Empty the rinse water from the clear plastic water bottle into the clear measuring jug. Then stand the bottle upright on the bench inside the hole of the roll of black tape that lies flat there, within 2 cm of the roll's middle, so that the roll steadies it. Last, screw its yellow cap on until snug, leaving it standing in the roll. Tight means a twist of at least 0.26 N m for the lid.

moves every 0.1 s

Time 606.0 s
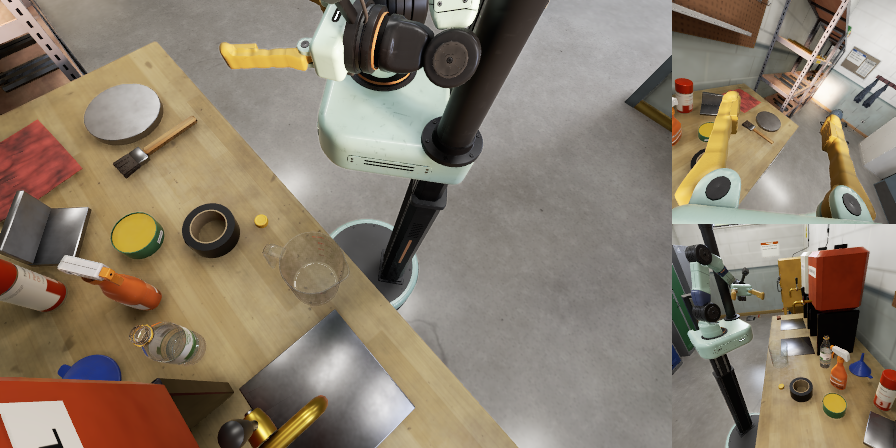C565 R475566346408507538536480591100e523526360

hold
R500503500
R500510500e500509500
R500518500e500518501
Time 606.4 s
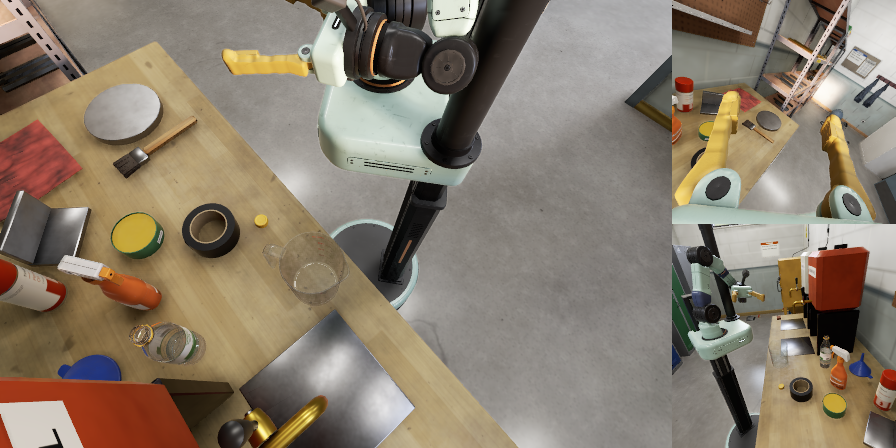C565 R475569346408507538536480591100e523527359

R500523500e500523500
R500525500e500523498
R500524501e500522498
R500519501e500520502
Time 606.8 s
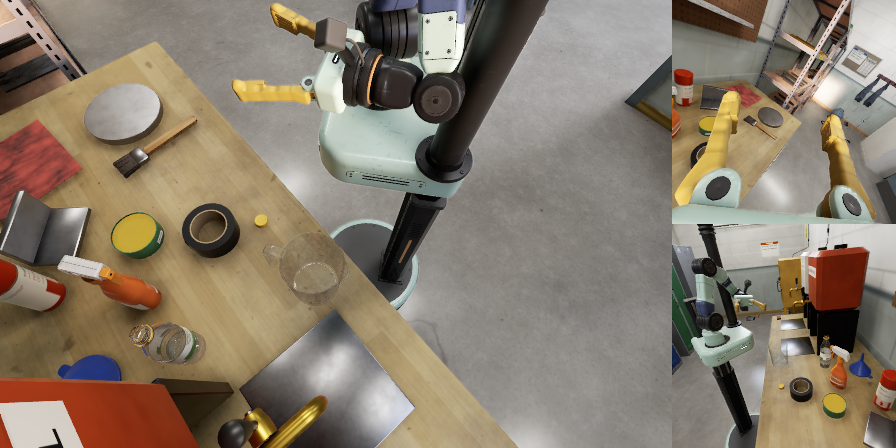C565 R475579346408507538536480591100e523537358

R500511501e499516505
hold
hold
R500500500
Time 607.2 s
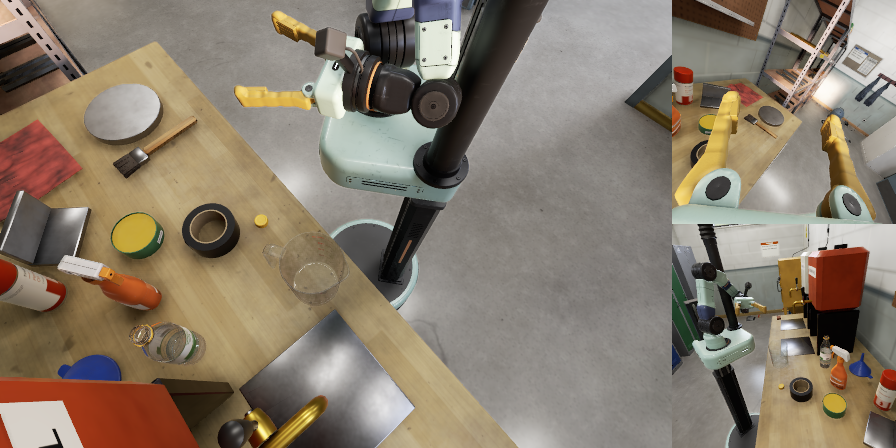C565 R475581346408507538536480591100e523541360

hold
R500500500500500500488
R498505499497501499500
R495511496491502496500
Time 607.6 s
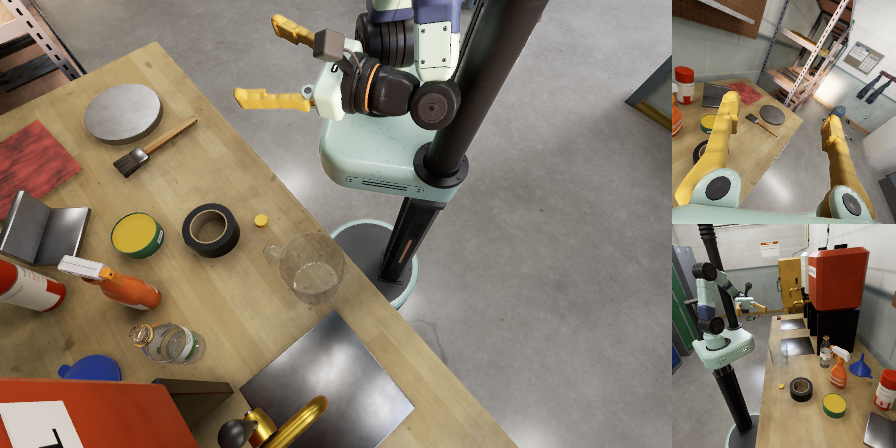C565 R475582346408509539537483591098e523541359

R491521492483504493500
R487530488476505489500
R484536484471506487500
R484538481469507487500
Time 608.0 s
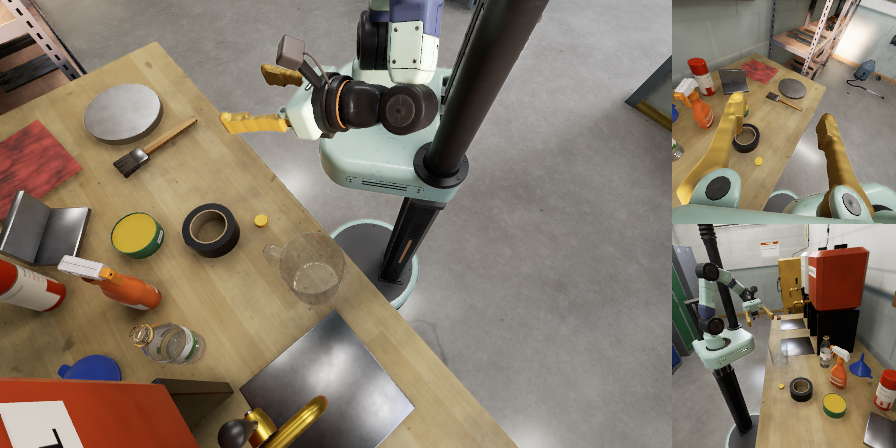C565 R469595340415537539544509589088e520541358

R484537479469508487500
R484536477468508487500
R485535476468508487500
R485534475468508487500
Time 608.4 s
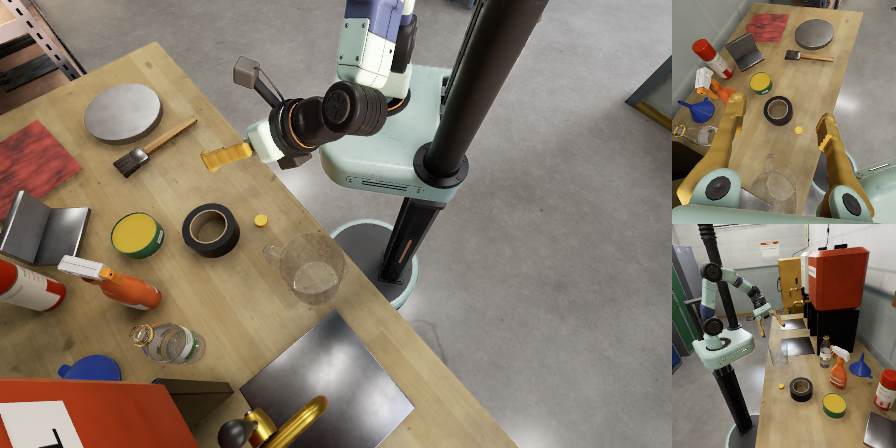C565 R462610330429566525560536572088e516542356

R485533473468508487500
R485532472468509487500
R485531472468509487500
R485529472468509487500
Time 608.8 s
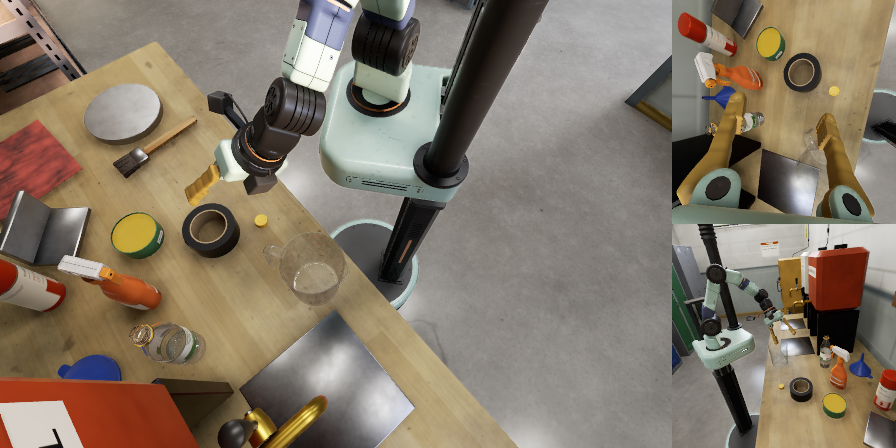C565 R456623319445584500576550542088e510543354

R486527471467510488500
R486525471467511488500
R486524471467511488500
R485523471468510488500
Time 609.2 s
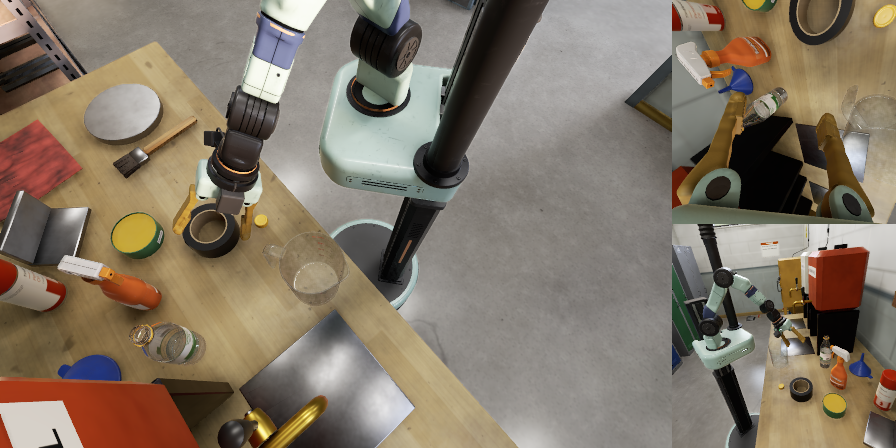C565 R449634307458585468588546506088e501547352

R485522472468510489500
R484520473467511489500
R483519473467512490500
R484520473467512490500
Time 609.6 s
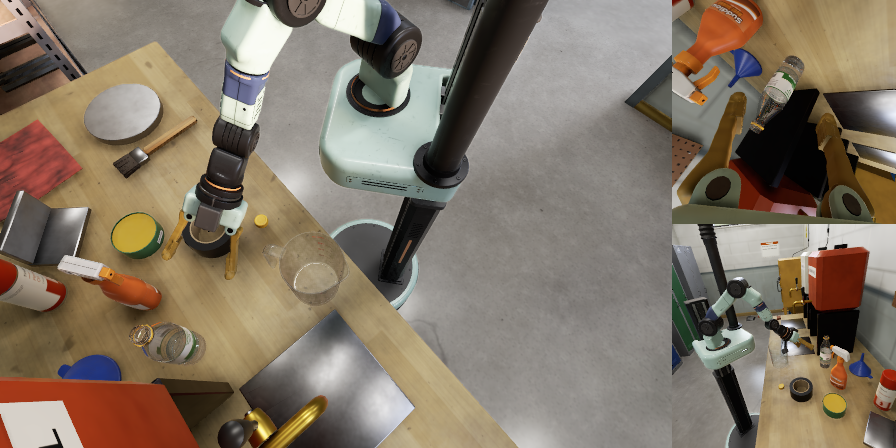C565 R442643295462569438592527473088e488557348

R482521470469511490500
R480522467473508490500
R483520470480505492500
R490515479487503495500
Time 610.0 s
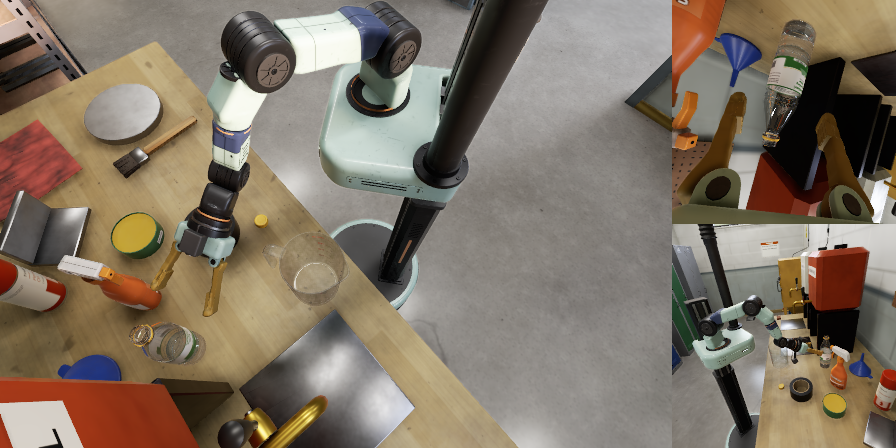C565 R435652282462549422591503458088e477576343

R496508489494501498500
R499502496498500499500
hold
hold
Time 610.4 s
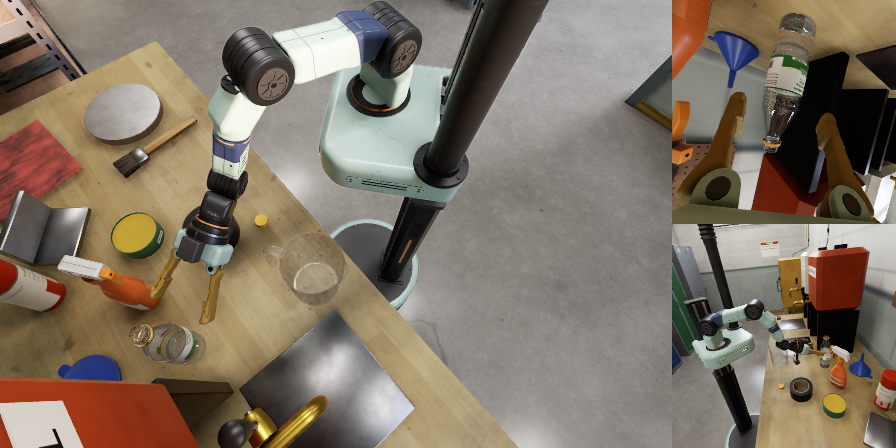C565 R434653281463547420591500457088e476581342

hold
hold
hold
R497504493
R492509485
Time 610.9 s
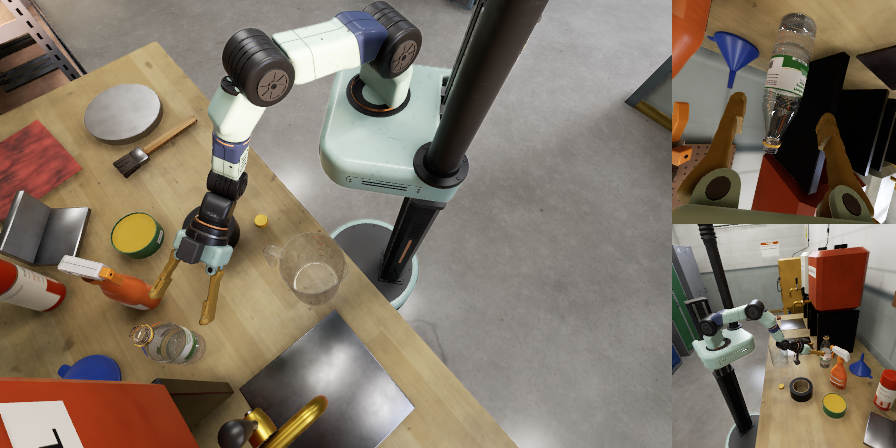C565 R434654280463547420591500458088e477582341

R487513478
R485515475
R487514475
R489512478
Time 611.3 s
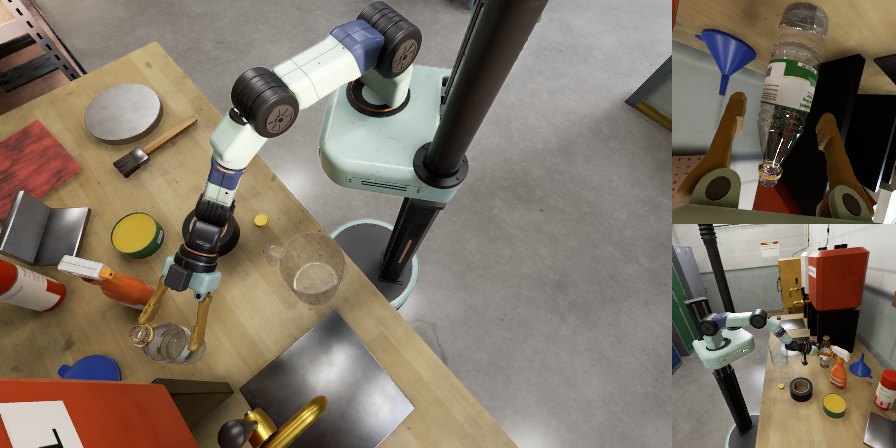C565 R428660269463547420591500458088e477594338

R493508484
R495505491
R497502496
hold
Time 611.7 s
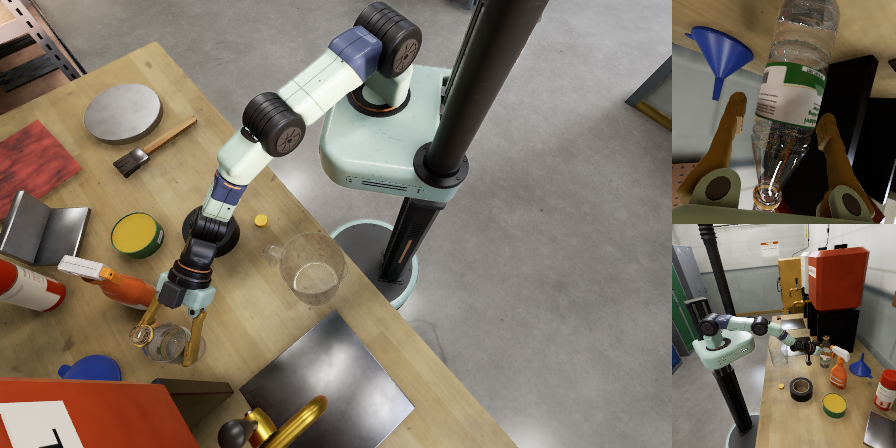C565 R426662265463547420591500458088e478602337

hold
hold
R500500500500500501470
hold
hold
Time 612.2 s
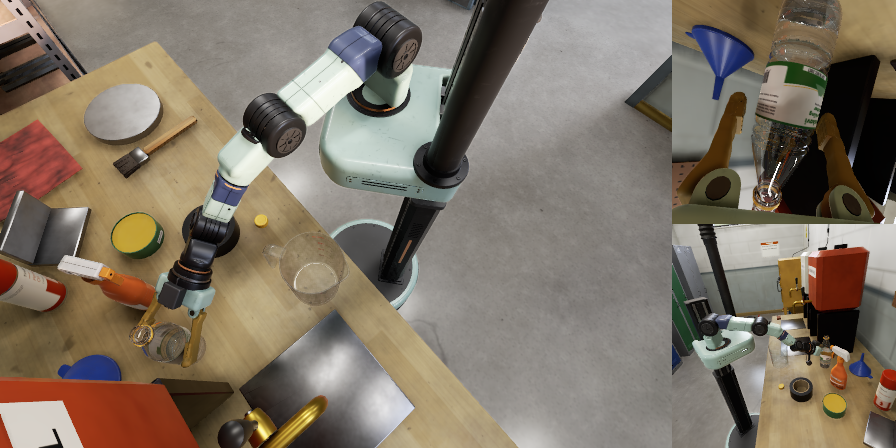C565 R426662265462547420591501458088e479603337

hold
hold
hold
hold
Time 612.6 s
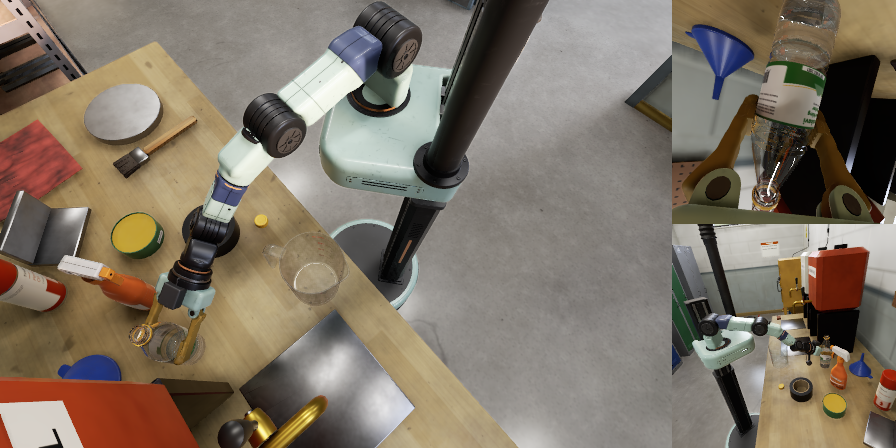C565 R426662265462547420591501458059e479603337

hold
R500500501500500499495
hold
hold
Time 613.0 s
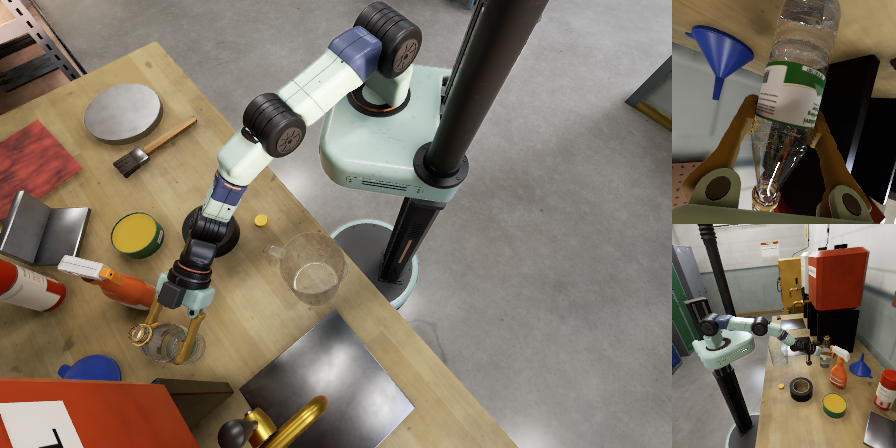C565 R426662265463547420591500458059e478603337

hold
hold
hold
R500494500499498500500
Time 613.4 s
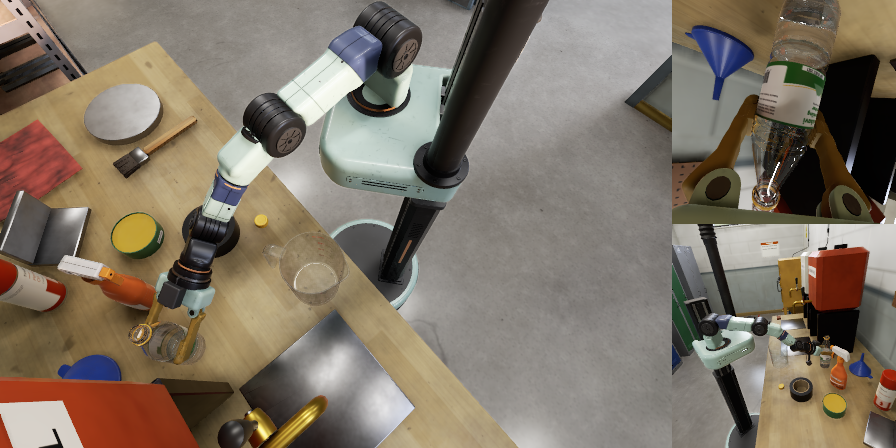C565 R426662265463547420591500458058e478603337

R500487501499496501500
R503478503499491502500
R509472505499486504500
R516474506499481506500
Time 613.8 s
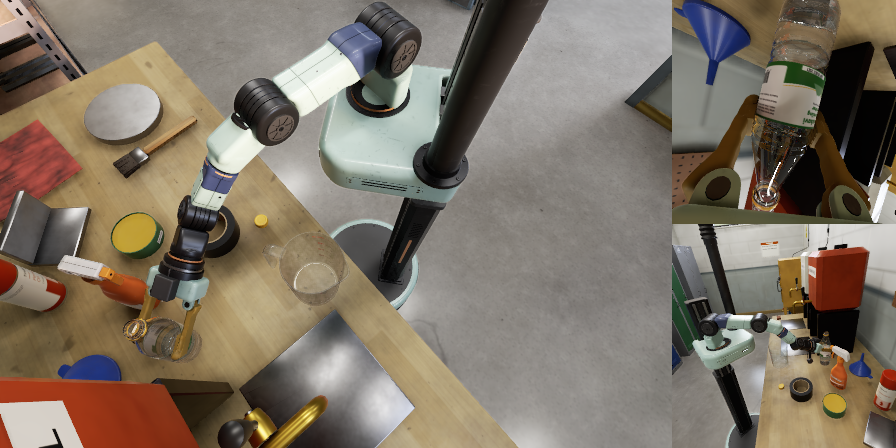C565 R427655266471545416595502469058e476596339

R522479506498479508500
R526485506498477509500
R528489505497477509500
R529491506497477509500
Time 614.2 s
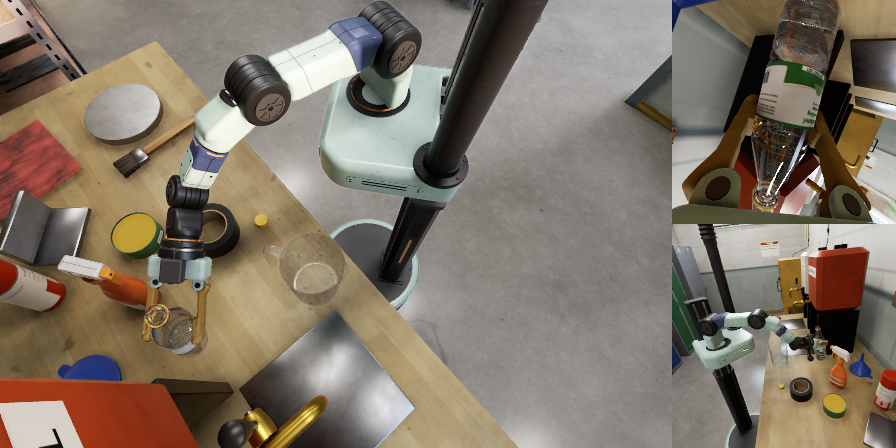C565 R437648268494541409599514499058e474591343

R530493507497478510500
R531494508496478511500
R532494508495478510500
R532495508495478510500
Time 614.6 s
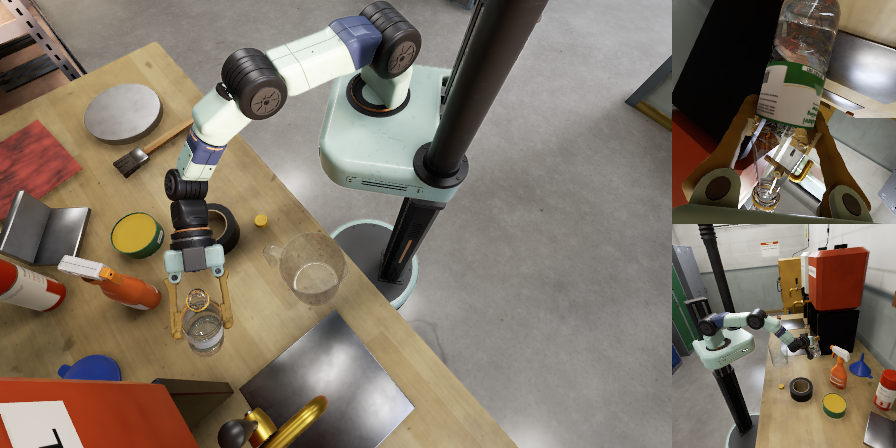C565 R450645271517537409592529528058e473590344

R531496507494478511500
R530496506493478512500
R529496505493479512500
R528497504493480512500
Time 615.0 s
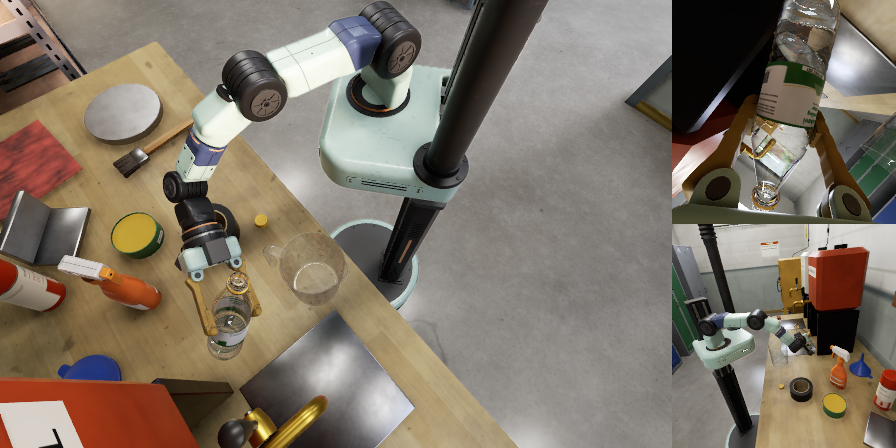C565 R462644273538534414573546551058e473591344

R527497501492481513500
R524496499491482513500
R521496497490483514500
R519497495489484515500
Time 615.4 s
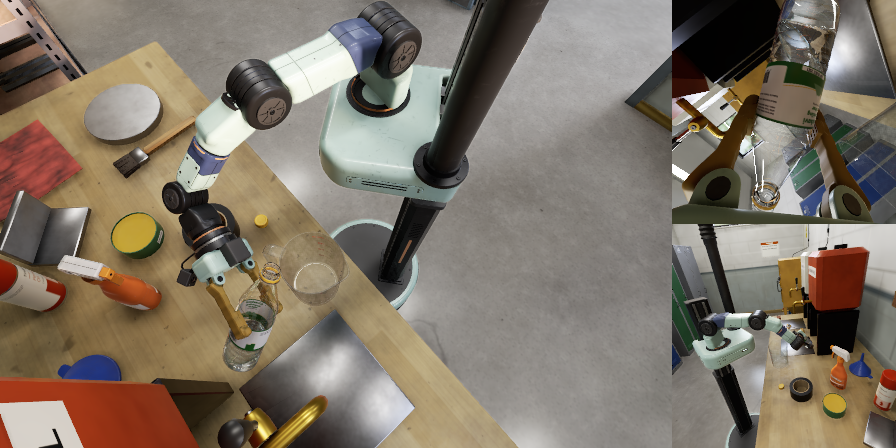C565 R473643273554533422547565560058e475592342

R517499495489485515500
R514501496488487515500
R511503497488489514500
R508503498491492511500
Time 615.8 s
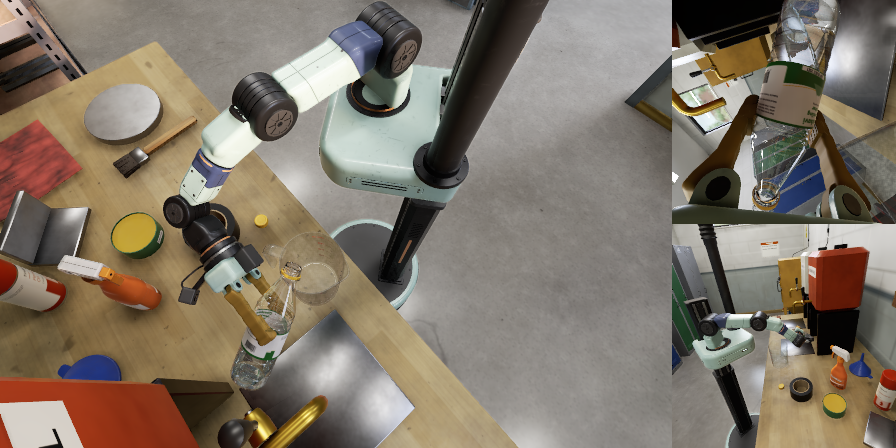C565 R479643271561533428519582554058e476595339

R505502499494495507500
R502501500
R500500500499499501500
R500499500499500501500
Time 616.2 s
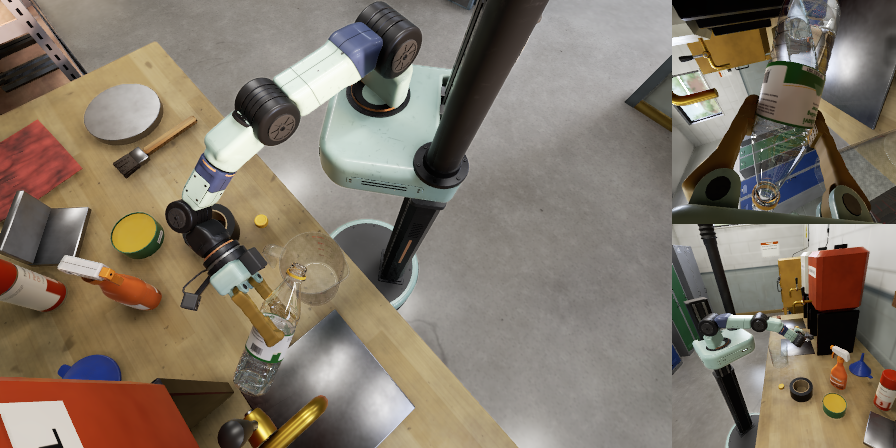C565 R480644270563533429512586550058e477597338

hold
hold
R500501501497498503500
R501502501494497506500
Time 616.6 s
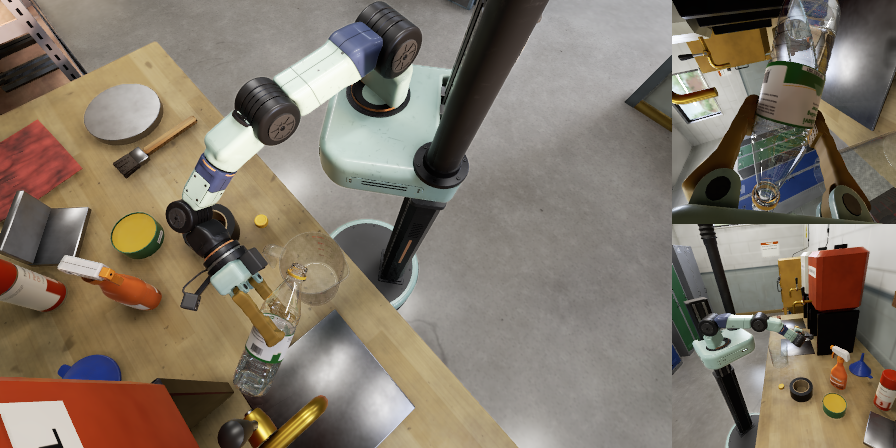C565 R480644270563533429509587549058e477597338

R502503501492495508500
R502504501490494510500
R502504501488495511500
R501503502487496511500
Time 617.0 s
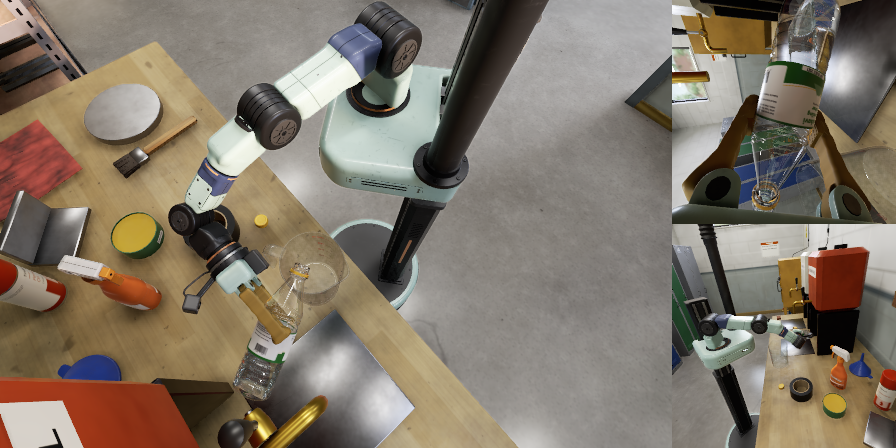C565 R481646270563531429494593536058e477599338

R500501502488497510500
R500499502488498509500
R500495502487499508500
R500492501487499508500
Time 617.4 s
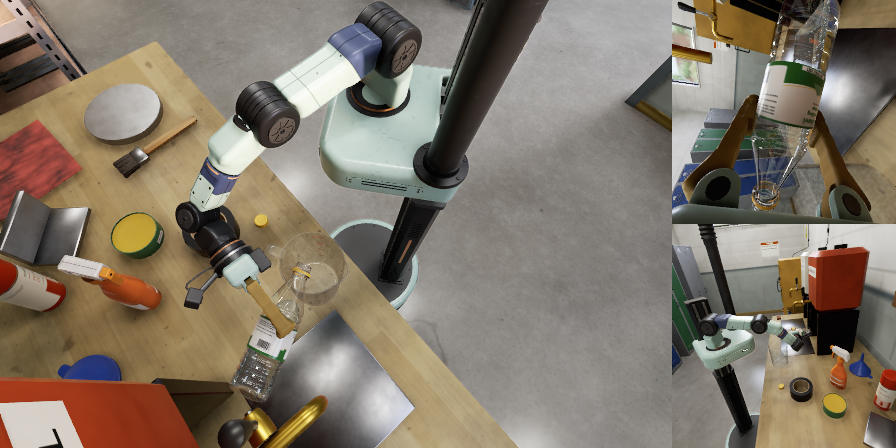C565 R481646271562526426480596518058e477598339

R500491501487499508500
R500492502487500507500
R500492503487501507500
R500492504487501508500
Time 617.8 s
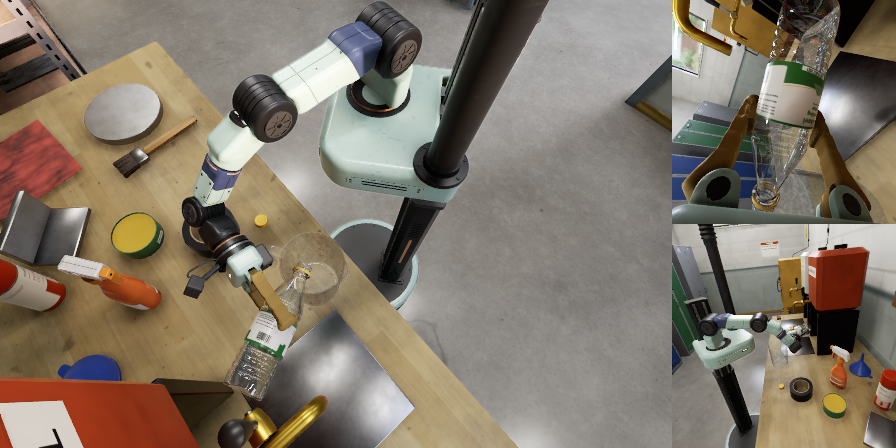C565 R481642271559519421469595500058e476596340

R501492504487501508500
R501491505487501508500
R502491505488501508500
R503492506488501509500
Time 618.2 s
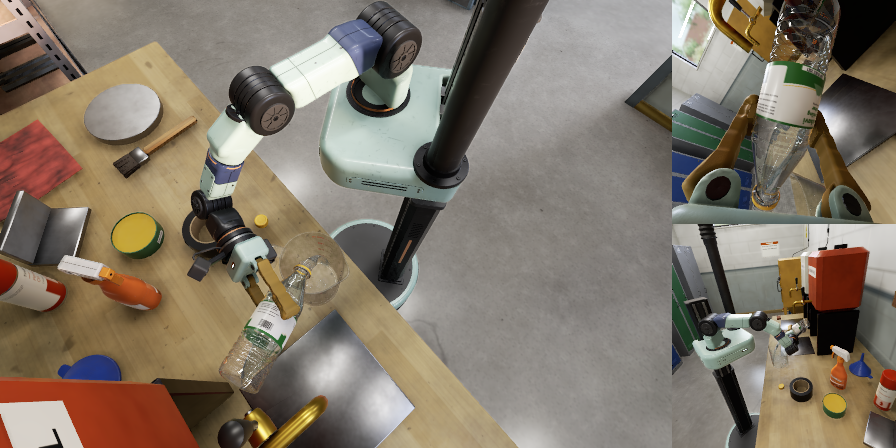C565 R481639273555511417458589483058e475593341

R505493506488500510500
R506493507488499510500
R507493507488499511500
R507494507489500512500
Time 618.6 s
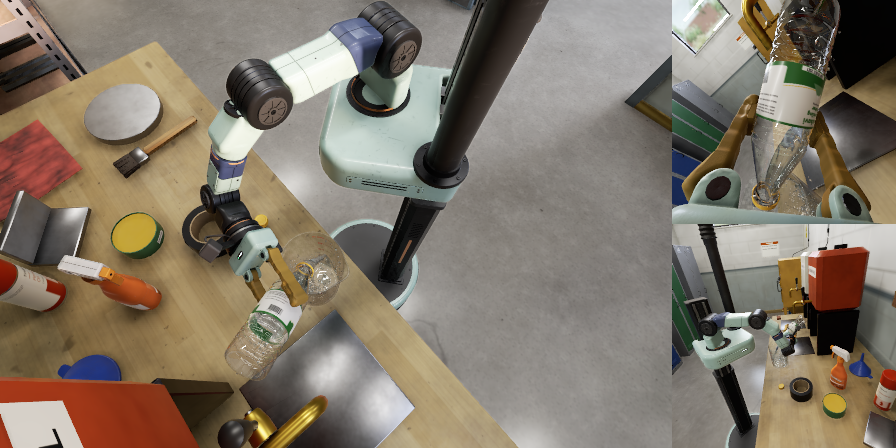C565 R483636276554504416445577468058e475591341

R508495507489499512500
R508496507490499512500
R507497506492499510500
R505498504495499507500
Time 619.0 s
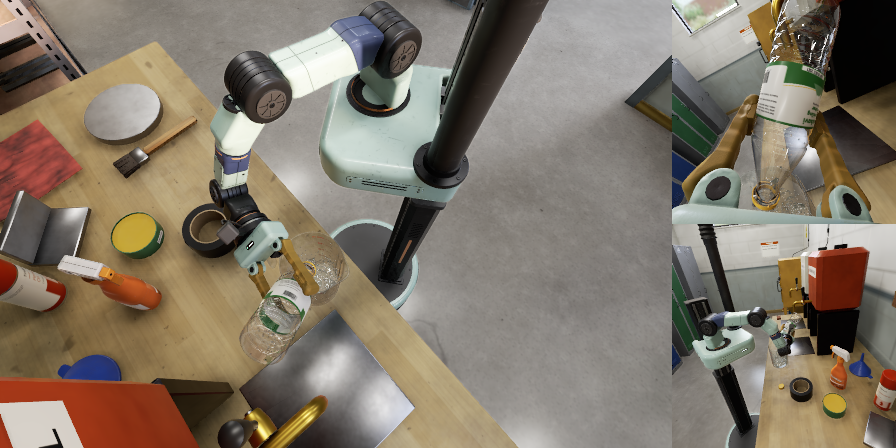C565 R487634278554502416433562458058e475589342

hold
hold
hold
hold
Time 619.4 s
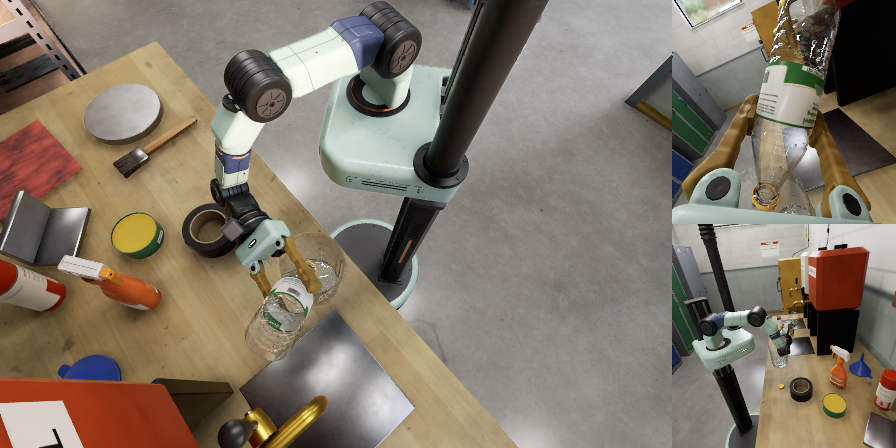C565 R487634279555501416432559457058e475588342

hold
hold
hold
hold
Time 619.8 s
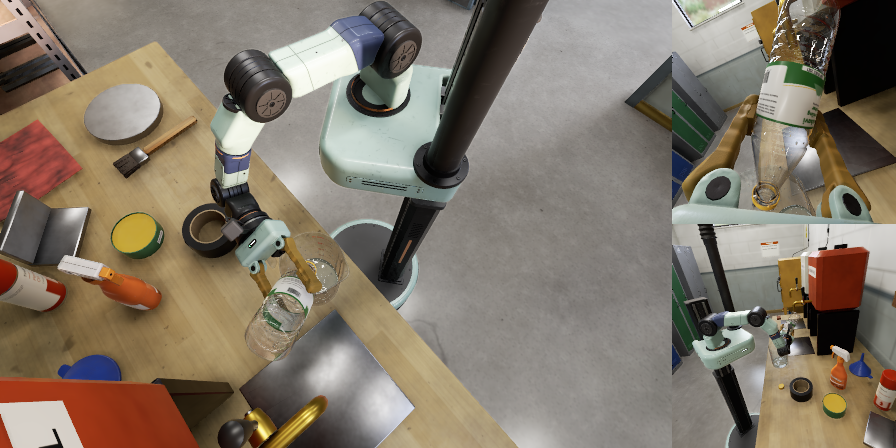C565 R487634279555502416432559457058e475588342

hold
hold
hold
hold
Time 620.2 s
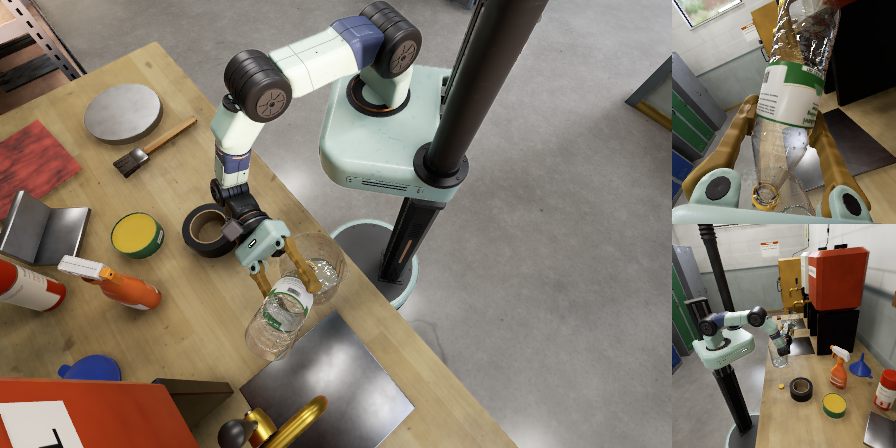C565 R487634279555502416432559457058e475588342

hold
hold
hold
hold
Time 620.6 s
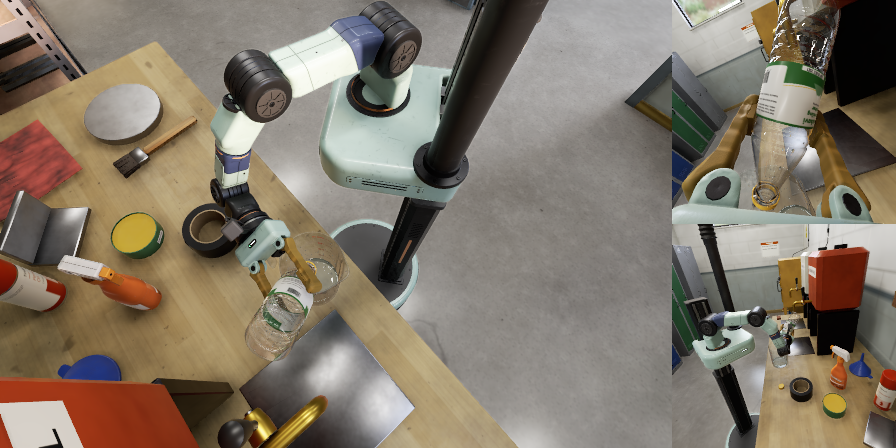C565 R487634279555502416432559457058e475588342

R500500501499501500500
hold
R500500500500500500500
R498500498503500497500
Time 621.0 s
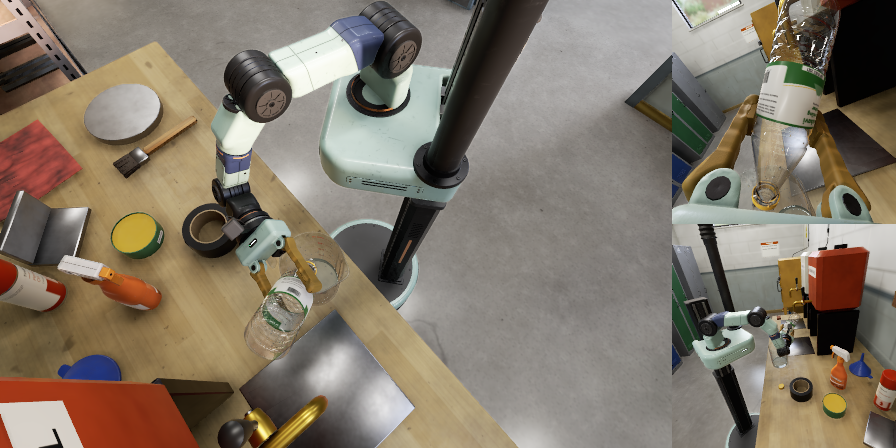C565 R487634279554501416432559457058e475588342

R495502495507502494500
R490504492512504488500
R486504490516506483500
R485504492518507480500
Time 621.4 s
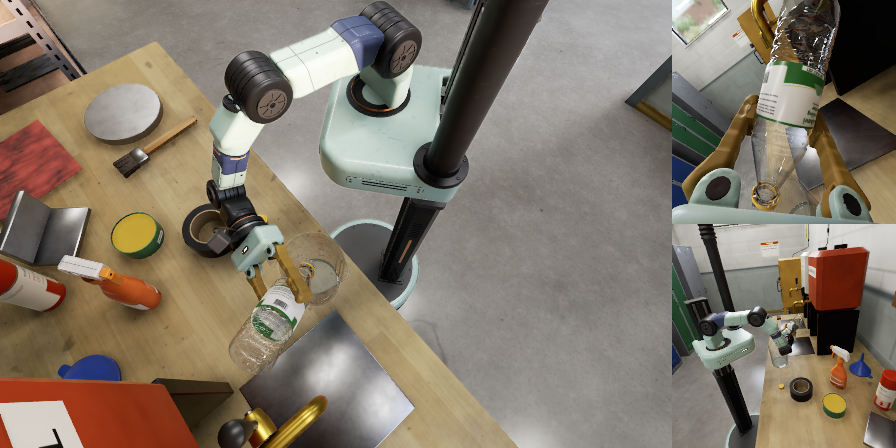C565 R483636276551506414441575471058e475588341

R487504496519508478500
R489505502518508477500
R491506508517508476500
R489504513515509476500
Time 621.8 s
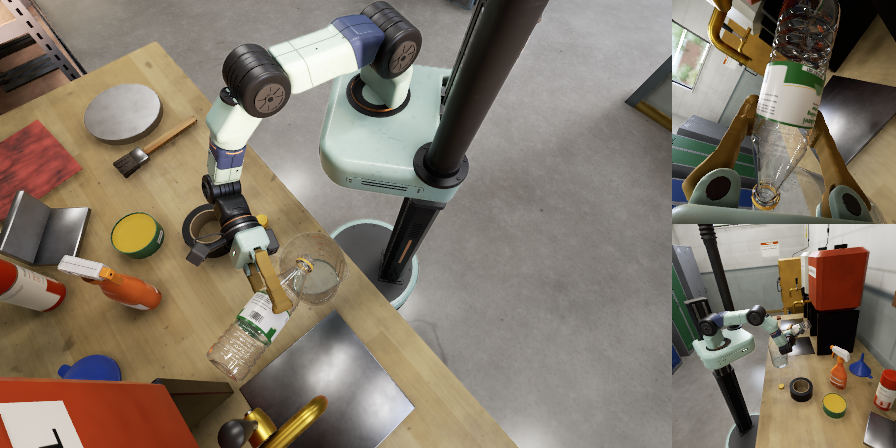C565 R478638276544513411469595499058e474586343

R485500517514510476500
R481497519512512476500
R478496519511514476500
R476496520510515476500
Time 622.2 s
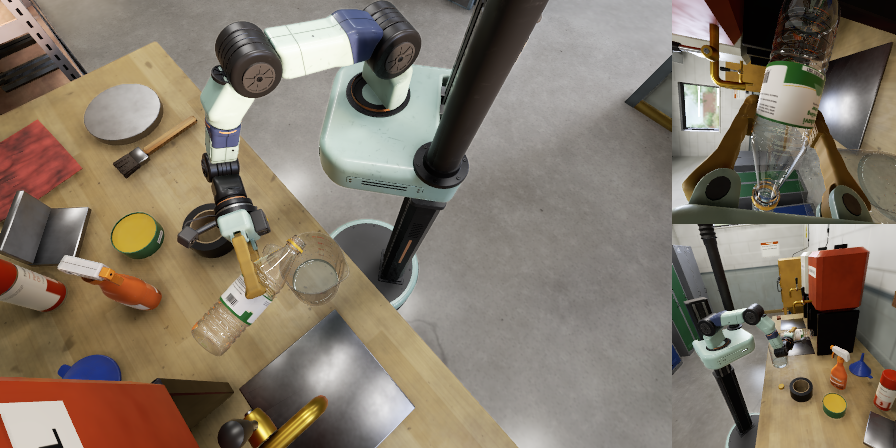C565 R471637283533516407506598519058e472582349

R475496520509516476500
R474496521507517476500
R474497522507517477500
R474499522507517477500
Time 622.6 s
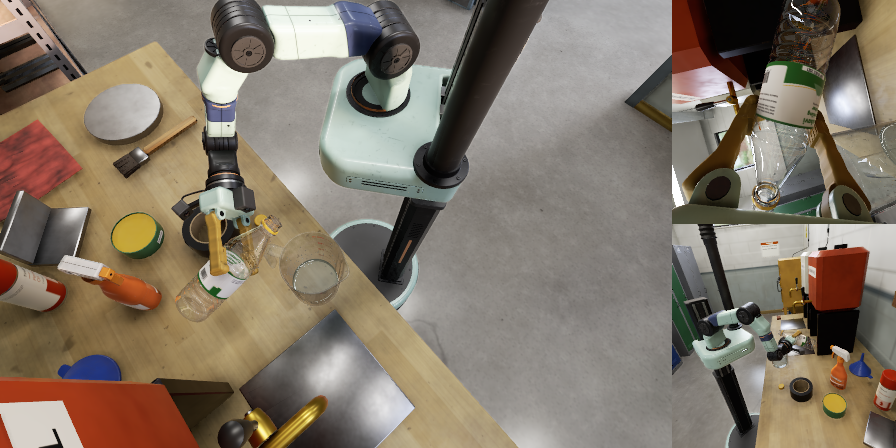C565 R460636293516519403544586524058e470578356

R474500523506518477500
R474500524505519478500
R474501524505519478500
R475502525505519477500
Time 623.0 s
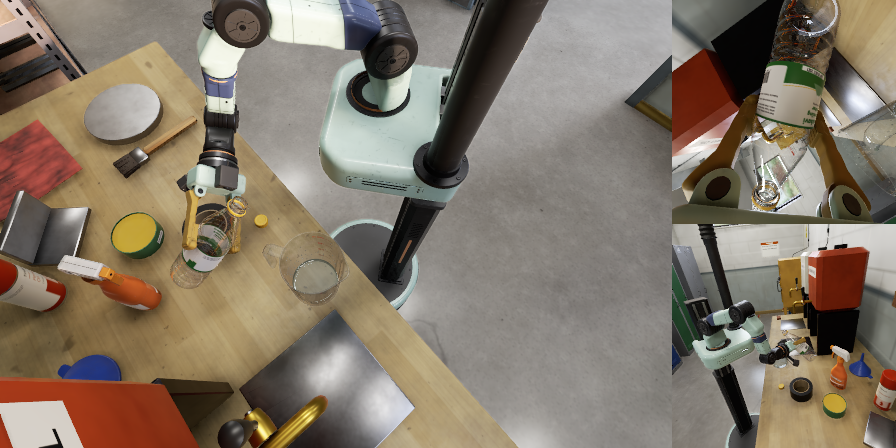C565 R449636303497524403575564514058e470575363

R476503525505520478500
R477505526504521478500
R477506526504521478500
R478508526503520478500
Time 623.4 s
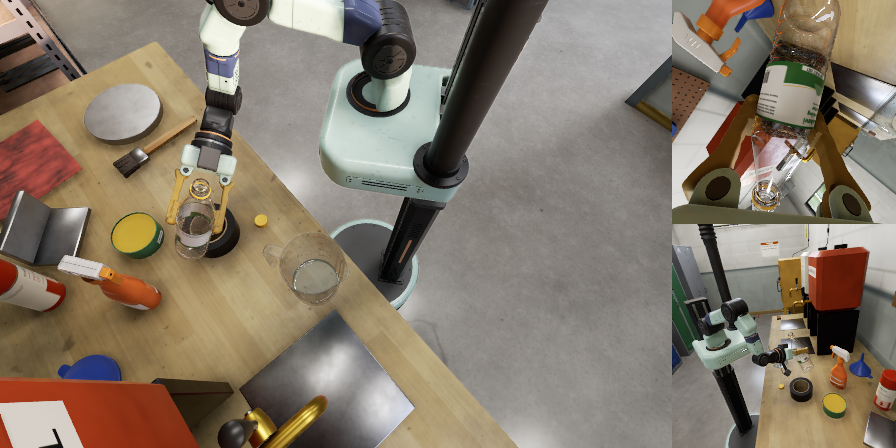C565 R439638314479534408593536492058e471571369

R480510526503521479500
R482513525503520481500
R485516523502518483500
R489515517501514487500
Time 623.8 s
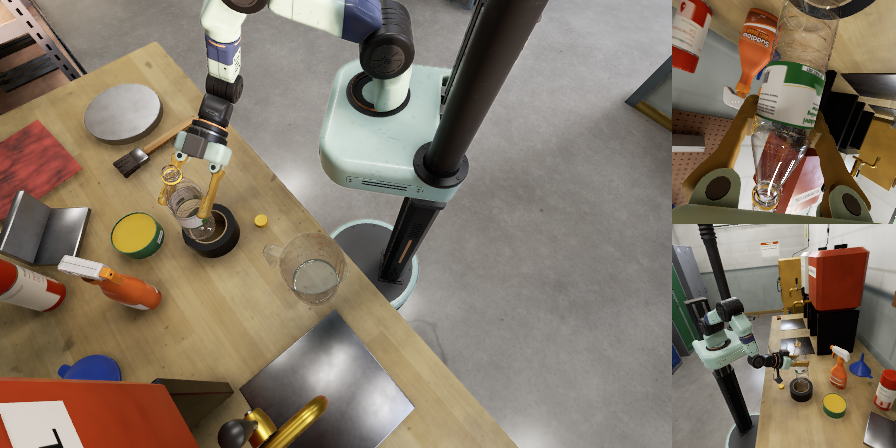C565 R431643324466545418594509466058e471570373

R492513512501509491500
R496513506501505495500
R499515502
R500518500
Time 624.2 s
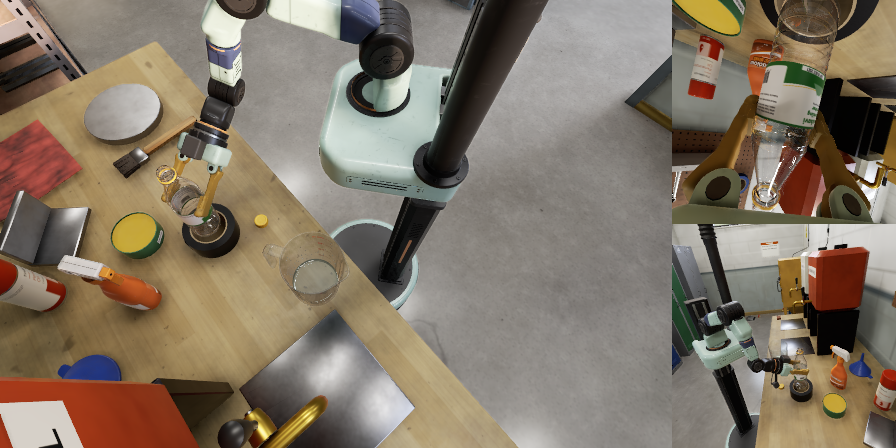C565 R429649327462549421590501457058e470573373

R501522500
R500522500
R500520500
R500516500
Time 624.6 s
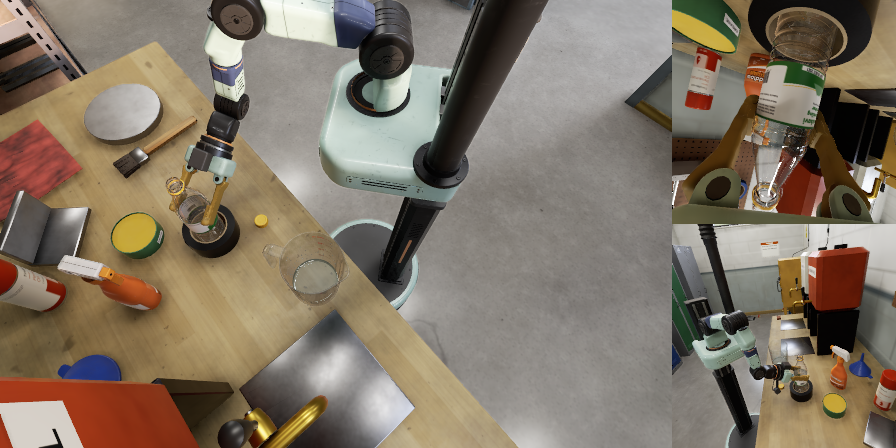C565 R429659327462548421591501458058e467581373

R501512501
R501508501
R500504500
hold
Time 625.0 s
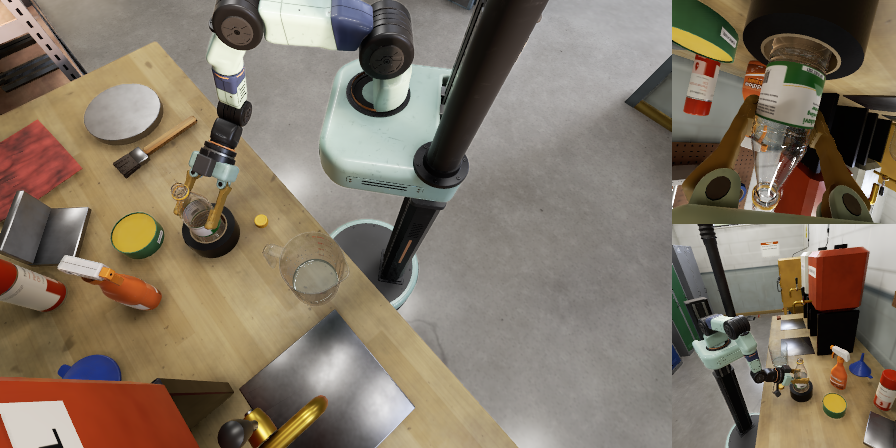C565 R429662327462549421591501458058e466585373

R500501500
hold
hold
R500500500
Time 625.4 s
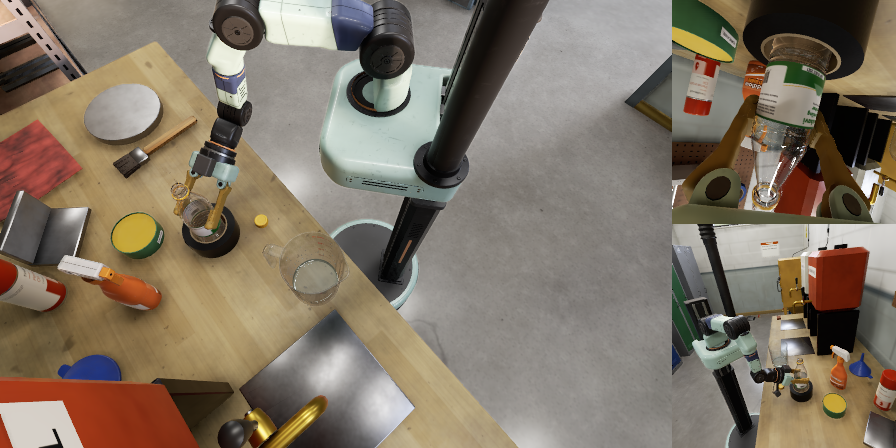C565 R429662327462548421590501457058e466585373

hold
hold
hold
R500500500500500500524
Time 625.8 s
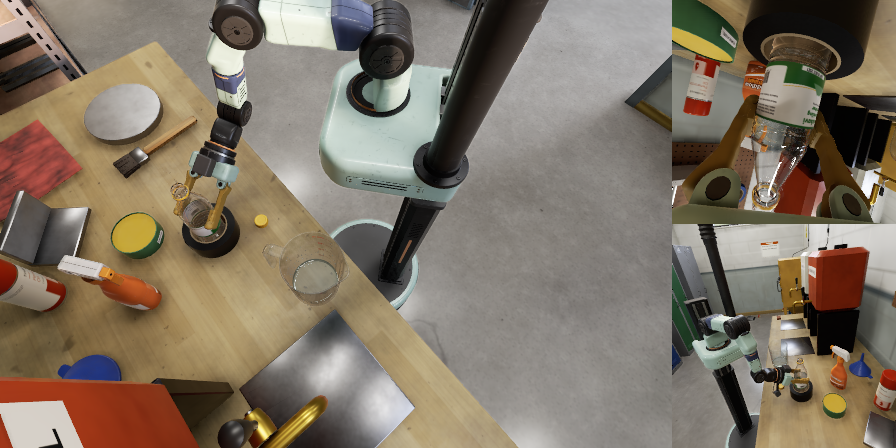C565 R429662327462549421590501457058e466585373

hold
hold
hold
hold
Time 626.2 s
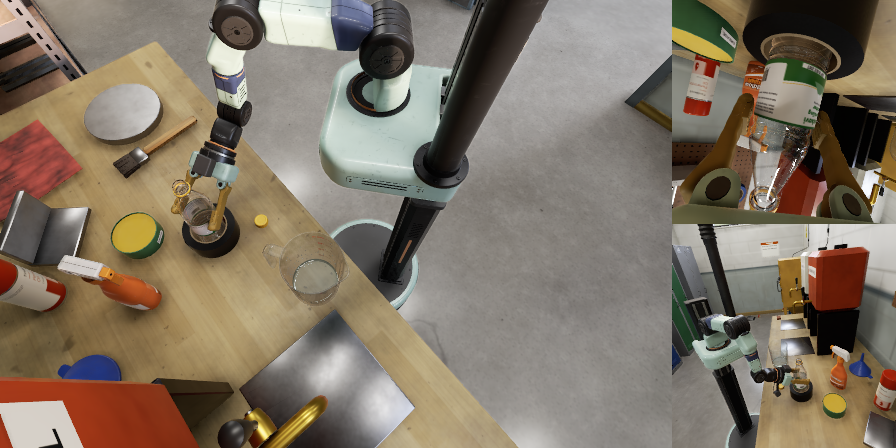C565 R429662327462549421590501457082e466585373

hold
hold
hold
hold
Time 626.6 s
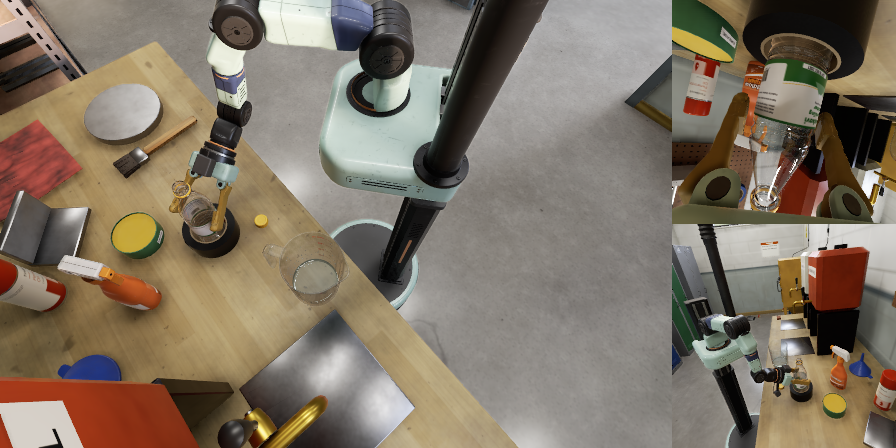C565 R429662327462549421590501457082e466585373

hold
R502497506
R505493513
R511487523
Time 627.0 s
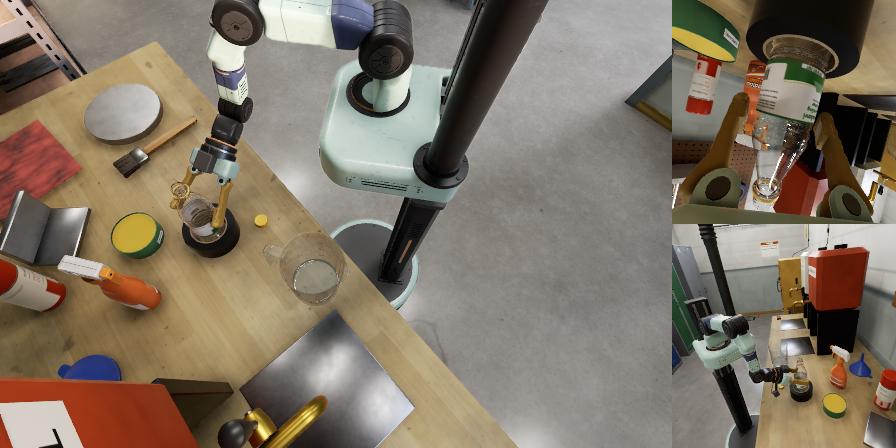C565 R430661330462549421590501457082e467583375

R515484529502501499500
R513493526511504496500
R510506518521508493500
R510516510527510490500
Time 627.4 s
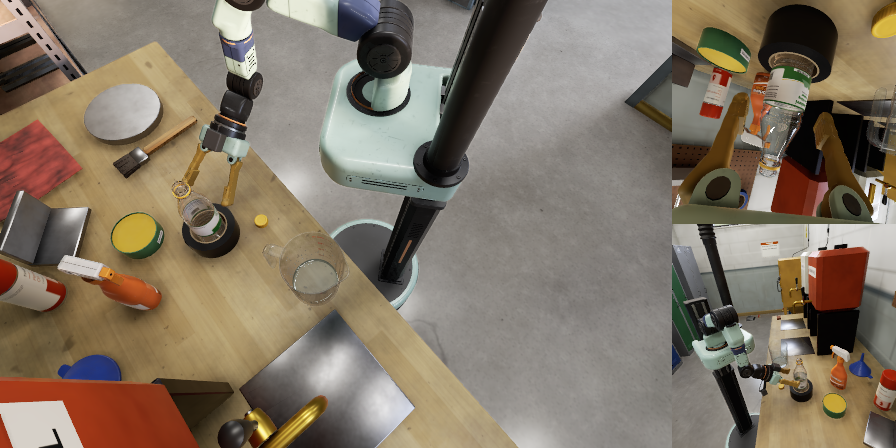C565 R435658340460562432588504452082e470572378

R512520505528510489500
R515520502527509488500
R518518501526509487500
R522516501525509486500
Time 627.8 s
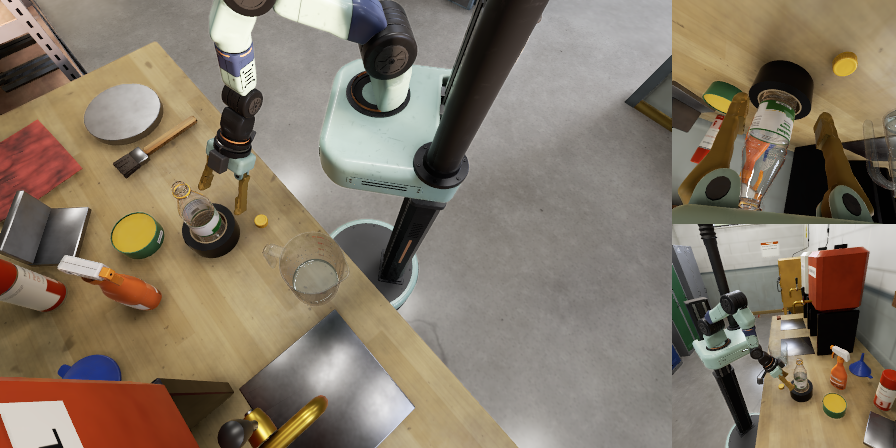C565 R441667341466588468581510443082e474565363

R524513501522508486500
R521509500516506487500
R518506496509503489500
R515505496505502490500
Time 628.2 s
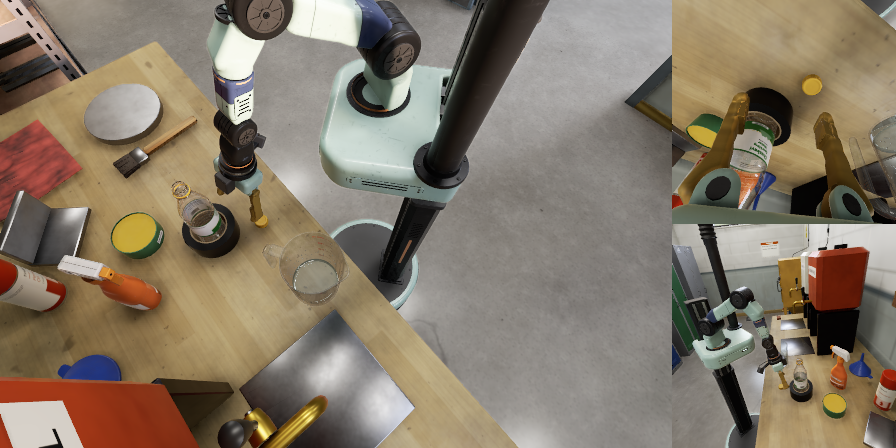C565 R449671341481598493578510439082e478565353

R514505497504502490500
R514506497504503490500
R513507497504503491500
R511507496502502491500
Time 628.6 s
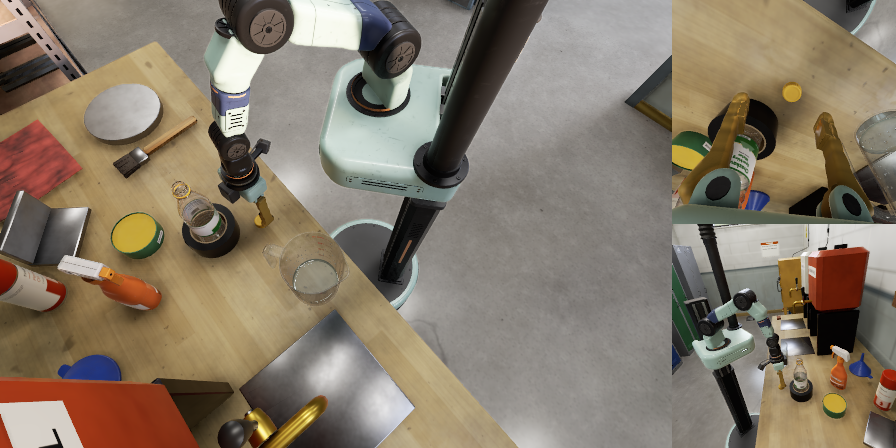C565 R455673339495600499577503436082e478568350

R507504498
hold
R500500501500500500500
hold
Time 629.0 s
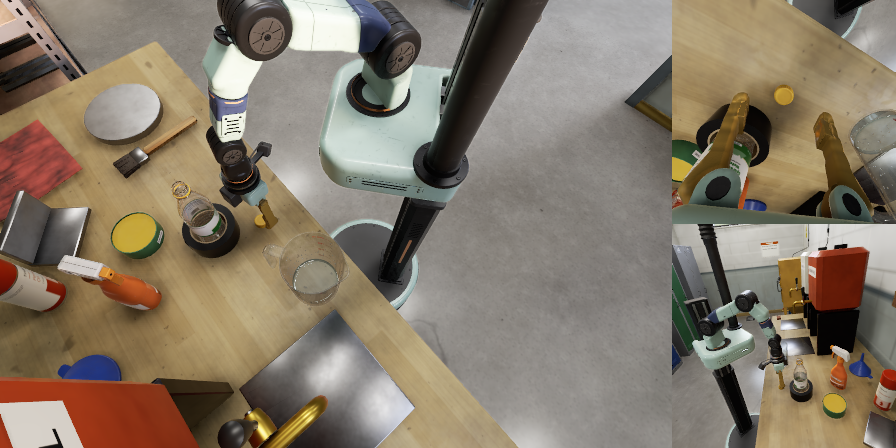C565 R457674339500600500577500436082e477569349

hold
hold
hold
R500507500500500500464
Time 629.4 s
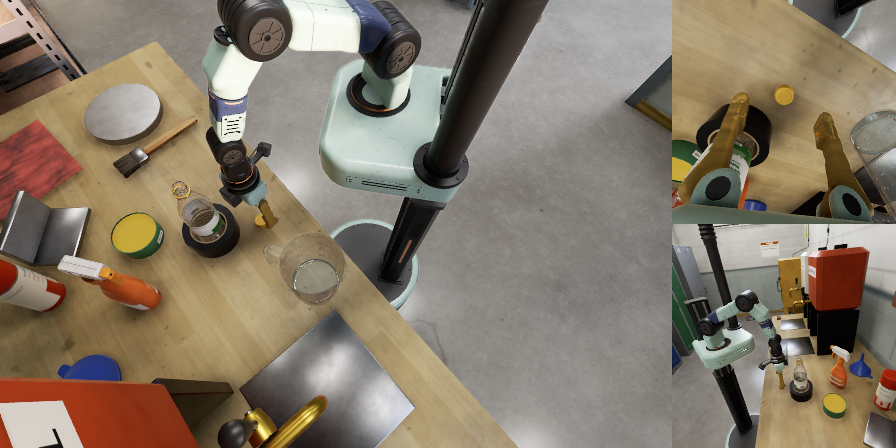C565 R457674339500600500577500436082e477569349

R500516500
R500521501
R499522501
R499520501
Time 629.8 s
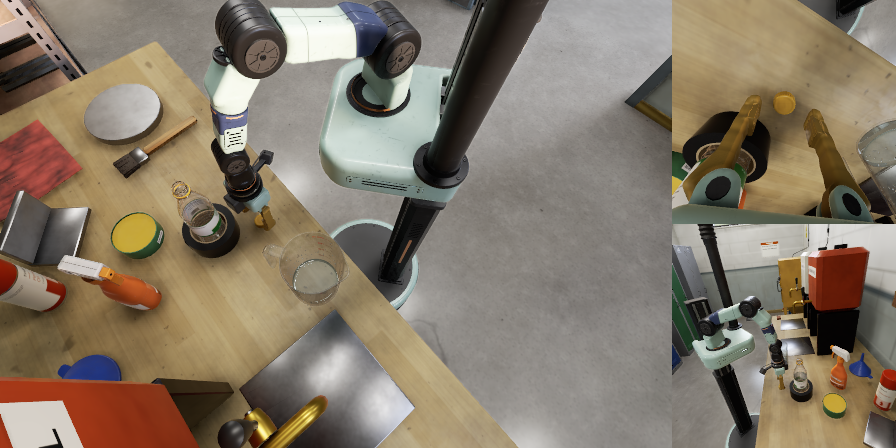C565 R457682339500600500577500436046e474576348

R500516500
R500510500
R500505500
hold
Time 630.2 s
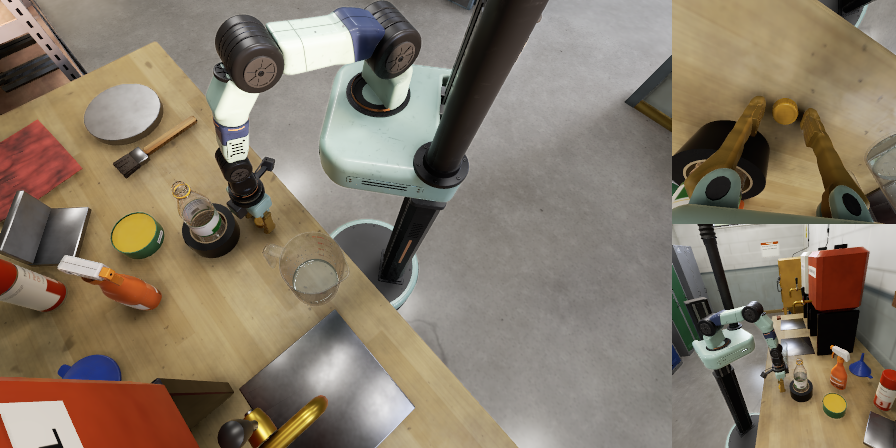C565 R457687339500600500577500436046e473581347

hold
hold
R500500500500500500460
R500500500500500500460
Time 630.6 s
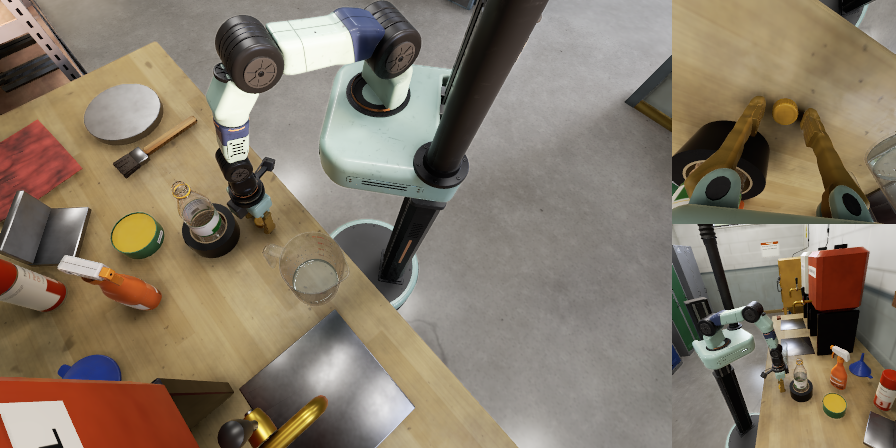C565 R457687339500600500577500436046e473581347

R500500500500500500460
hold
hold
R500500501500500500466
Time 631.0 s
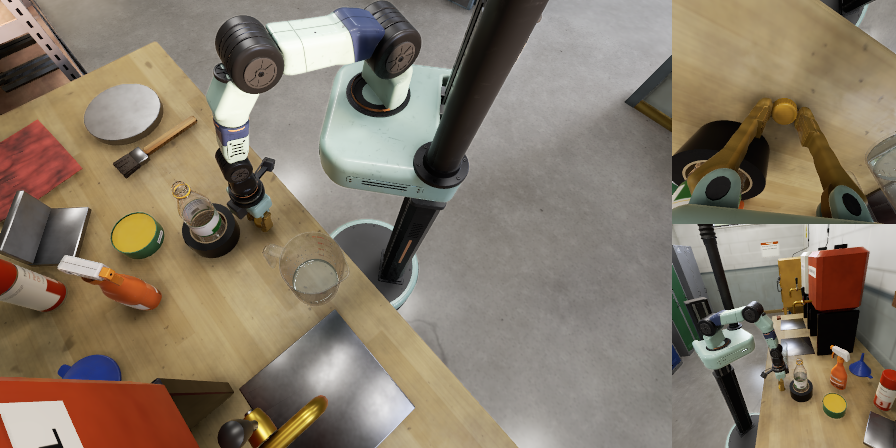C565 R457687339500600500577500436030e473581347

hold
hold
hold
hold
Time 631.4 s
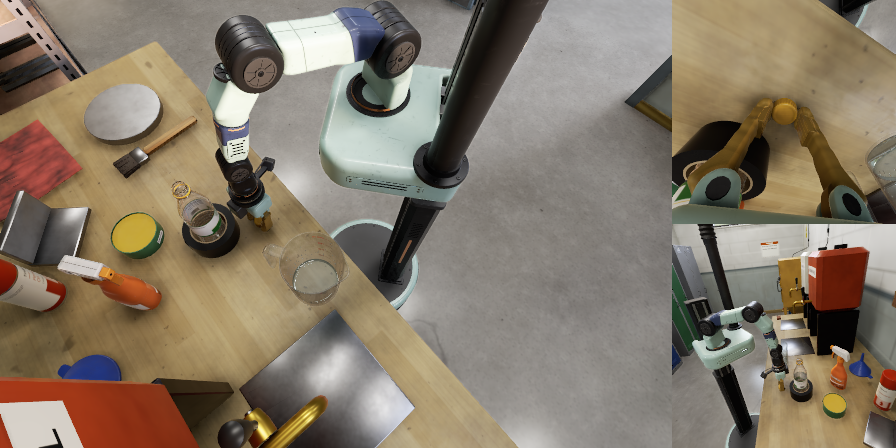C565 R457687339500600500577500436029e473581348

hold
hold
R500492500500501500500
R500482500500500500500
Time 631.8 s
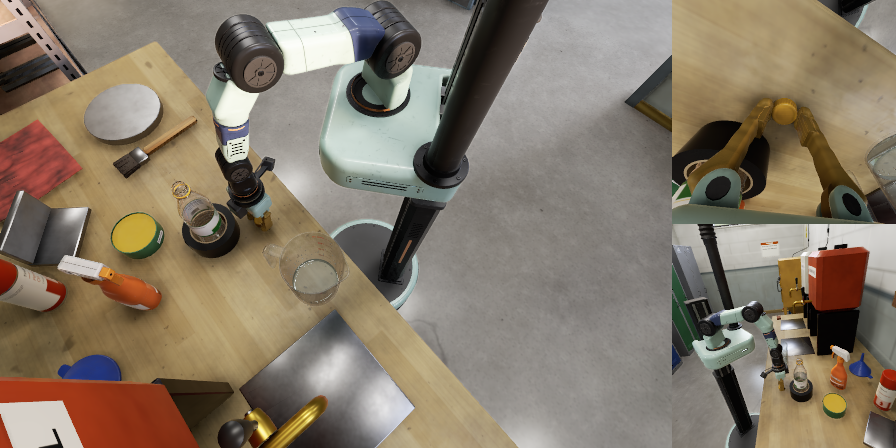C565 R457686339500600500576500435029e473580348

R500468497500490500500
R499458493500478500500
R498455490500468499500
R497458489500464499500
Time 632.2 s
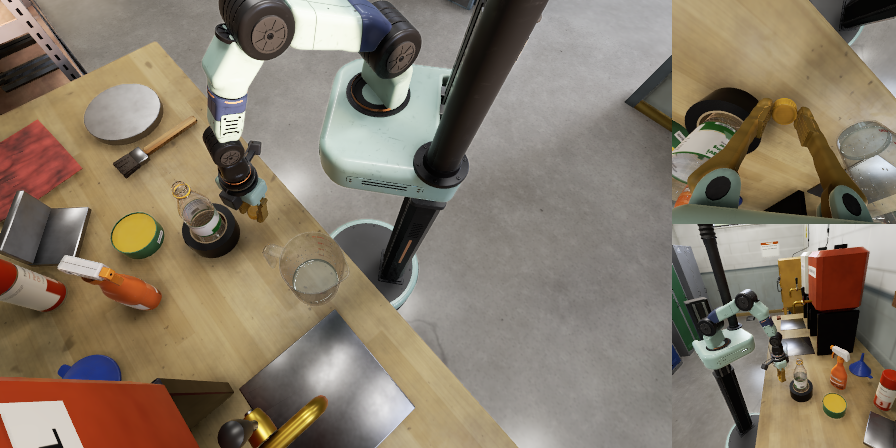C565 R456670336500600500591500458029e479567349

R496461489500462500500
R495463489500461500500
R493464489500461499500
R492465490500462499500
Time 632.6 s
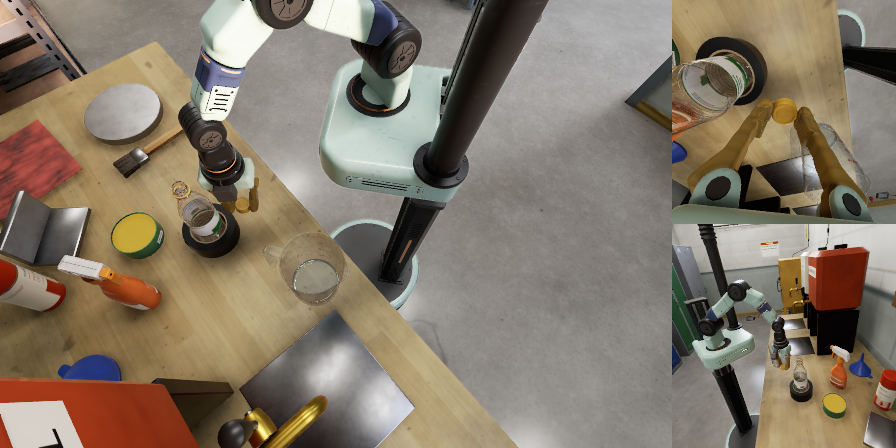C565 R454654332500600500599500512029e485559350

R489466492500462500500
R486468493500462500500
R483470495500461500500
R482472496500461500500
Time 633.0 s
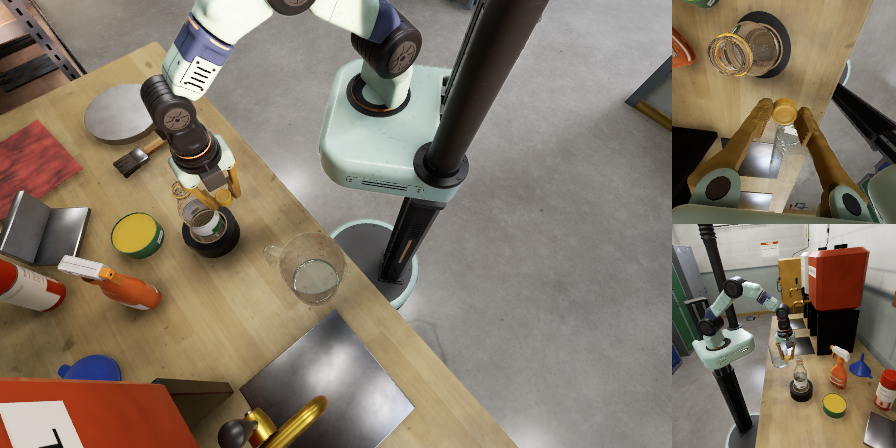C565 R449640329500600500578500563029e486556352

R480474498500462500500
R479477500500462500500
R477482502500461500500
R477488504500462500500
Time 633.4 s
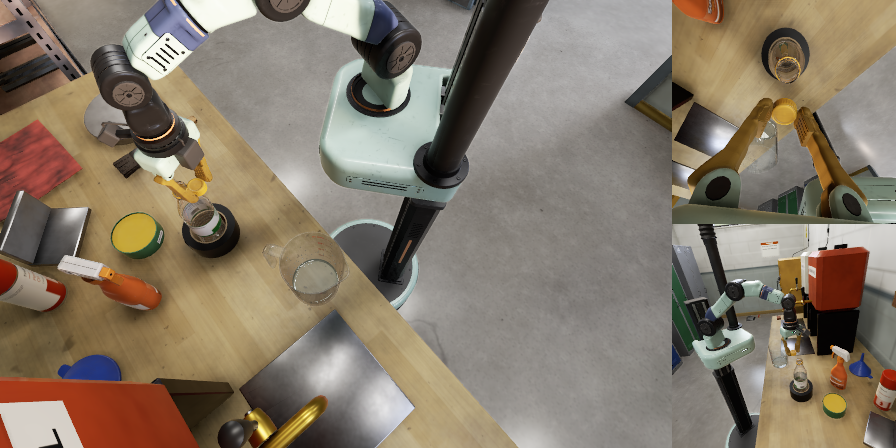C565 R440631328500600500533500594029e483559352

R478496506500466500500
R480502506500470501500
R485506505500478501500
R491507503500486500500
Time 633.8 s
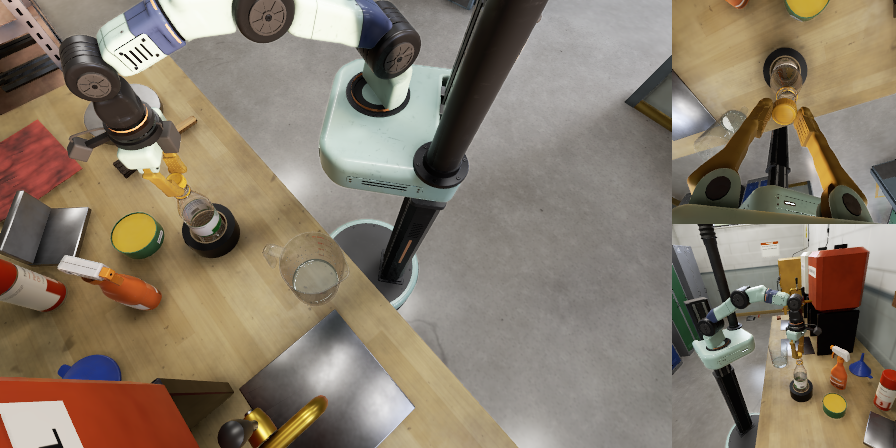C565 R432631331500600500490500600029e478566352

hold
R499501500500498501500
hold
hold
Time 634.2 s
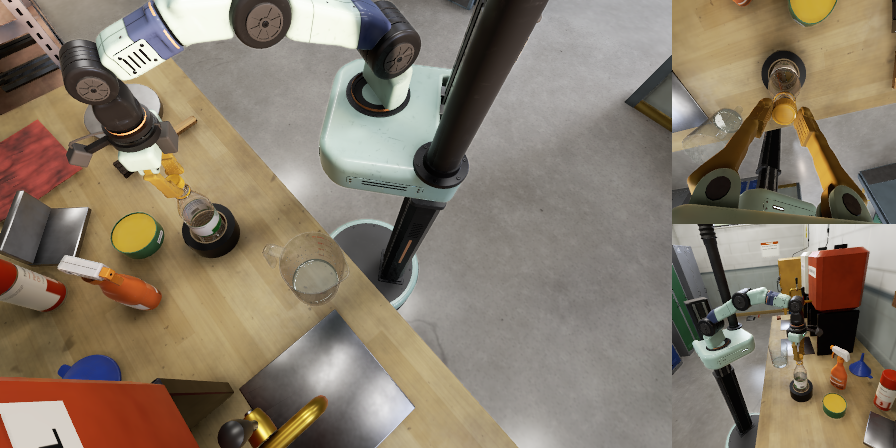C565 R431632331500600500484500599029e477567352

hold
R500500501
hold
hold
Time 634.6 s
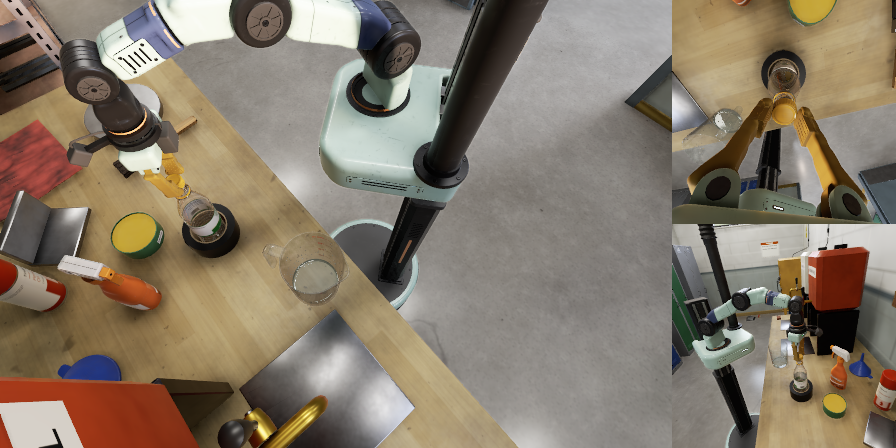C565 R431632331500600500484500599029e477567352

hold
R500500500499500503500
R501501500498500509500
R503502501498500514500
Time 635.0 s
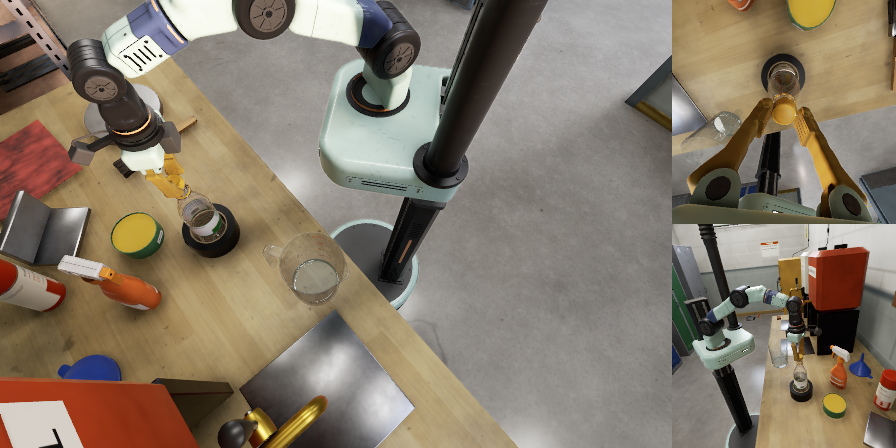C565 R431632331494600499485500599029e480563353

R504503502498500515500
R503503501498500514500
R501503500498500509500
R499503499499500504500
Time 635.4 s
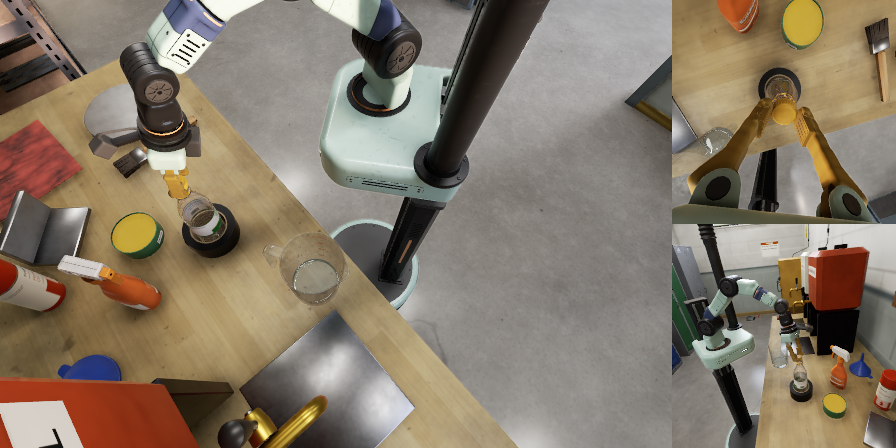C565 R432633331475597496485500599029e487554355

R496502500
R495501500500500499500
R497501500501500493500
R498501500502500487500
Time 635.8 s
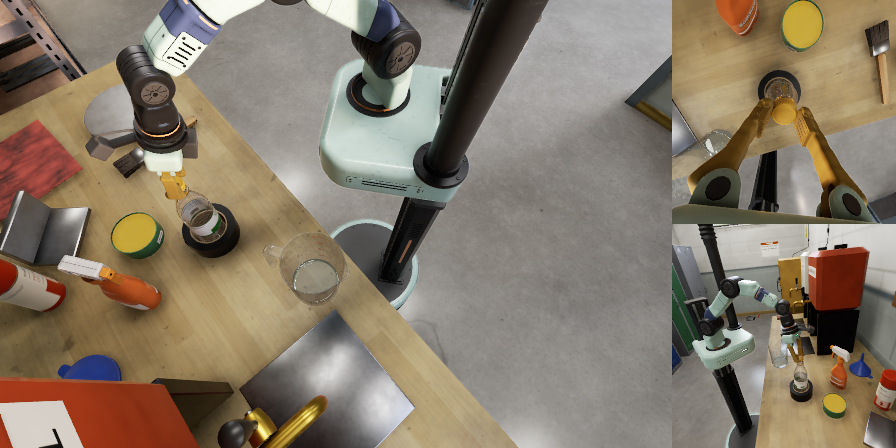C565 R430634331478597496485500599029e485556354

R499502500503500483500
R500504500503500483500
R502505500502500489500
R503505501
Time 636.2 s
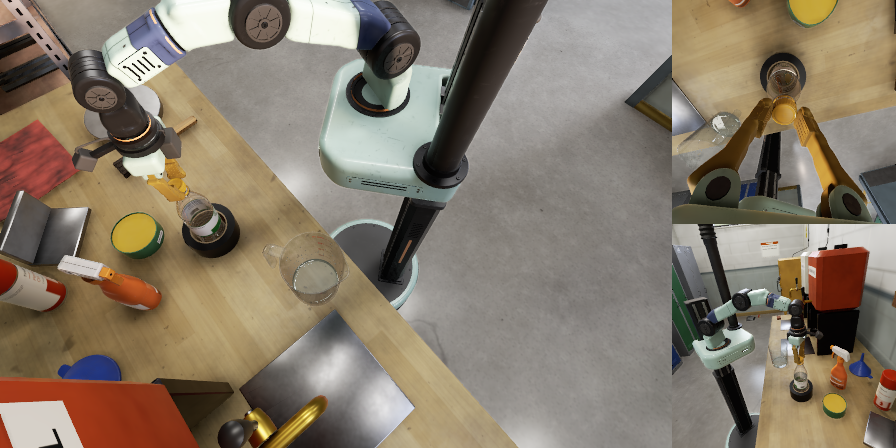C565 R430635331500600500485500599029e477568352

R502504501
R501506500
R500500500
hold
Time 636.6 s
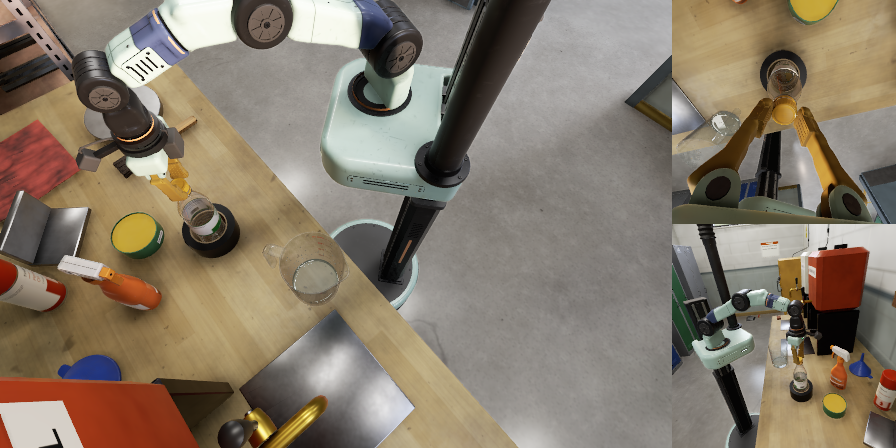C565 R431636331499600500485500599029e477568352

hold
hold
hold
hold
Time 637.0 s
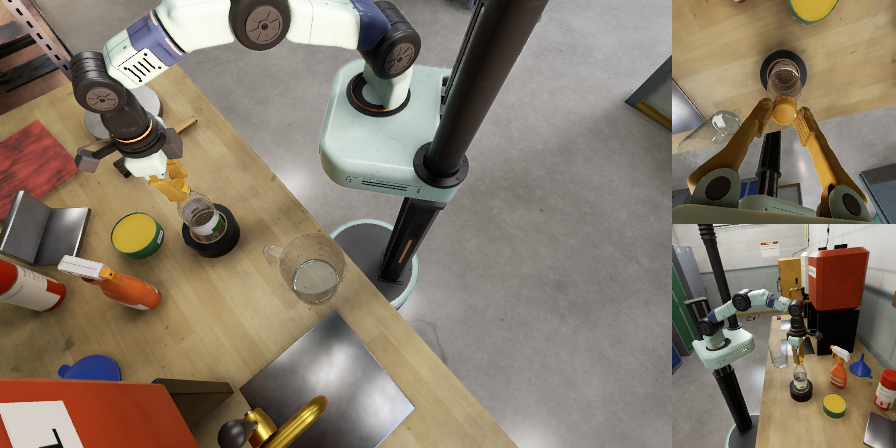C565 R431636331500600500485500599029e477568352

hold
R497503499
R494507498499500500500
R494511498499514500500
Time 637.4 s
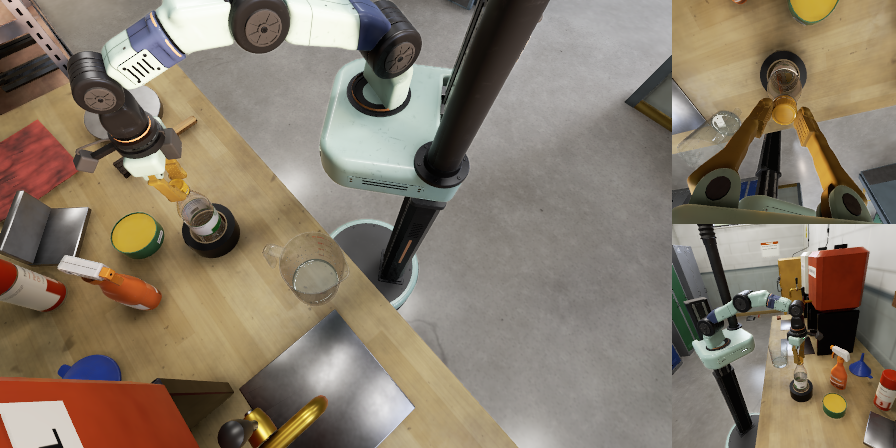C565 R430636331500600500485500599029e476569352

R495514498500536500500
R495515497500552500500
R494517497500557499500
R494517497500557499500
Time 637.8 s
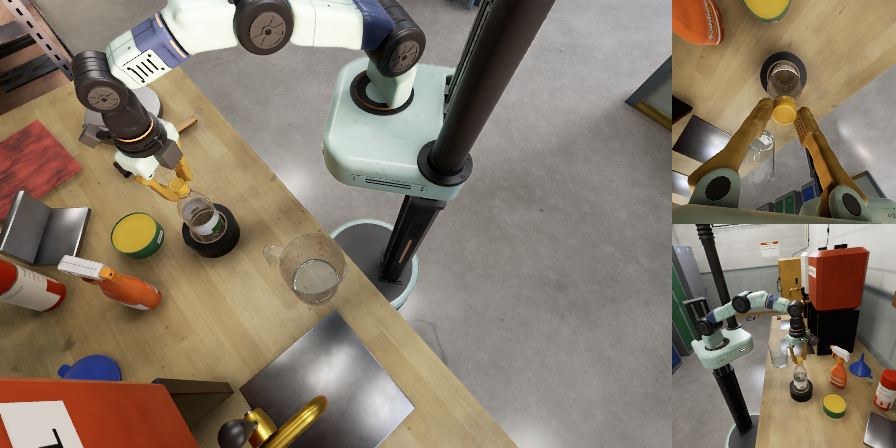C565 R431636331499600500547501588029e475570352

R494518497499557499500
R494519497499557499500
R494519497499557498500
R494519497499557498500
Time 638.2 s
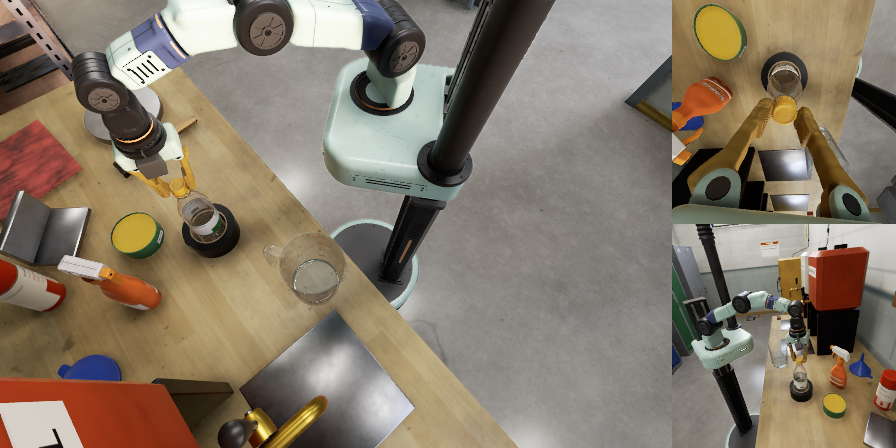C565 R431636331499600500597501526029e475570352

R494518498499558499500
R495518498500558499500
R495519498500557498500
R495519498500557498500
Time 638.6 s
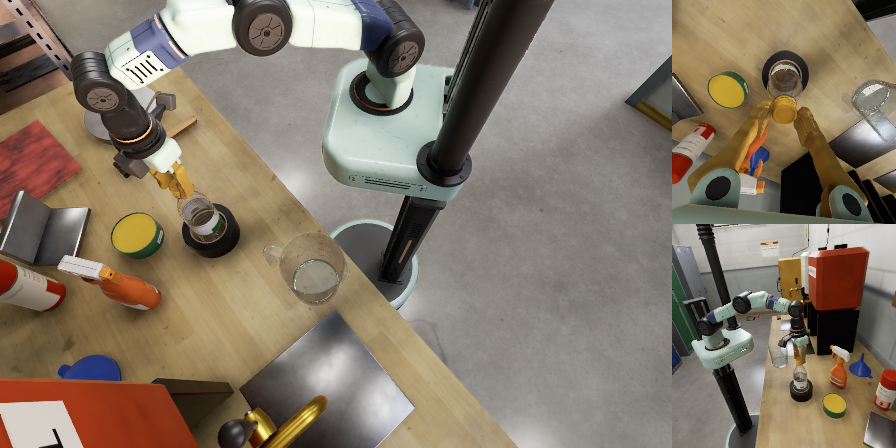C565 R430636331499600499584501446029e475571352

R496519497500557499500
R496519497500557499500
R496519497499558498500
R496519497499558498500
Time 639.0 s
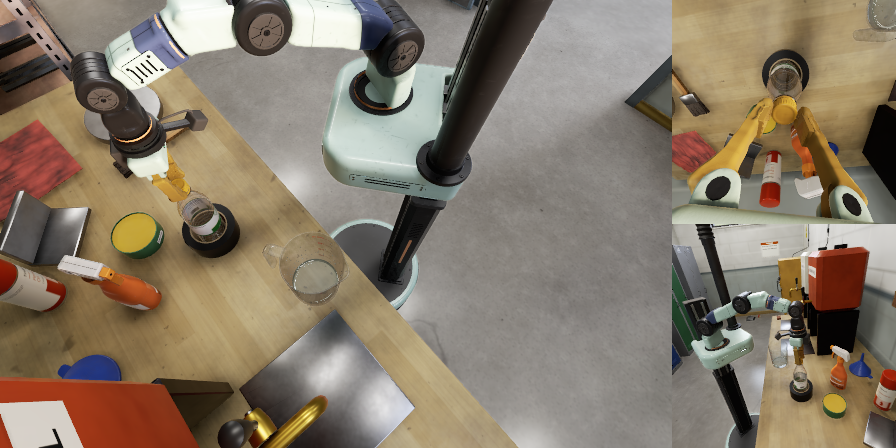C565 R430636331499600500518500402029e475571352

R496519496499557498500
R496519496499557498500
R496519496499557499500
R496519495499557499500
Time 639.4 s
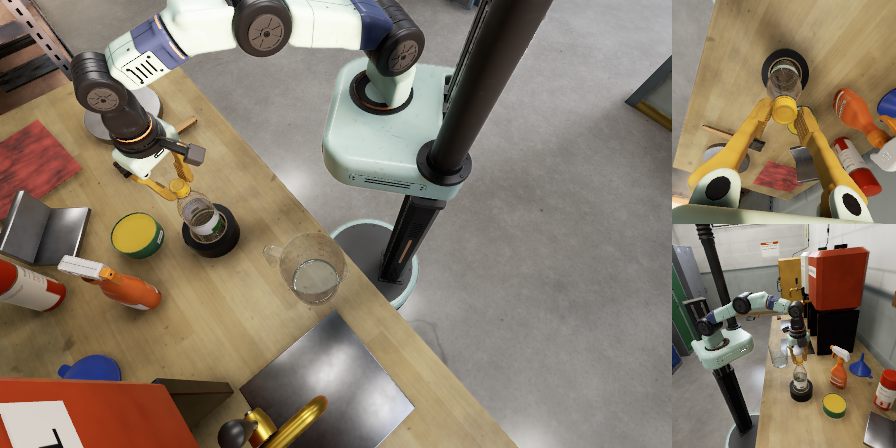C565 R430636332499600500440499420029e475571352

R496519495499557499500
R496519495499558499500
R495519495499558499500
R495519495499553499500
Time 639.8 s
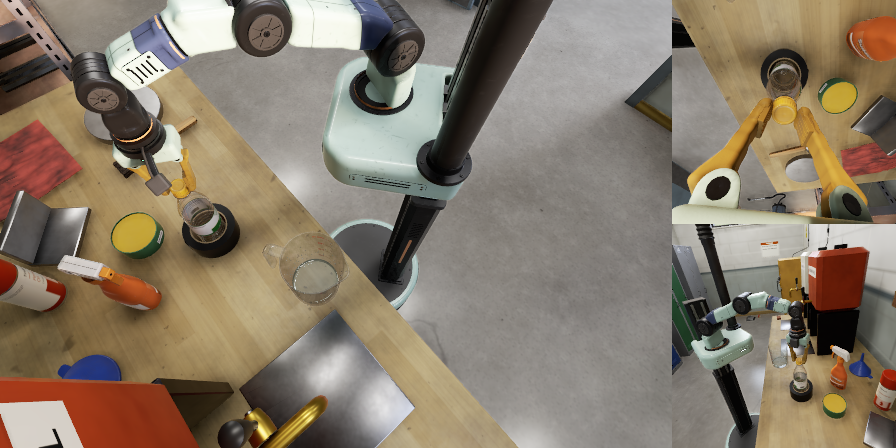C565 R431636332500600500401500490029e475571352

R494519495500546500500
R494519497500535500500
R494520498500523499500
R494520498500513499500
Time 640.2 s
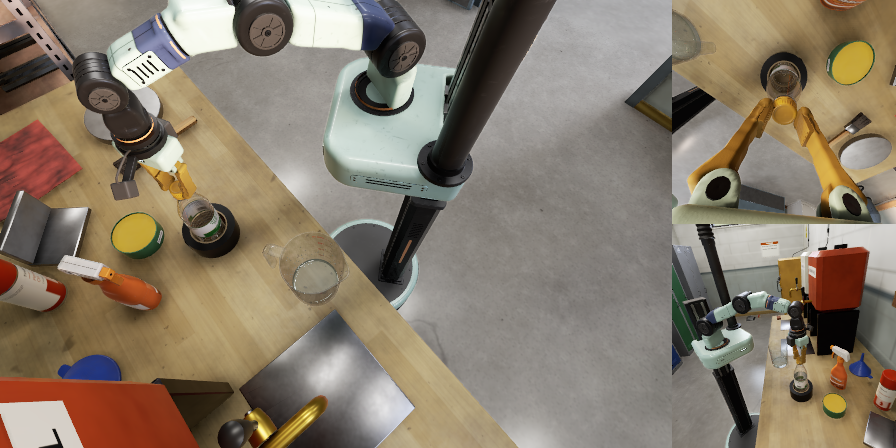C565 R431636331499600499408500539029e475571352

R494520498
hold
hold
R496505498
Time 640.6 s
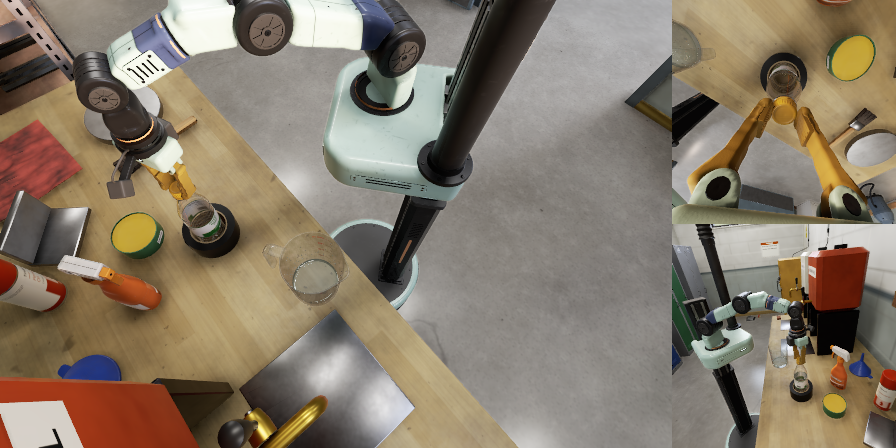C565 R431636331499600498410500543029e475571352

R499506499
R500504499
R502502500
R502501501
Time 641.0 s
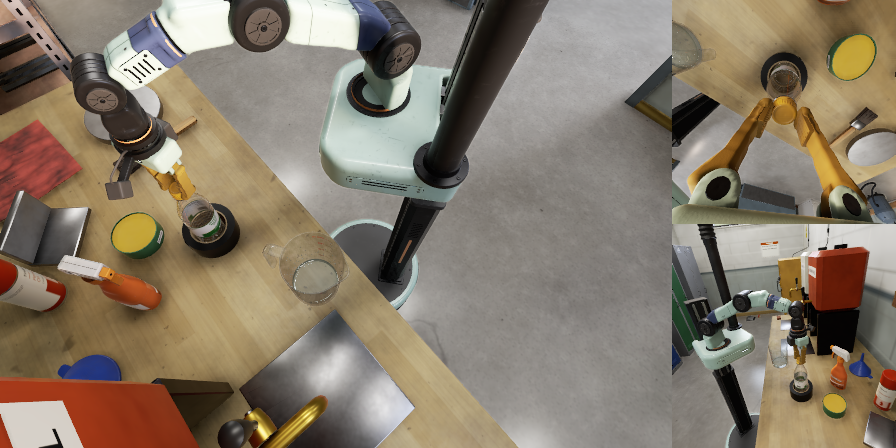C565 R431636331500600499410500544029e476568352

hold
hold
R500501500501500500526
hold
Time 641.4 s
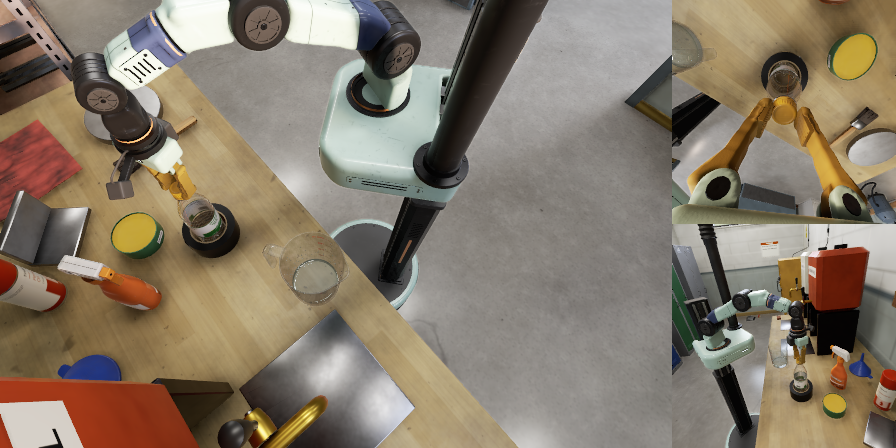C565 R431636331500600499410500544029e477568352

hold
hold
hold
hold
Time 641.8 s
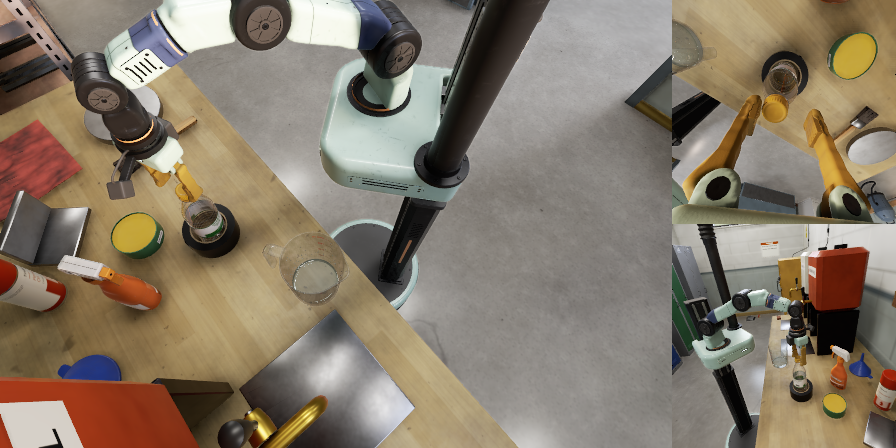C565 R431636331500600500410500544055e476568352

R499501499
R500494500
R500485501
R500474501
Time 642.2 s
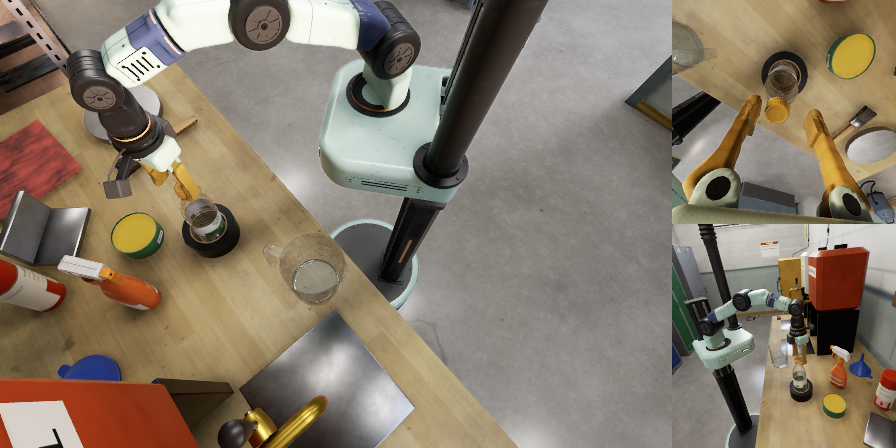C565 R431634331500600500410500544055e477567352

R500468500
R500470500
R500477500
R501487500
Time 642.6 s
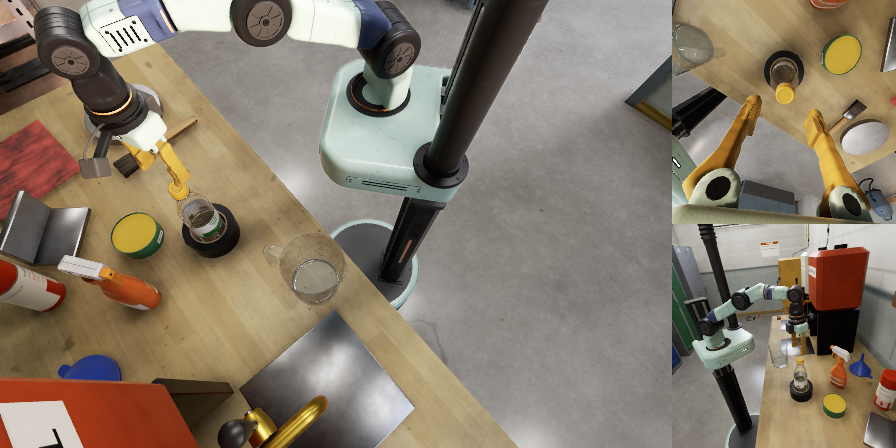C565 R431621331500600500410500544055e477567352

hold
hold
hold
hold
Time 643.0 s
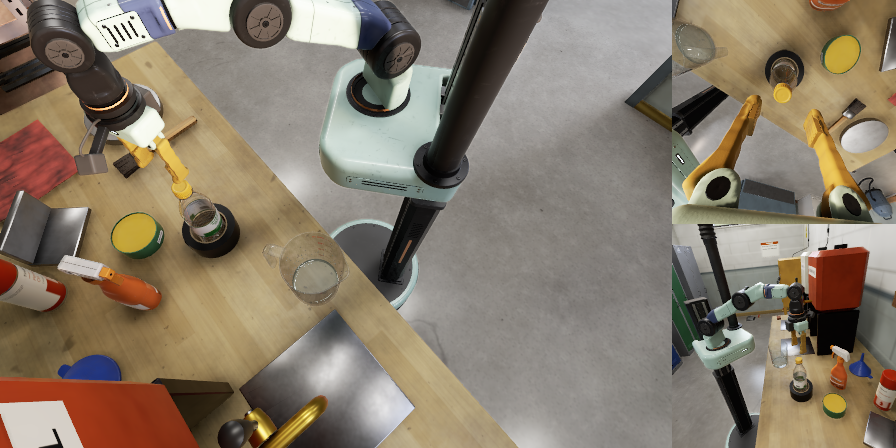C565 R431620331500600500410500544055e477567352

hold
hold
hold
hold
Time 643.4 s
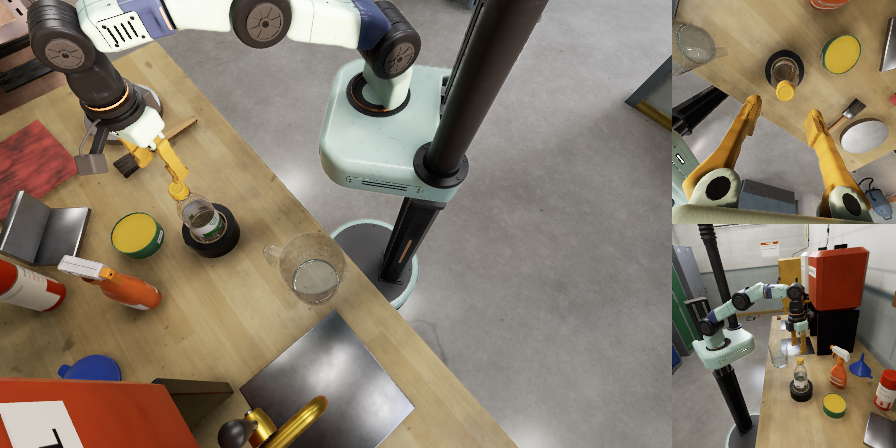C565 R431620331500600500410500544055e477567352

hold
hold
hold
hold
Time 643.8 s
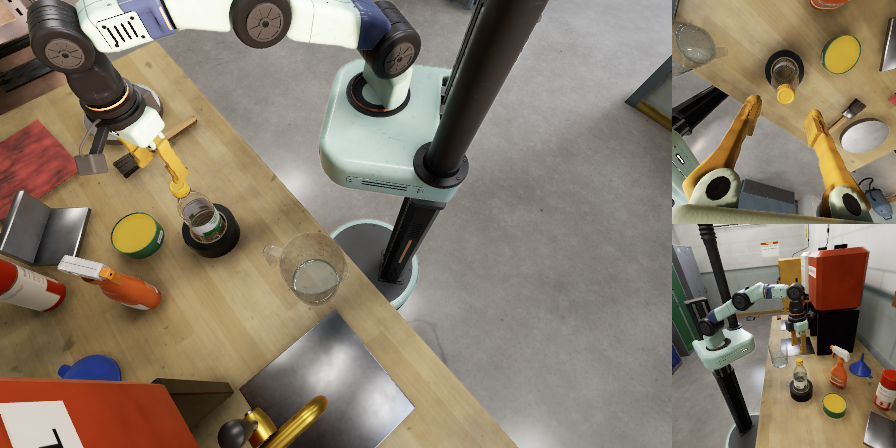C565 R431620331500600500410500544055e477567352

hold
hold
hold
hold
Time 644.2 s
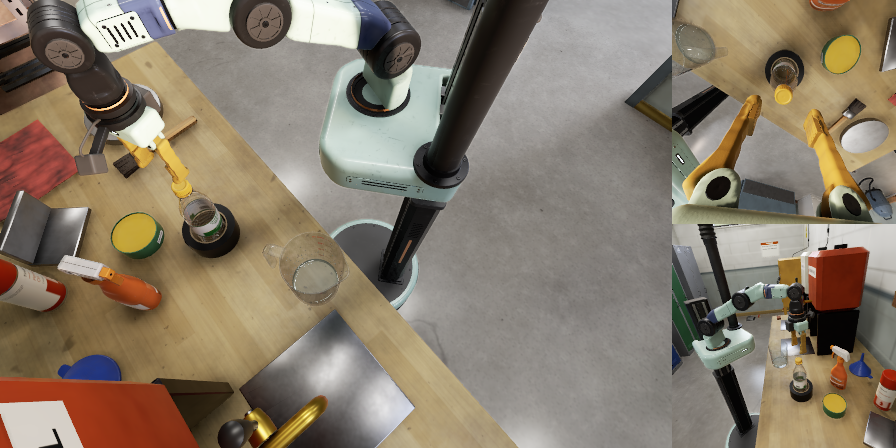C565 R431620331500600500410500544055e477567352

hold
hold
hold
hold
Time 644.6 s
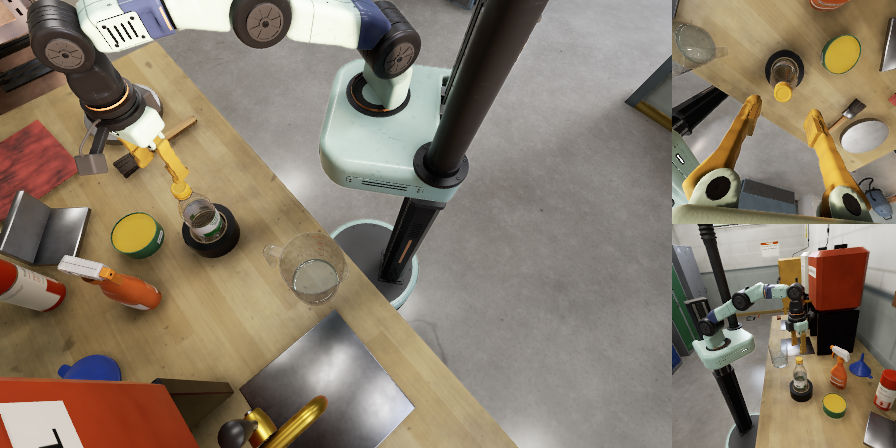C565 R431620331500600500410500544055e477567352

hold
hold
hold
hold
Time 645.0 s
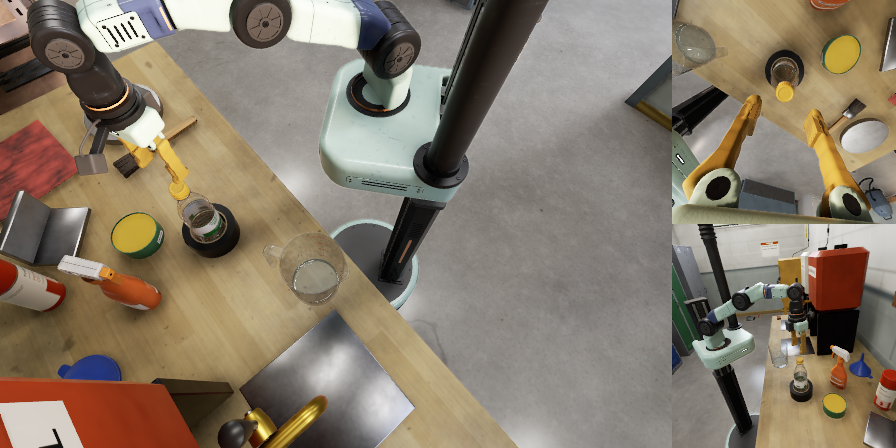C565 R431620331500600500410500544055e477567352

hold
hold
hold
hold
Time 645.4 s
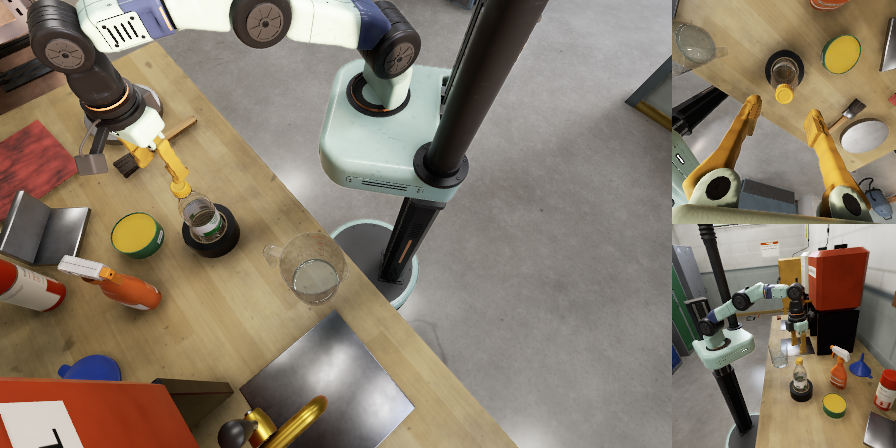C565 R431620331500600500410500544055e477567352

hold
hold
hold
hold
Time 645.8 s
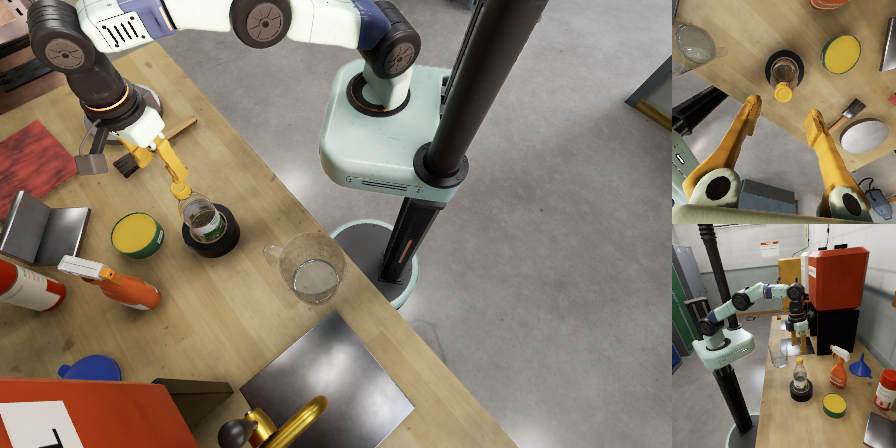C565 R431620331500600500410500544055e477567352

hold
hold
hold
hold
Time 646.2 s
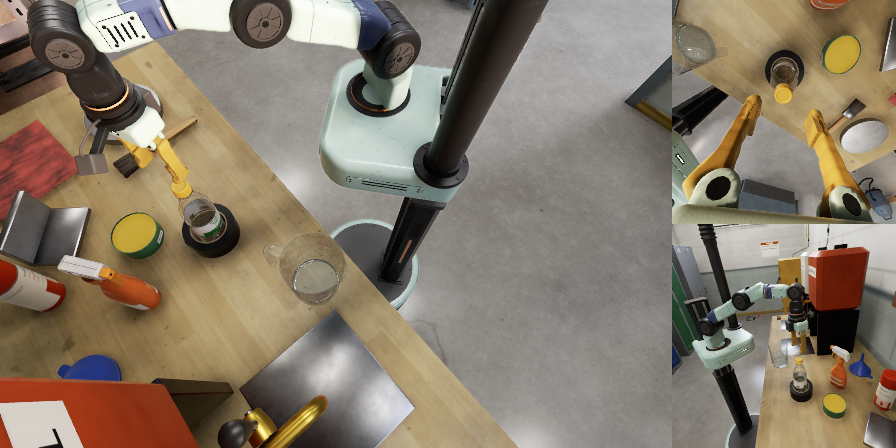C565 R431620331500600500410500544055e477567352

hold
hold
hold
hold
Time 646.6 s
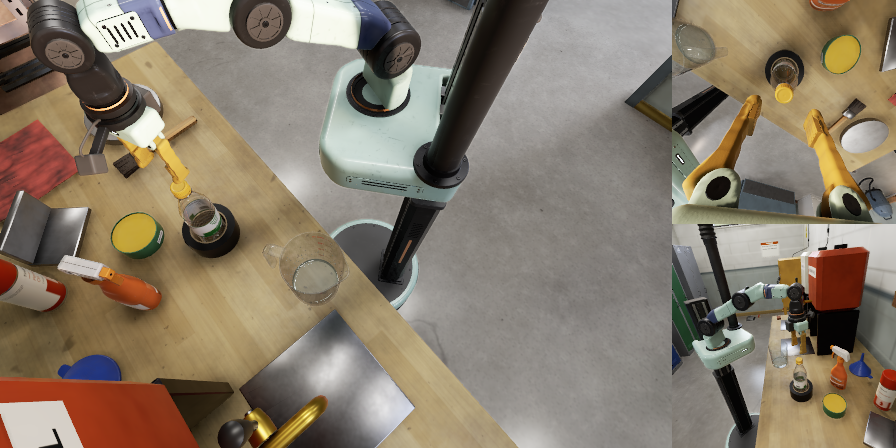C565 R431620331500600500410500544055e477567352

hold
hold
hold
hold
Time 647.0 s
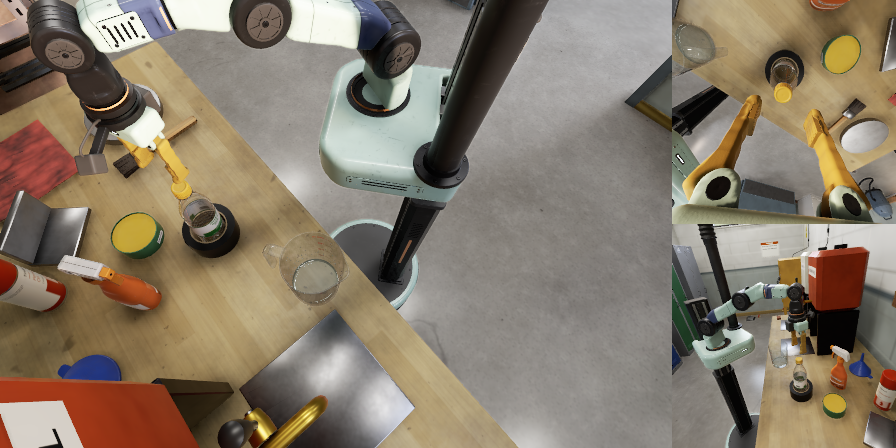C565 R431620331500600500410500544055e477567352

hold
hold
hold
hold
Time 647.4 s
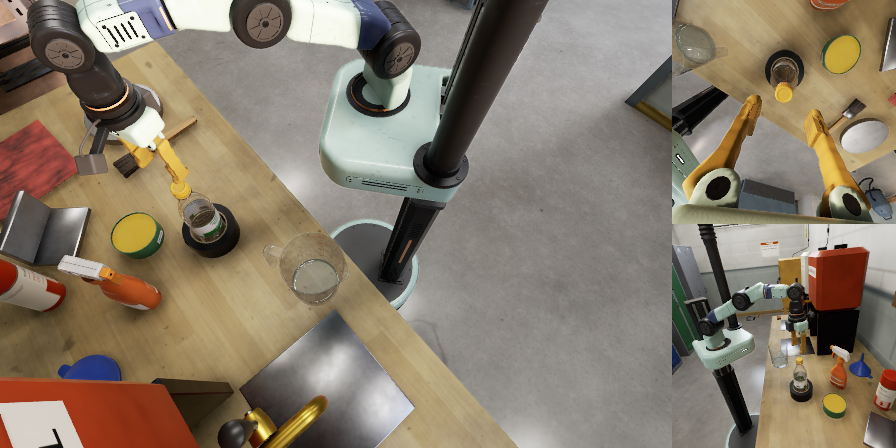C565 R431620331500600500410500544055e477567352

hold
hold
hold
hold
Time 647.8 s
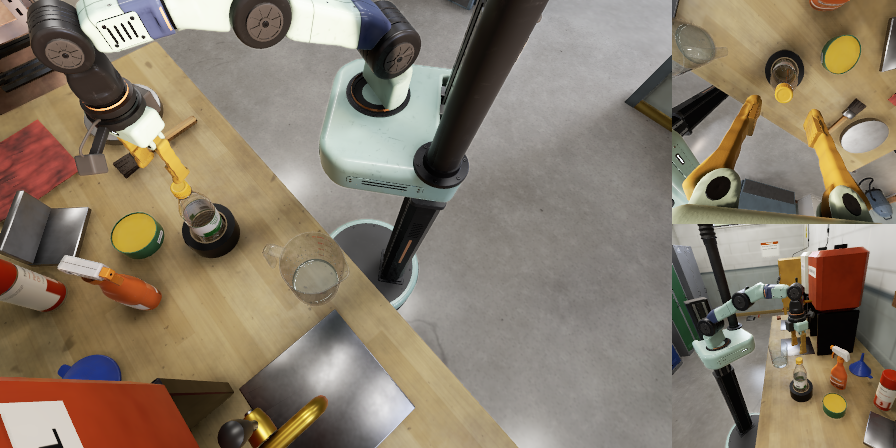C565 R431620331500600500410500544055e477567352

done
